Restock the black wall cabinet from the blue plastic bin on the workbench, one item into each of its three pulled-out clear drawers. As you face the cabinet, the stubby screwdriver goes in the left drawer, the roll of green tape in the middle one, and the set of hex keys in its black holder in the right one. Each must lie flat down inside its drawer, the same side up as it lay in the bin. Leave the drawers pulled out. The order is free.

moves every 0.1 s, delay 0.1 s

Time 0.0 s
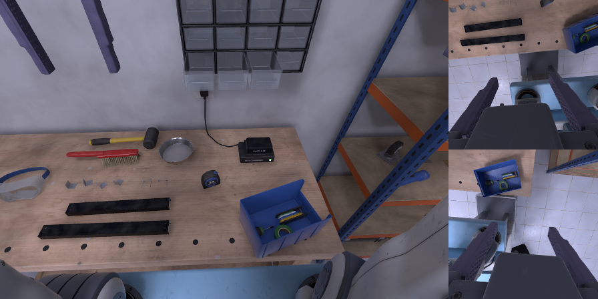C546 R582529318500600500600500504080e548503266 L450536322500600500600500504080e452503255

hold
R500498500 L500498500
R500492500e500493500 L500492500e500493500
R500484500e500484500 L500484500e500484500
R500476500e500476500 L500476500e500476500
R500468500e501473502 L500468500e500472502
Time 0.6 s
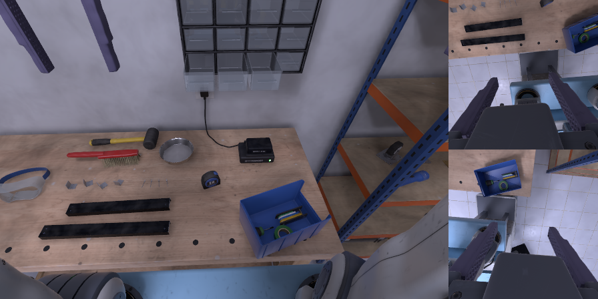C547 R582527317500600500600500502080e547502265 L449534322500600500600500503080e451502256

R500467500e502472502 L500467500e500471502
R500467500e502472503 L500467500e500471502
R500469499e501472501 L500469499e500472501
R500471500e500472500 L500471500e500472500
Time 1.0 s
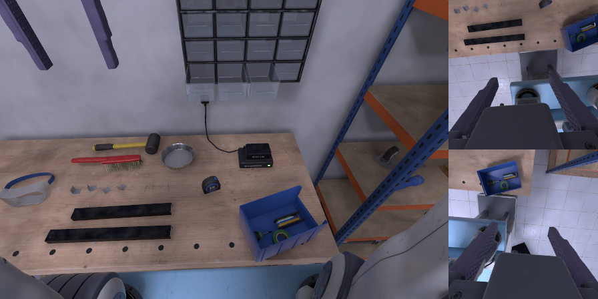C547 R583527319500600500600500504080e549501268 L451533323500600500600500504080e453501257

R500473500e500472500 L500472500e500472500
R500473500e500472500 L500472500e500472500
R500473500e500472500 L500473500e500472499
R500472500e500472500 L500473500e500472499
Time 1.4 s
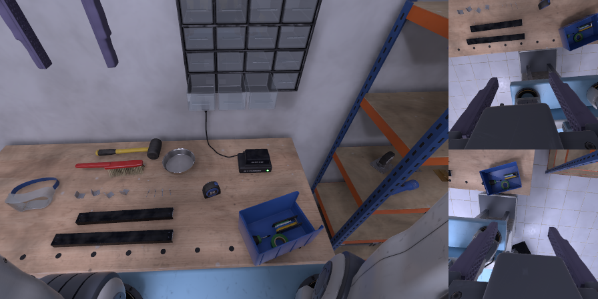C547 R585528319500600500600500502080e550504268 L453534325500600500600500502080e454503259

R500473500e499472499 L500474500e500472499
R500478500e498471497 L500478500e500472497
R500485500e497478496 L500485500e500479496
hold
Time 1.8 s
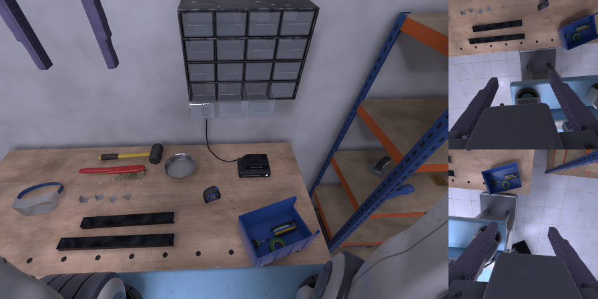C546 R579522318500600500600500504080e545498266 L446529321500600500600500504080e449497255

hold
L500499500
hold
hold
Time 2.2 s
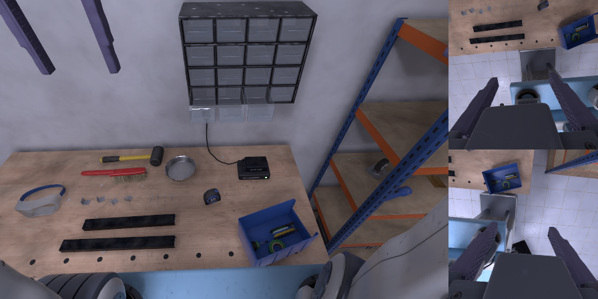C546 R583531320500600500600500504080e549505267 L450538323500600500600500504080e453505256

hold
R498510501500502500500
R496522503500505500497
R492539506500509500500
R489553508500512500500
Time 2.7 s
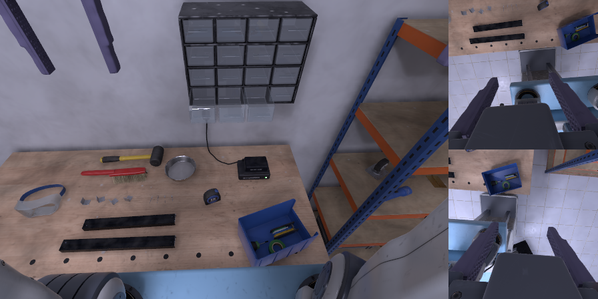C546 R582536321500600500600500500077e547505265 L450538323500600500600500504080e453505256

R486564509500514500500
R485570510500516500496
R485572510500516500500
R485573510501517500500
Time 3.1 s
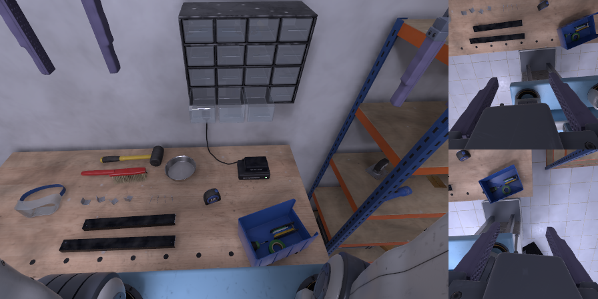C546 R578558324500600499599500484073e544505260 L450538323500600500600500504080e453505257

R485573510501517500500
R485573510501517500497
R485573511500517500500
R485573511500516500500
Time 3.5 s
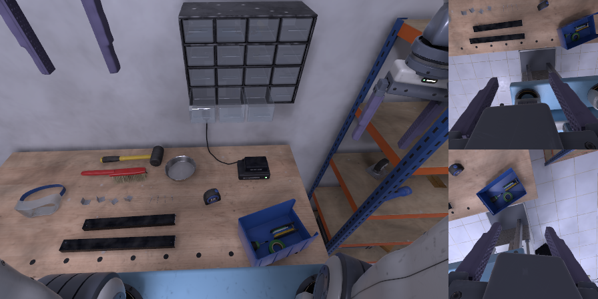C546 R573581328500600500594500466070e545505261 L450538323500600500600500504080e453505257

R485573511500516500500
R485573510501516500496
R485573510501517500500
R485573510501517500500
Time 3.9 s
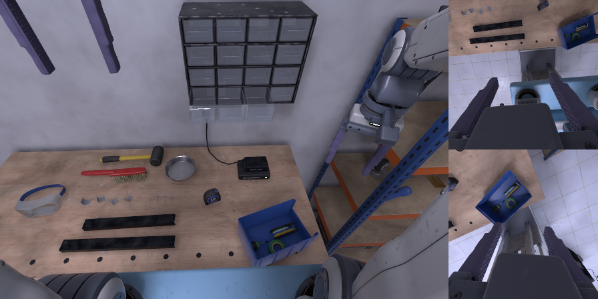C546 R569604331500600500586500450066e548505270 L450538323500600500600500504080e453505256

R485573511500517500500
R485573511500516500496
R485573511501516500500
R485573510501516500500
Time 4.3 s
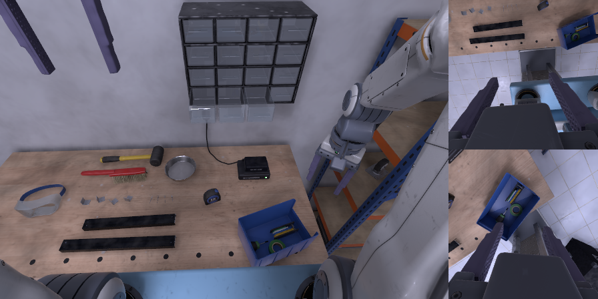C546 R564628335500600499576499435062e552509288 L450538323500600500600500504080e453505256

R485573510501517500500
R486574509501517500496
R488574509501517500500
R490575507501516500500
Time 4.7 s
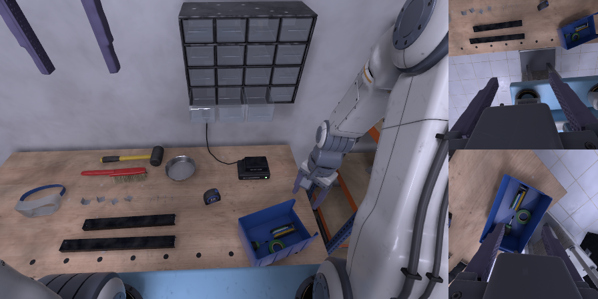C546 R559651338500600500562499422058e554520309 L450538323500600500600500504080e453505256

R492575506501516500500
R493575504500516500496
R495575503500517500500
R497574502500517500500
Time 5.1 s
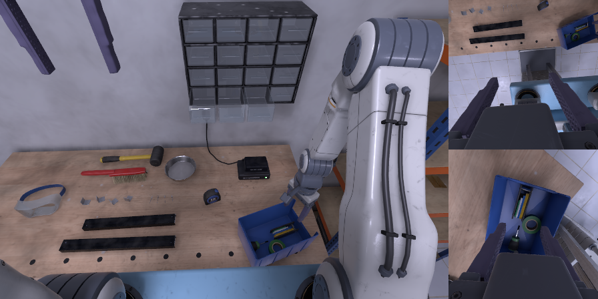C546 R557675340500600499548499412054e555539328 L450537323500600500600500504080e453505256

R498571501501514500500
R499565500501511500500
R500553499501507500500
R500541499
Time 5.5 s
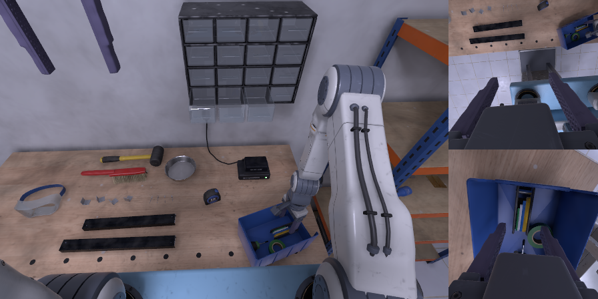C546 R557694340500600500536500407054e556555338 L450537323500600500600500504080e453505256

R500526499500502500500
hold
R500505500
hold
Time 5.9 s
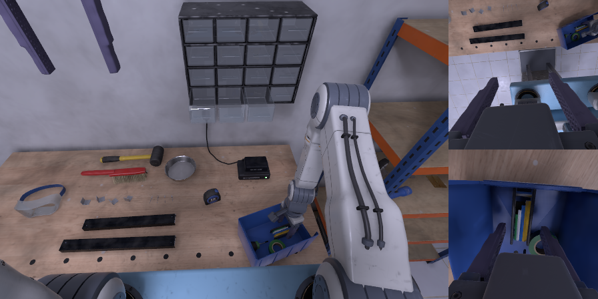C546 R557703340500600500533500406054e557565341 L450537323500600500600500504080e453505256

hold
hold
R500509501
R499518502
R499525502
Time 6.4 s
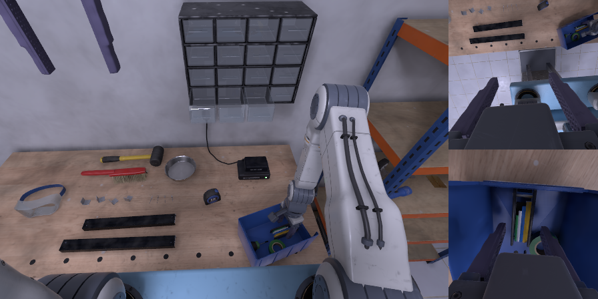C546 R557705340500600500533500406054e557568342 L450537323500600500600500504080e453505257

R499526501
R499519500
R500511500
hold
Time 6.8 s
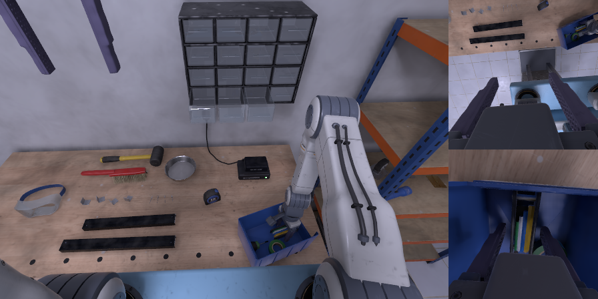C546 R556711340500600500533500406054e557574343 L450537323500600500600500504080e453505256

R500501500500499500460
R500500500500499500460
R500500500500500500460
R500500500500500500490
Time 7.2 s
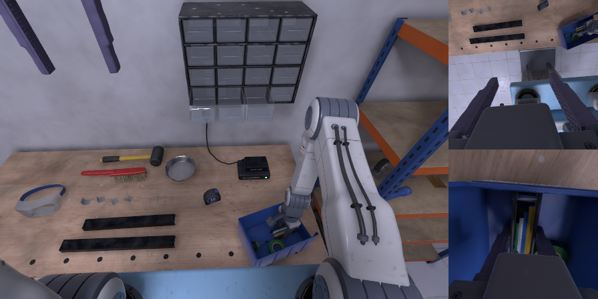C546 R556712340500600500534500406036e557575343 L450537323500600500600500504080e453505256

R500500500500500500490
R500500500500500500490
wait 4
R500490499
R500478499500499500500
R499460500500495500500
R499445500500491500500
R499435500500487500500
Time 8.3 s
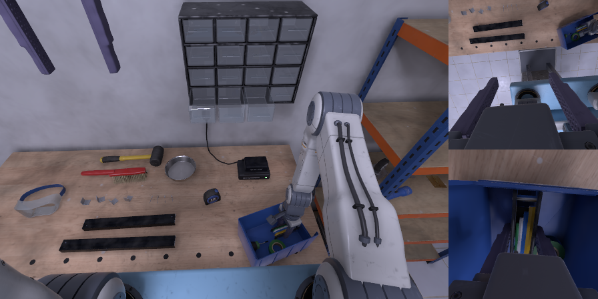C546 R556704340500600500536500407036e556565341 L450537323500600500600500504080e453505256

R499429499500485500500
R499427499500484500500
R499426500500483500500
R498426503500483500500
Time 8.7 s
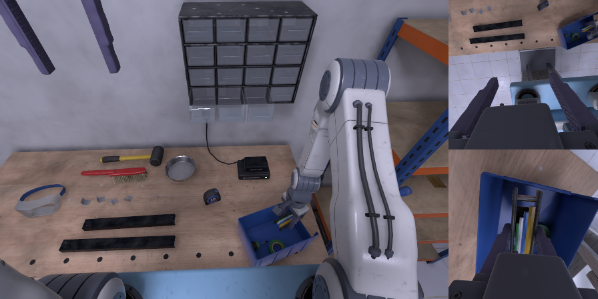C546 R556685340500600500549500413036e555548335 L450538323500600500600500504080e453505256

R495427506500483500500
R492428510500483500500
R489429514500483500500
R487429518500483500500
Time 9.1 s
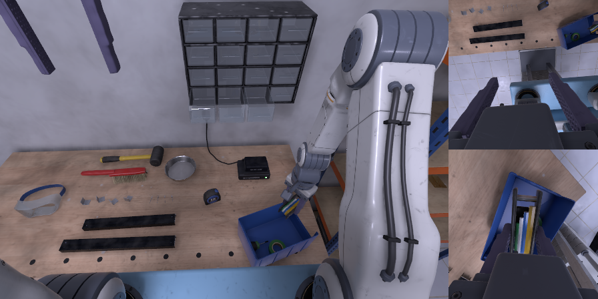C546 R554659342500600500566500425036e551525316 L450538323500600500600500504080e453505257

R485430520500483500500
R485430521500484500500
R484430522500484500500
R484430522500483500500
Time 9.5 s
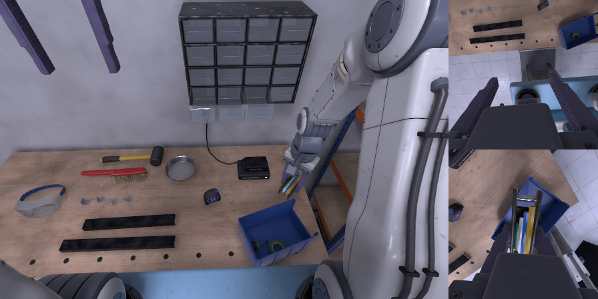C546 R550637349500600500578500438036e547515302 L450538323500600500600500504080e453505257

R484431522500483500500
R484432523500483500500
R484433526500483500500
R483438533500482500500
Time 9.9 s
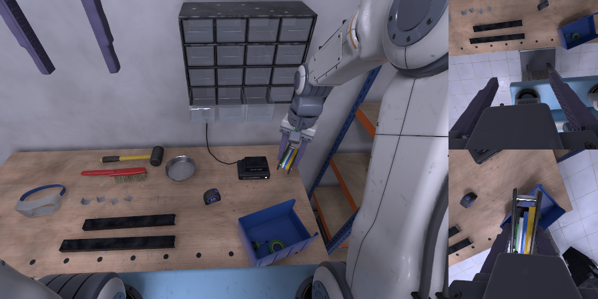C546 R545616356500600500589500454036e545511294 L450537323500600500600500504080e453505256

R482444541500480500500
R481456552500480500500
R481469560500480500500
R482483566500481500500
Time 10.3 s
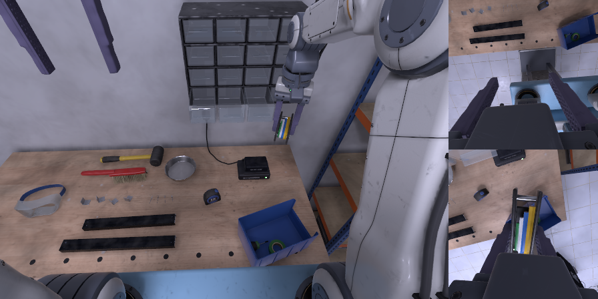C546 R539599369500600500596500473036e543514301 L450537323500600500600500504080e453505256

R483494570500481500500
R484502570501483500500
R485505567501484500500
R488505555501487500500
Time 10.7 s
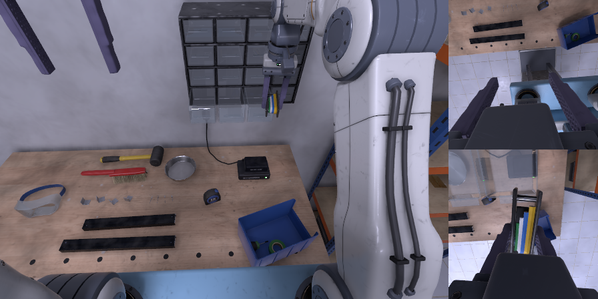C546 R534597391500600499600500493036e540529321 L450538323500600500600500504080e453505256

R491504542501490500500
R495502526
hold
hold
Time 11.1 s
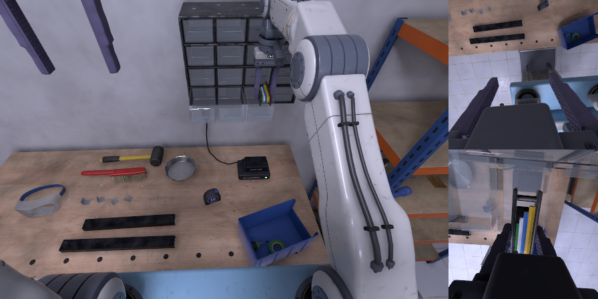C546 R531598403501600499600500504036e538543331 L450537323500600500600500504080e453505256

hold
hold
hold
R498503504501500501500
R497506509
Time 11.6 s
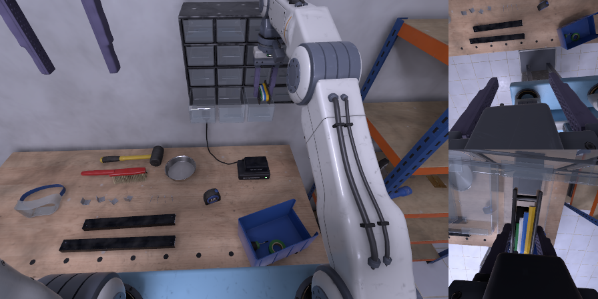C546 R531598404500600500600500504036e538543332 L450537323500600500600500504080e453505256

R497508513502500500500
R498508514503500500500
R499510510
R500513506501500500500
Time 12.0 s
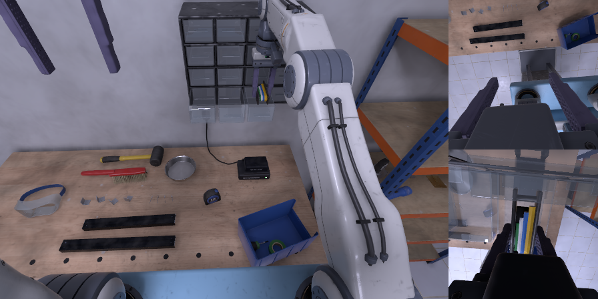C546 R530601408500600502600500504036e538548334 L450538323500600500600500504080e453505256

R500519502499500500500
R500525501
R500530500498500500500
R500532500
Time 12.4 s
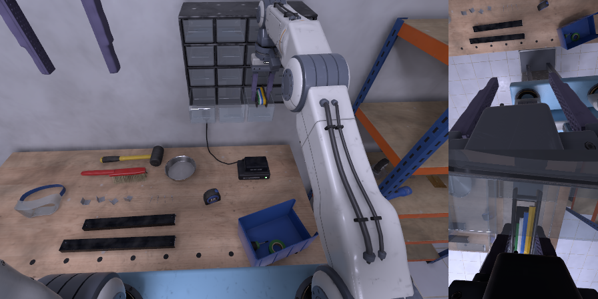C546 R530607409500600501600500504036e538549335 L450537323500600500600500504080e453505256

R500529500
R500523500
R500514500
hold
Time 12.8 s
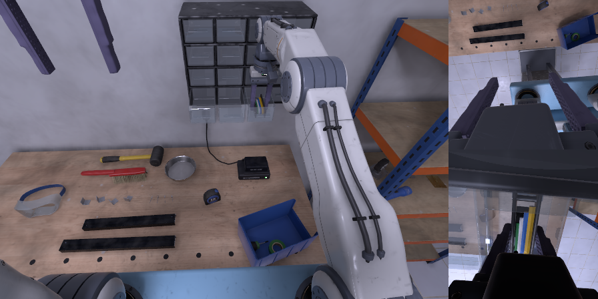C546 R530616409500600500600500504036e538550336 L450537323500600500600500504080e453505256

hold
hold
hold
R500500500500500500510
R500500500500500500509
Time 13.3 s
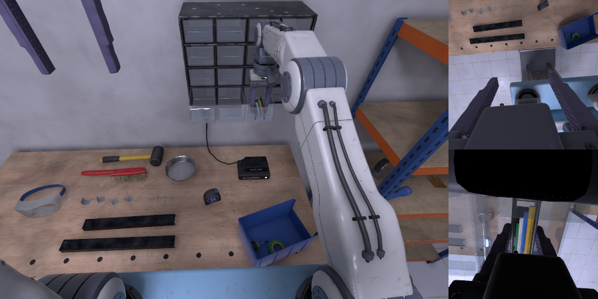C546 R530617409500600500600500504036e538550336 L450538323500600500600500504080e453505256

hold
hold
R500495500
R500485500
R500470500
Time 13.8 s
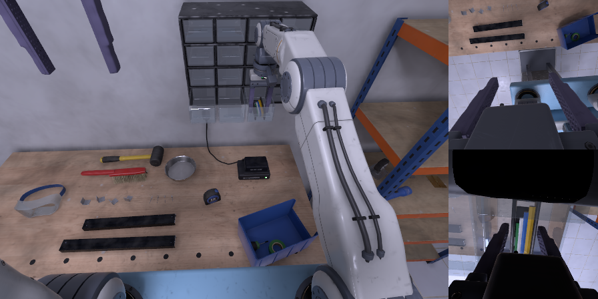C546 R530617409500600500600500504045e538550336 L450538323500600500600500504080e453505256

R500454500501500500500
R500443498503500500500
R500436495505500501500
R501443484
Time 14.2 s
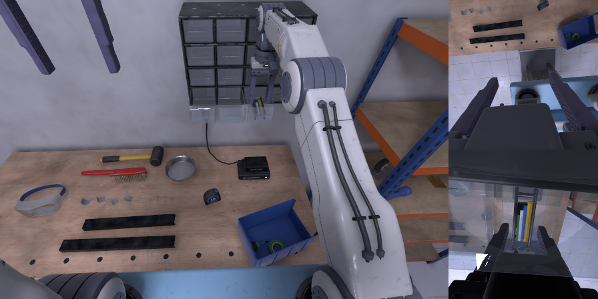C546 R530605409500600501600500504045e538550336 L450538323500600500600500504080e453505256

R503461469500500500500
R505482455496500499497
R506498448494500499497
R507510445
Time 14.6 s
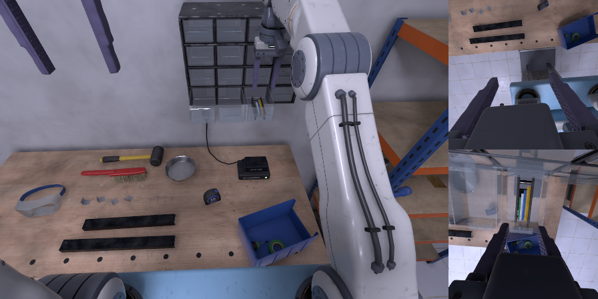C546 R531591402500600503600500504042e539537327 L450538323500600500600500504080e453505257

R507520444
R508529442
R508537441
R509544442500500500497
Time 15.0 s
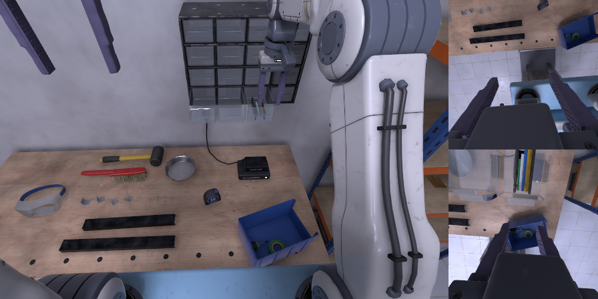C546 R533597383500600500600500504042e541519309 L450537323500600500600500504080e453505257

R509549443
R509553446
R509556448
R508559451500500500500
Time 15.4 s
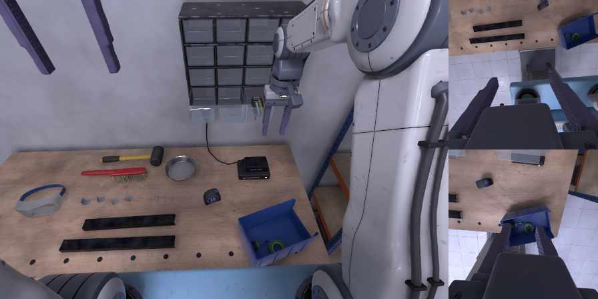C546 R536612365500600500600500504039e542514300 L450537323500600500600500504080e453505257

R508560454
R508562456500500500497
R508562457
R508563458500500500497
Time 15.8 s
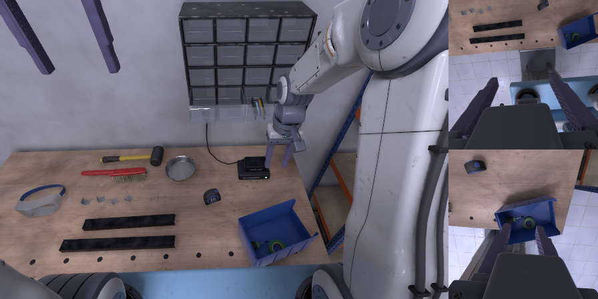C546 R539632351500600500600500504036e543515302 L450537323500600500600500504080e453505257

R508563459
R508564460499500500500
R508565462
R507566467498500500500
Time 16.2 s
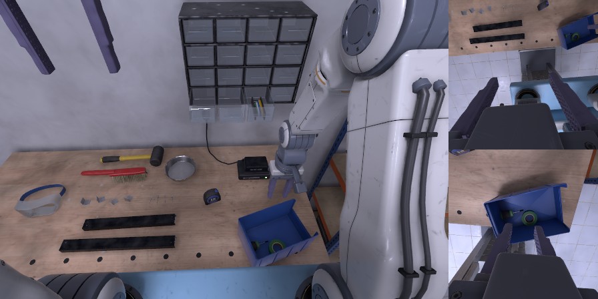C546 R541652338500600500600500504034e543522313 L450537323500600500600500504080e453505257

R505569474499500500500
R503571482500500500497
R502574489501500500500
R501572495
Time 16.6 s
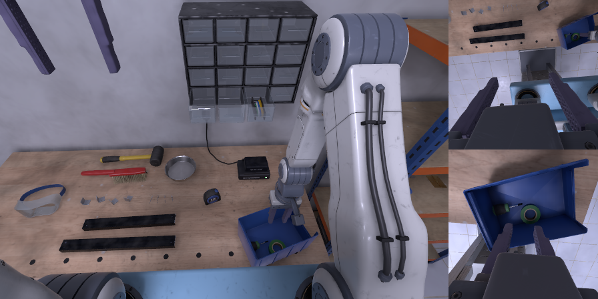C546 R543674330500600498600500504031e543540330 L450537323500600500600500504080e453505256

R501568498
R500560499501500500500
R500549499
R500535499
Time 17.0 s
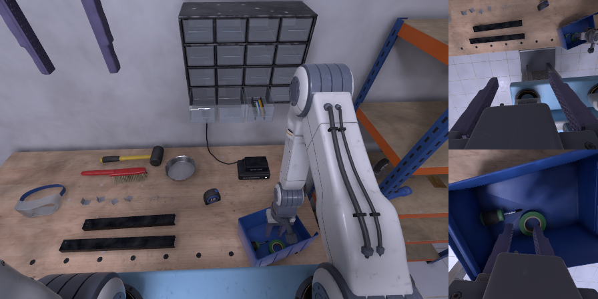C546 R543695329500600499600500504031e543561341 L450537323500600500600500504080e453505256

R500520500
R500509500
hold
hold
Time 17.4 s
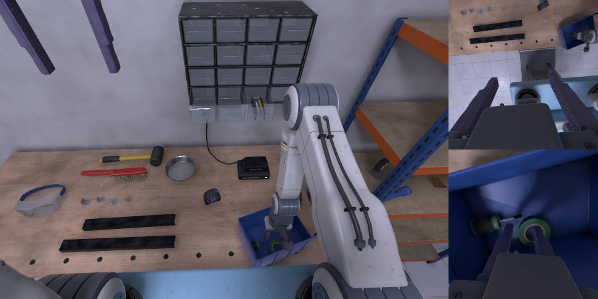C546 R543702329500600500600500504031e543566342 L450537323500600500600500504080e453505256

hold
R500502492
R500505485
R500513483
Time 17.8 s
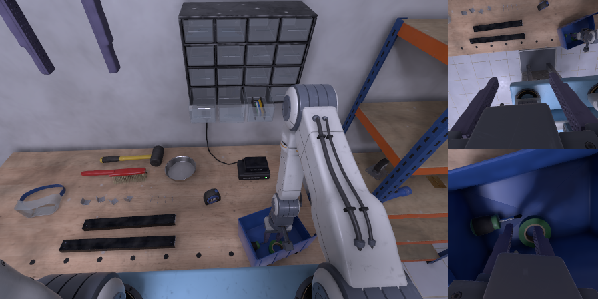C546 R543703328500600500600500504031e543567343 L450537323500600500600500504080e453505256

R500521487
R500525493
R500524497
R500517498
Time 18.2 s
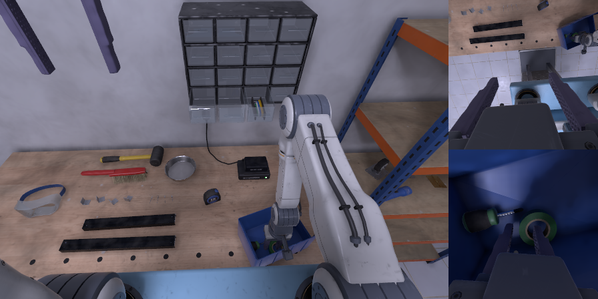C546 R543710324500600500600500504031e542575344 L450537323500600500600500504080e453505256

hold
hold
R500501500500500500469
hold
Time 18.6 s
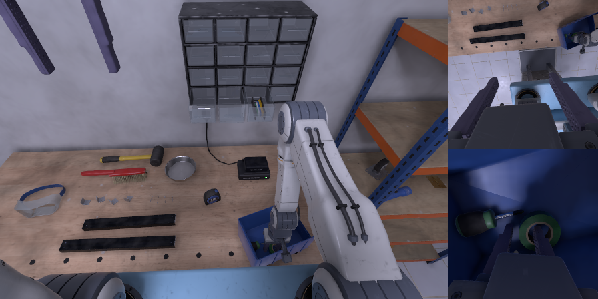C546 R543712324500600500600500504030e542578344 L450537323500600500600500504080e453505256

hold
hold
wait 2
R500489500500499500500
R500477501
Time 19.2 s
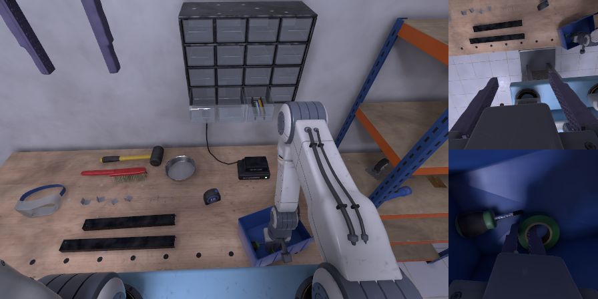C546 R543712324500600500600500504014e542577344 L450538323500600500600500504080e453505256

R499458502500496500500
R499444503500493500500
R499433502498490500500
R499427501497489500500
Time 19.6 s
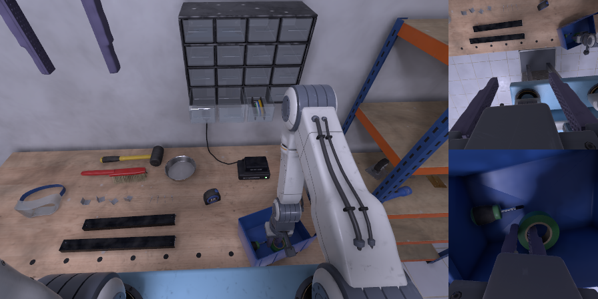C546 R543699325500600500600500509016e542567342 L450538323500600500600500504080e453505256

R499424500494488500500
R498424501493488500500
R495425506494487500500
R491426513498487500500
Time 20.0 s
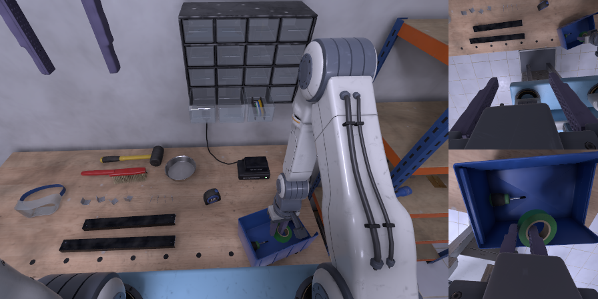C546 R542672326500600494597501523018e542535327 L450538323500600500600500504080e453505257

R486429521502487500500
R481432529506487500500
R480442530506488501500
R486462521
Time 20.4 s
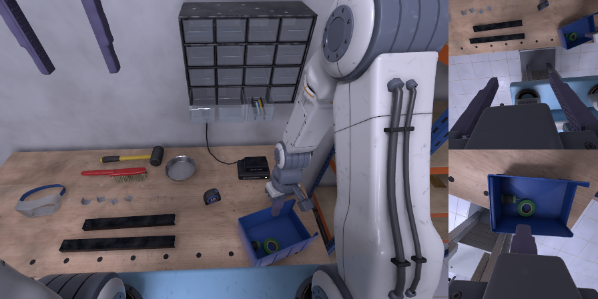C546 R537651334501600498593500537000e540519308 L450538323500600500600500504080e453505257

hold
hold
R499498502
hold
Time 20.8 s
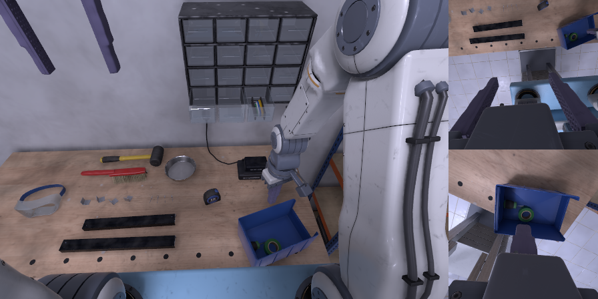C546 R535646336500600499592500540000e540516304 L450537323500600500600500504080e453505256

hold
R500501500
R502504498500503500500
R503508495500507500510
R506514492500513500507
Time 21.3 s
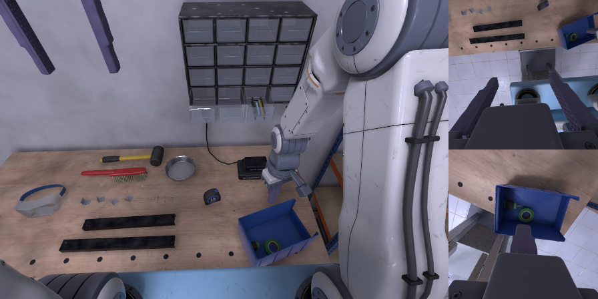C546 R536647336500600499592500539000e540517305 L450537323500600500600500504080e453505257

R507520491500518500509
R508525489500522500500
R508528490500524500508
R507530490500525500500
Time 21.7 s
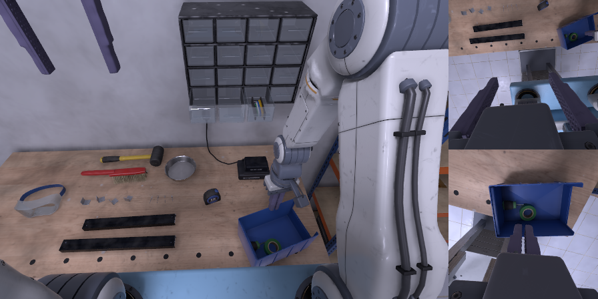C546 R538654333500600499599500517004e540520311 L450537323500600500600500504080e453505256

R506531491500525500511
R506531493501525500500
R505531494501525500503
R504532495500525500500
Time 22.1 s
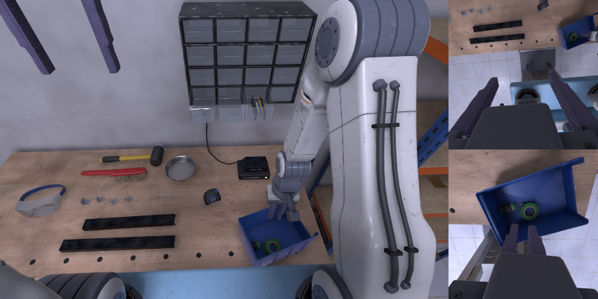C546 R540664331500600500599500490018e541527319 L450537323500600500600500504080e453505256

R503533495500525500504
R503533497500525500500
R502533497501525500503
R501533498501525500500
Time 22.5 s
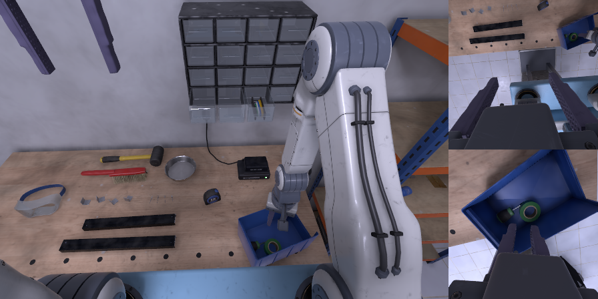C546 R541674329500600500593500463025e541537328 L451537323500600500600500504080e453505256

R501534499500525500504
R500534499500525500500
R500534500500525500500
R500536500500522500500
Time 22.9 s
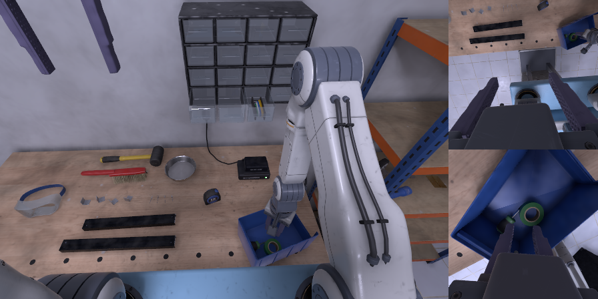C546 R541684329500600500581500442029e541545333 L450537323500600500600500504080e453505256

R500537500500517500500
R500535500501512500500
R500531500501507500503
R500521500
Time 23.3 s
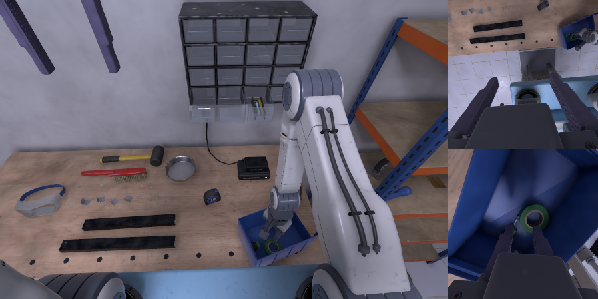C546 R541696329500600500569500427032e540560340 L450537323500600500600500504080e453505256

hold
hold
hold
hold
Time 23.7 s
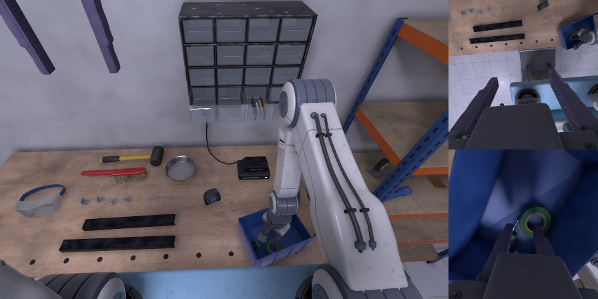C546 R541699329500600500568500426032e540563341 L450538323500600500600500504080e453505256

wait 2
R500506500
R500513500
R500519500
R500522500
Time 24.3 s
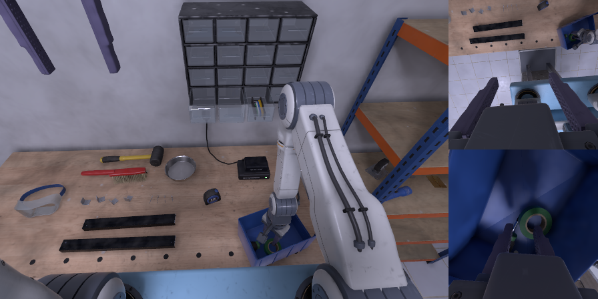C546 R541702329500600500568500427032e540566342 L450538323500600500600500504080e453505257

R500522500
R500520500
hold
R500507500
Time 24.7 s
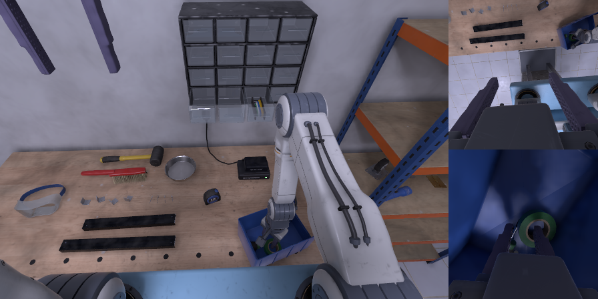C546 R541708329500600500568500427032e540572343 L450537323500600500600500504080e453505256

hold
R500501500500500500468
hold
hold
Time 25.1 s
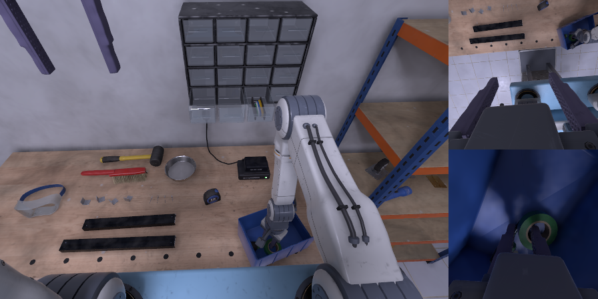C546 R541709329500600500568500427015e540574344 L450537323500600500600500504080e453505256

hold
hold
hold
R500489500
R500477500
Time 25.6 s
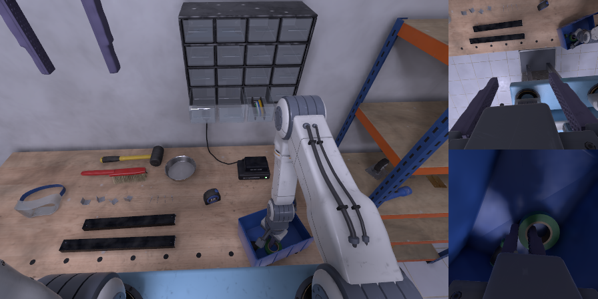C546 R541709329500600500568500427014e540573344 L450537323500600500600500504080e453505256

R500458500500499500500
R500444500500496500500
R500432499499490500500
R500427499498484500500
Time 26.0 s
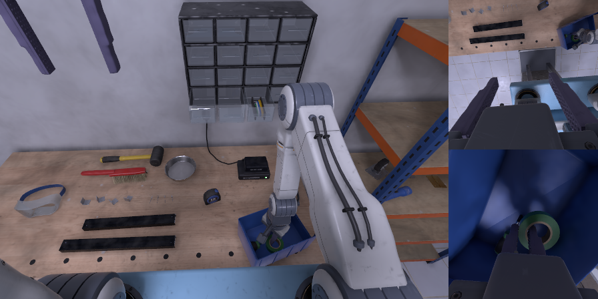C546 R541696329500600501569500428014e540557339 L450538323500600500600500504080e453505256

R499424500497479500500
R497424503497476500500
R494425507498474500500
R490426512500474500500
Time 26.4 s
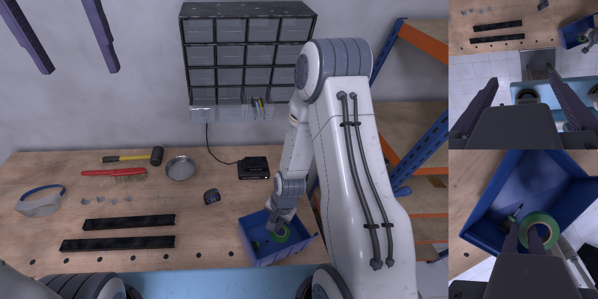C546 R541675330500600498582499442014e541538329 L450538323500600500600500504080e453505256

R485429518501474500500
R481431524502474500500
R478432528503474500500
R477433530503474500500
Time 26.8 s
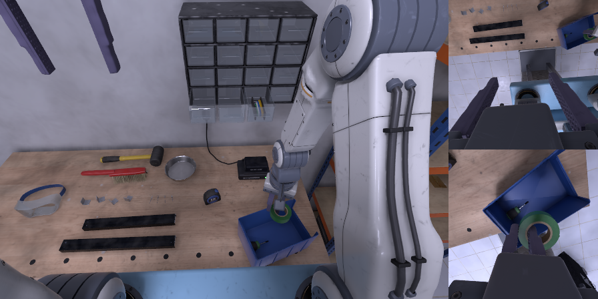C546 R536650336501600500596499471014e539517306 L450538323500600500600500504080e453505257

R476433530502474499500
R476433530501474499500
R476434531501474499500
R476435532501474499500
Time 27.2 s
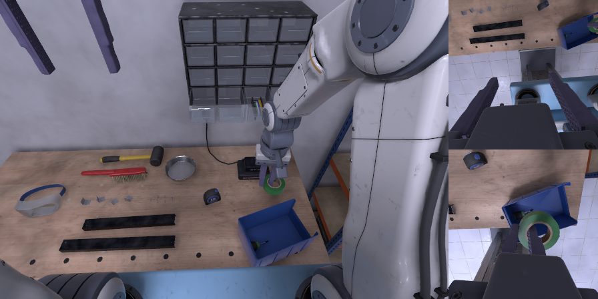C546 R529631344501600502600499496014e538512296 L450538323500600500600500504080e453505257

R476440535501474499500
R476444539502474499500
R476452543502474499500
R476458547502474499500
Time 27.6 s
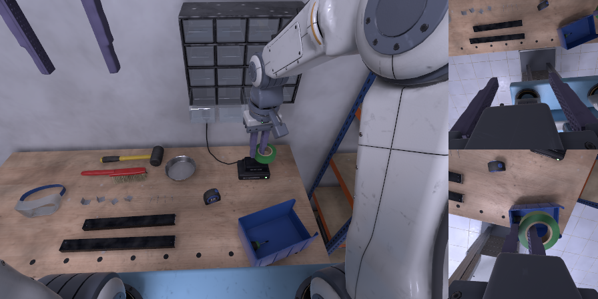C546 R522612355501600504597498524014e537510292 L450537323500600500600500504080e453505257

R477466551502474499500
R477472555502473499500
R477480560502473500500
R477486563502474500500
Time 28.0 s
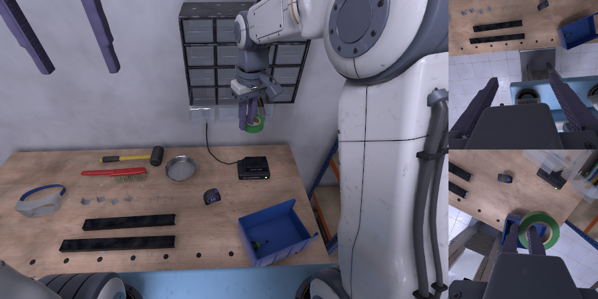C546 R514599373501600506584496554014e533516303 L450537323500600500600500504080e453505256

R478493565502475500500
R480498564502476500500
R482501558502479500500
R486503550502483501500
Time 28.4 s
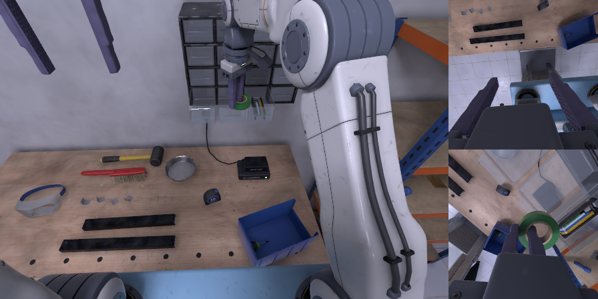C546 R507597393499600507566495575014e528531320 L450537323500600500600500504080e453505256

R489503538502487501500
R492502527502491501500
R495501515501495500500
hold
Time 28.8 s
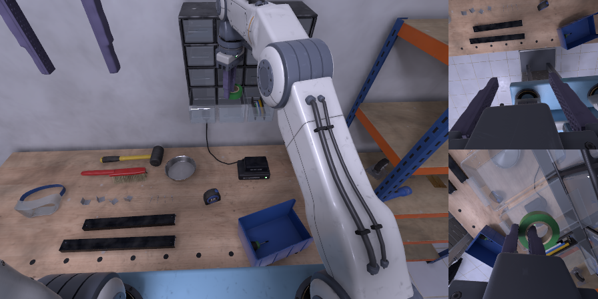C546 R503598405498600508555494583014e525544330 L450537323500600500600500504080e453505256

hold
hold
hold
hold
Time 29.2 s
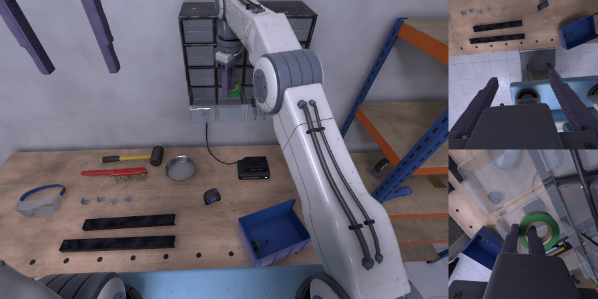C546 R503598406498600508554494584014e525546331 L450537323500600500600500504080e453505256

R500509500499500500500
R500519500497500499500
R500530500495500499500
R500536501495500499500
R500538500495500499500
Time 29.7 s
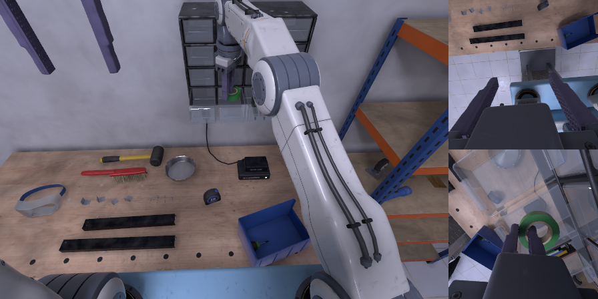C546 R503604406499600505554497584014e524550333 L450538323500600500600500504080e453505257

R500536500496500499500
R500530500497500499500
R500523500
R500515500
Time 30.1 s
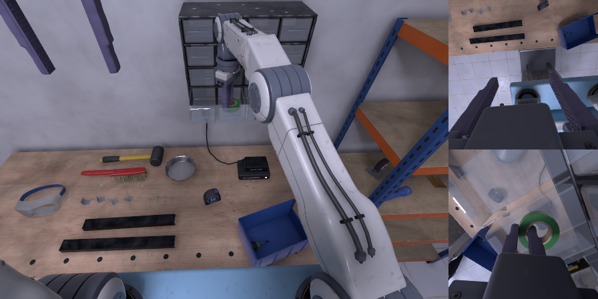C546 R503615406500600501554500584014e524555335 L450538323500600500600500504080e453505256

hold
hold
hold
hold
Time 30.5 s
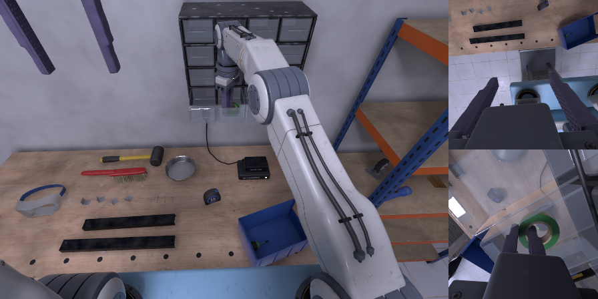C546 R503617406500600501554500584014e524555335 L450537323500600500600500504080e453505257

R500501499499500500510
R500501499499500500509
hold
hold
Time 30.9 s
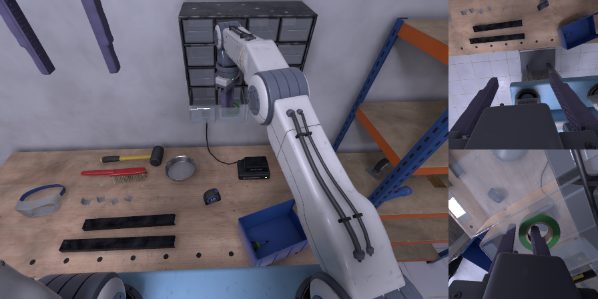C546 R503617406500600500554500584023e524555336 L450537323500600500600500504080e453505256

hold
hold
R500490500501500500500 L506509500500502500500
R500478500 L513519501500505500500
R500461500503500501500 L524534501500508500500
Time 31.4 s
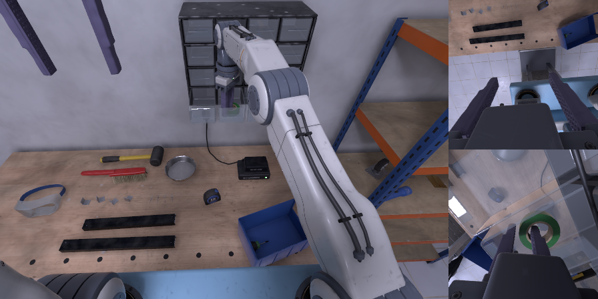C546 R503616406500600500554500584023e524555335 L451539323500600500600500504080e453505256

R501449499505500501503 L532546502500512500496
R504440497506499502500 L539555502500514500500
R509439493505499501516 L542559502500515500497
R522451483501500500500 L543561502500515500500
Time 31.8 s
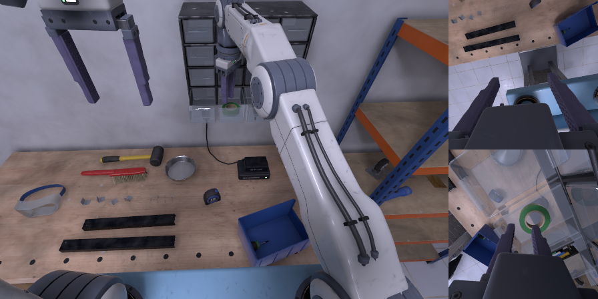C546 R503600405498600505554497584040e524550333 L461553324500600500600500491074e453505253

R536467471497500499516 L543561502500515499500
R547482460494501498500 L543562502500515499500
R553492454494500499515 L543562502500515499497
R554497453496500499500 L544563503501516499500
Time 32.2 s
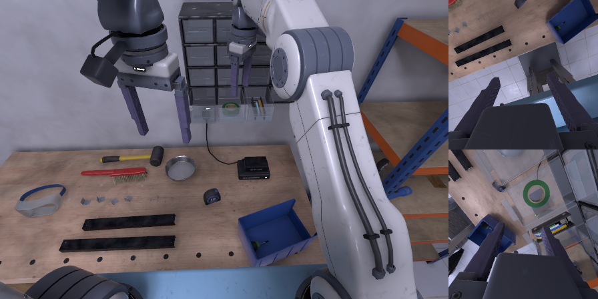C546 R514590397499600503554498584071e530536326 L475572325500600499597500475071e452505255

R552499454498500499507 L544563502501516499500
R545500460 L544562502501516499500
R534501469 L544562502500516500496
R522501481 L544563503500515500500
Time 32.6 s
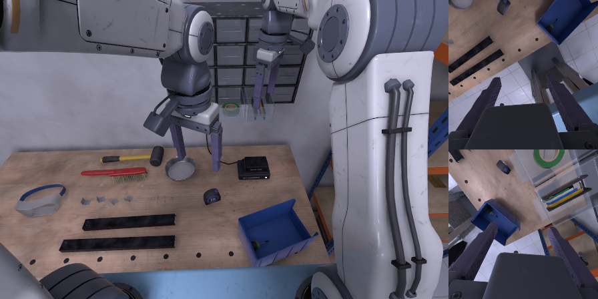C546 R531589382500600501554500584080e540519309 L490595326500600500590500456067e457505266

L544563502500515500500
L544563502500516499500
R501500498 L543563502500516499496
L544563503500516499500
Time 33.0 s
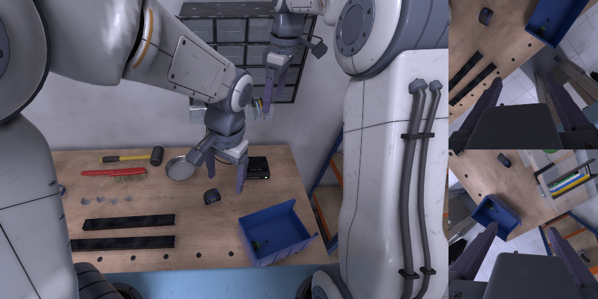C546 R534589380500600500554500584080e541518307 L504615327499600500581500442063e469509279

L544563503500516499500
L544563503501516499500
L544564503501515499497
L543564503501515499500
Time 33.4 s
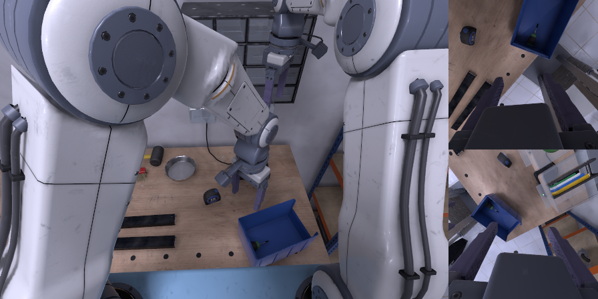C546 R534590380500600500554500584080e541518307 L518635328500600500570500428060e484518291

L542565502500516499500
L538567502500516500500
L534569502500516500496
L527571502500516499500
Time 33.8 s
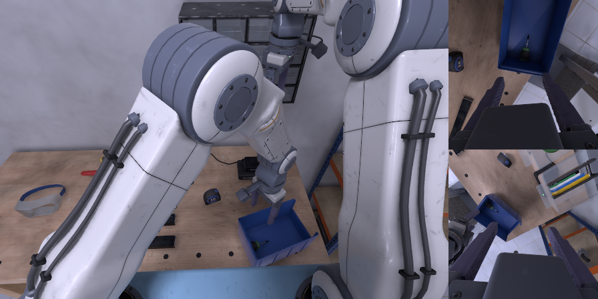C546 R534590380500600500554500584080e541518307 L531656329499600500557500418056e499533300

L522573501500517499500
L514575501500516499500
L509575500501516499497
L505572500501514499500
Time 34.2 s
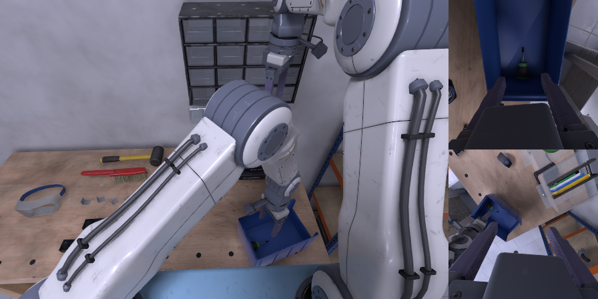C546 R534590380500600500554500584080e541518307 L536679329500600499541500409053e510551307

L502567500501511499500
L501556500500508500500
L500544500
L500527500
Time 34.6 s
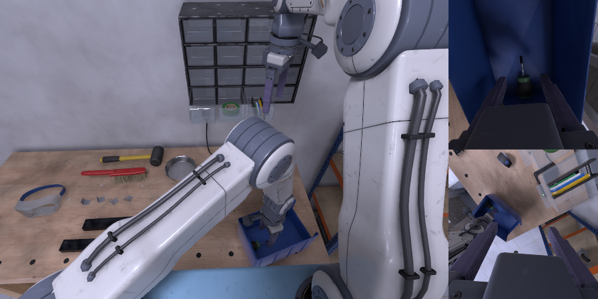C546 R534590380500600500554500584080e541518307 L537699329500600500531500405053e514568310

L500514499
hold
L500501500
hold
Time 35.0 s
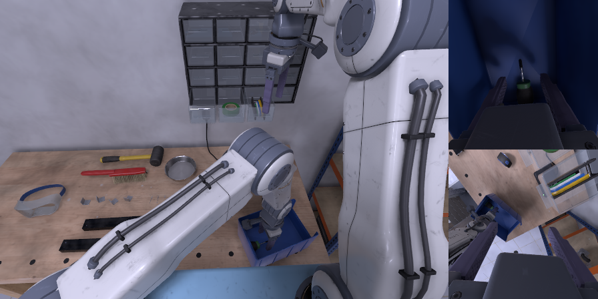C546 R534590380500600500554500584080e541518307 L537702329500600500531500405053e515571311

hold
L493501498500499500500
L486503495
L476505492500498500500
L471508490500497500500
L473513491
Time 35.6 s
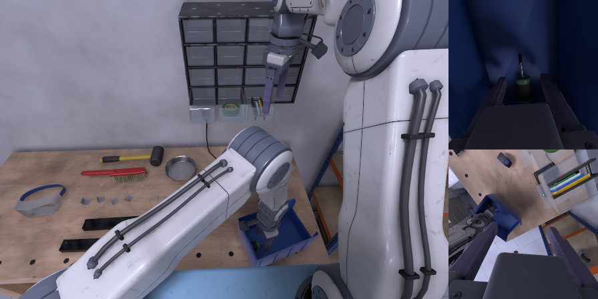C546 R534590380500600500554500584080e541518307 L532703328500600500532500405053e514570312

L480519493500498500500
L488522496
L494521498
L498514499
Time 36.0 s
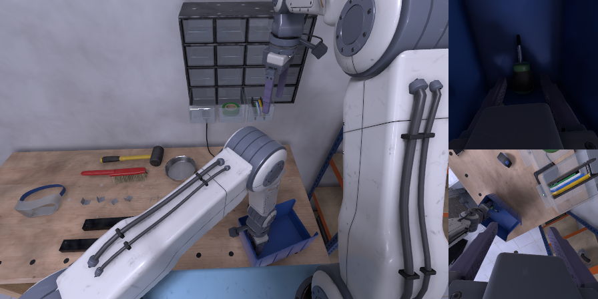C546 R534590380500600500554500584080e541518307 L526708326500600500534500406053e513573313

L499508499
hold
L500501500500500500460
L500500500500500500460
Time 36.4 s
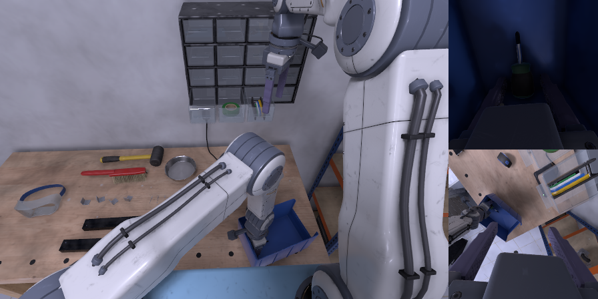C546 R534590380500600500554500584080e541518307 L526712326500600500534500406053e513576314

L500500500500500500460
L500500500500500500490
L500500500500500500490
L500500500500500500490
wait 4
L501490500
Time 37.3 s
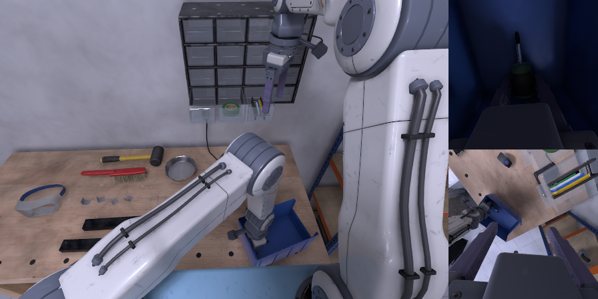C546 R534590380500600500554500584080e541518307 L526712326500600500534500406035e513576314

L503478501
L506460502
L507446503
L507435503
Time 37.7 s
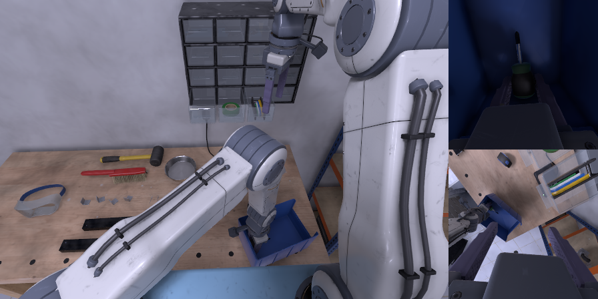C546 R534590380500600500554500584080e541518307 L527702326500600500534500406035e512567312

L504429501
L502427501500497500500
L499426501500494500500
L496426504500489500500
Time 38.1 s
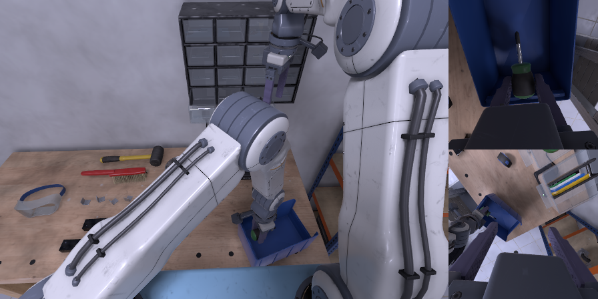C546 R534590380500600500554500584080e541518307 L528682327500600500535500406035e509553309

L491427507500485500500
L486428512500483500500
L481430516500482500500
L477432520500481500500
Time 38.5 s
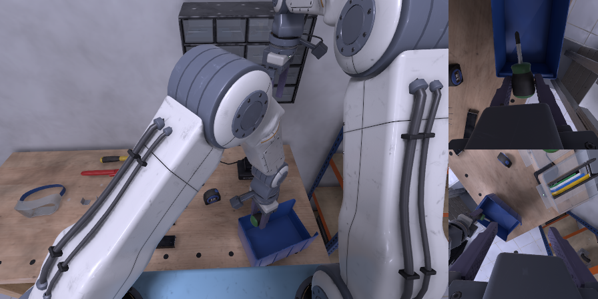C546 R534590380500600500554500584080e541518307 L525656330501600500551500414035e496531301

L474434522499481501500
L473435523499481501500
L473435524500481501500
L473435524500481500500
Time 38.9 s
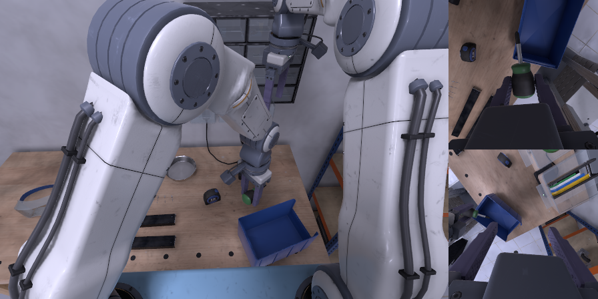C546 R534590380500600500554500584080e541518307 L517636337500600500568500427035e484520296

L472434524500481500500
L472435525500481500500
L472435526500481500500
L472438530500481501500
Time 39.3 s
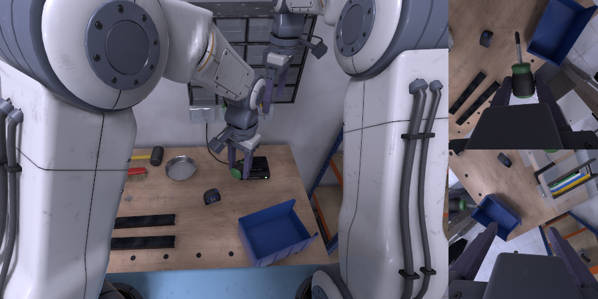C546 R534590380500600500554500584080e541518307 L508615345501600500582500443035e474514291

L471443535500480501500
L470452544500479501500
L469462552500478500500
L470475559500478500500
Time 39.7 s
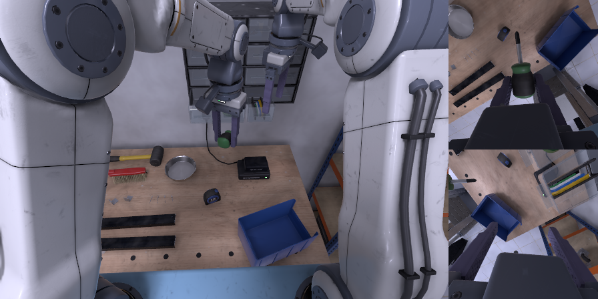C546 R534589380500600500554500584080e541518307 L500600355500600500591500459035e470513292

L471486564500479500500
L473496568501479500500
L474502569501480500500
L475505568501481500500
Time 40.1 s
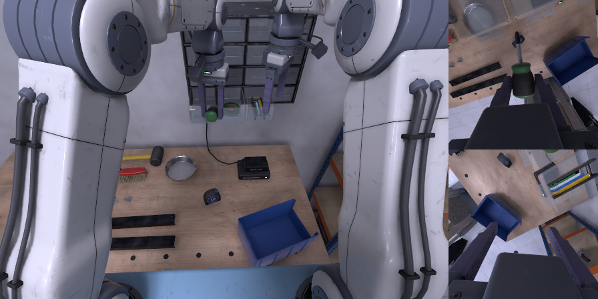C546 R534590380500600500554500584080e541518307 L490595378500600499599500485035e468524309

L477506565501483500500
L481505554501486500500
L485504541501489500500
L491502525
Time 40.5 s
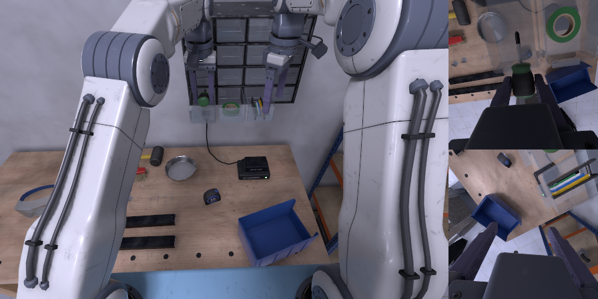C546 R534590380500600500554500584080e541518307 L484597395500600499600500500035e468537322

hold
hold
hold
hold
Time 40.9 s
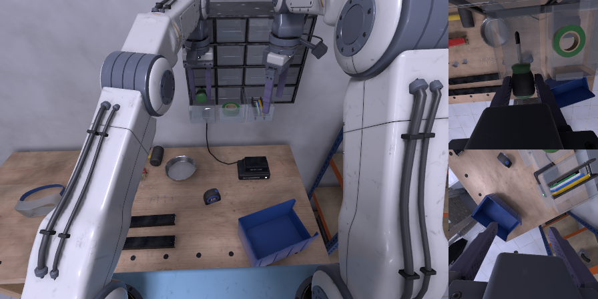C546 R534589380500600500554500584080e541518307 L482598399500600500600500504035e467545328

hold
L500504506502500500500
L500509511504500500500
L499518512
L499525510502500500500
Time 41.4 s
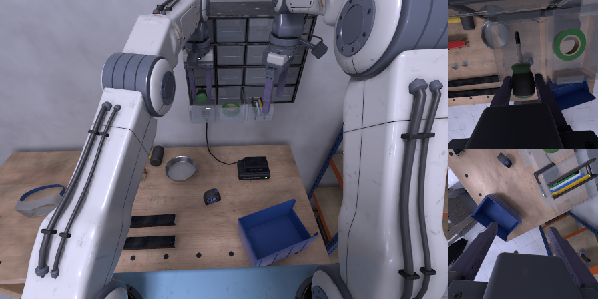C546 R534590380500600500554500584080e541518307 L482600402500600503600500504035e467546329

L499530506499500500500
L500533503498500500500
L500532501
L500529500498500500500
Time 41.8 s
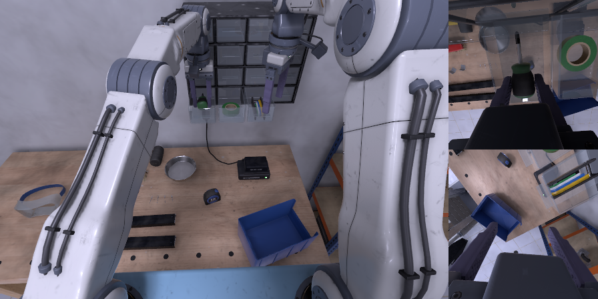C546 R534590380500600500554500584080e541518307 L482610403500600501600500504035e467549330

L500523500
L500518500
L500511500
hold
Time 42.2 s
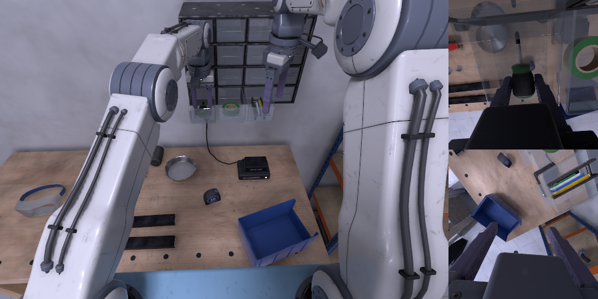C546 R534590380500600500554500584080e541518307 L482617403500600500600500504035e467551331

hold
hold
hold
L500500499500500500510
L500500500500500500509
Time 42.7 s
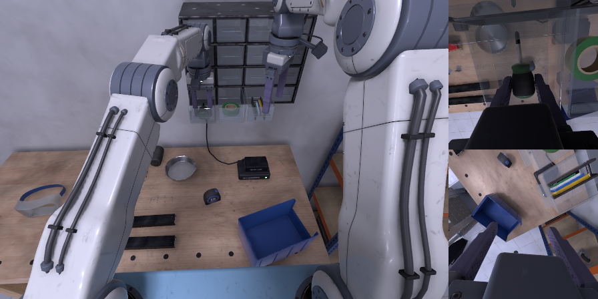C546 R534590380500600500554500584080e541518307 L482617403500600500600500504035e467551331

hold
hold
L500498500
L500491499
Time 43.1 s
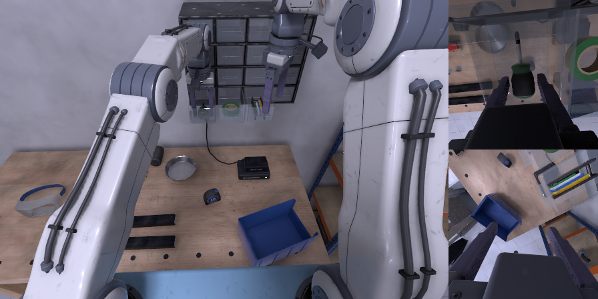C546 R534590380500600500554500584080e541518307 L482617403500600500600500504044e467551331

L500482500
L500468500501500500500
L500456499
L500447498503500500500
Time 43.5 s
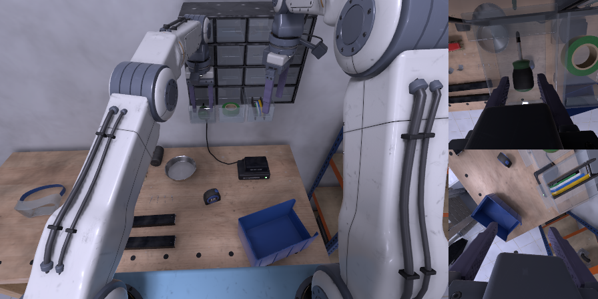C546 R534590380500600500554500584080e541518307 L482611403500600501600500504044e467551331

L500444495504500499511
L501449483
L501459470500500500520
L502474457497500501500
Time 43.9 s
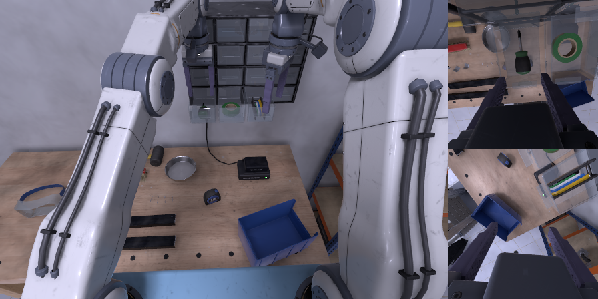C546 R534590380500600500554500584080e541518307 L482594401501600504600499504065e467546329

L502486451496500501510
L502495449
L501498451498500500505
L501500458
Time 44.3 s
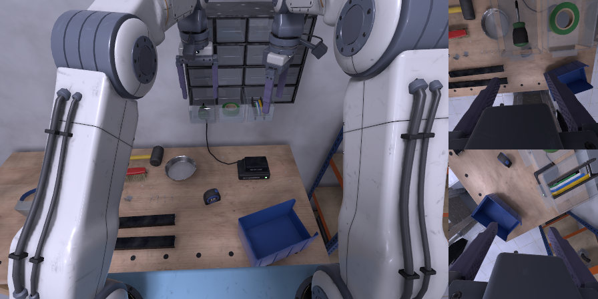C546 R534590380500600500554500584080e541518307 L483589384500600501600500504080e466526312

L501500467
L501500479
hold
hold
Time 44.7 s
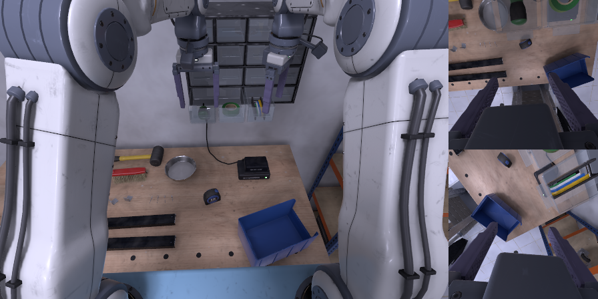C546 R534590380500600500554500584080e541518307 L483589376500600501600500504080e465520305

hold
hold
hold
hold
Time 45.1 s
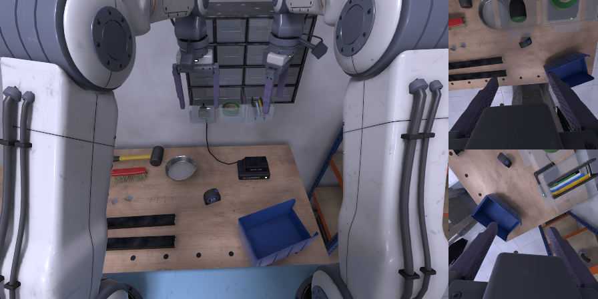C546 R534590380500600500554500584080e541518307 L483589376500600500600500504080e465520305

hold
hold
hold
hold
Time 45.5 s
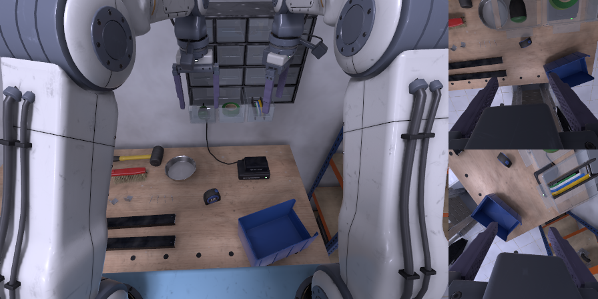C546 R534590380500600500554500584080e541518307 L483589376500600500600500504080e465520305

done
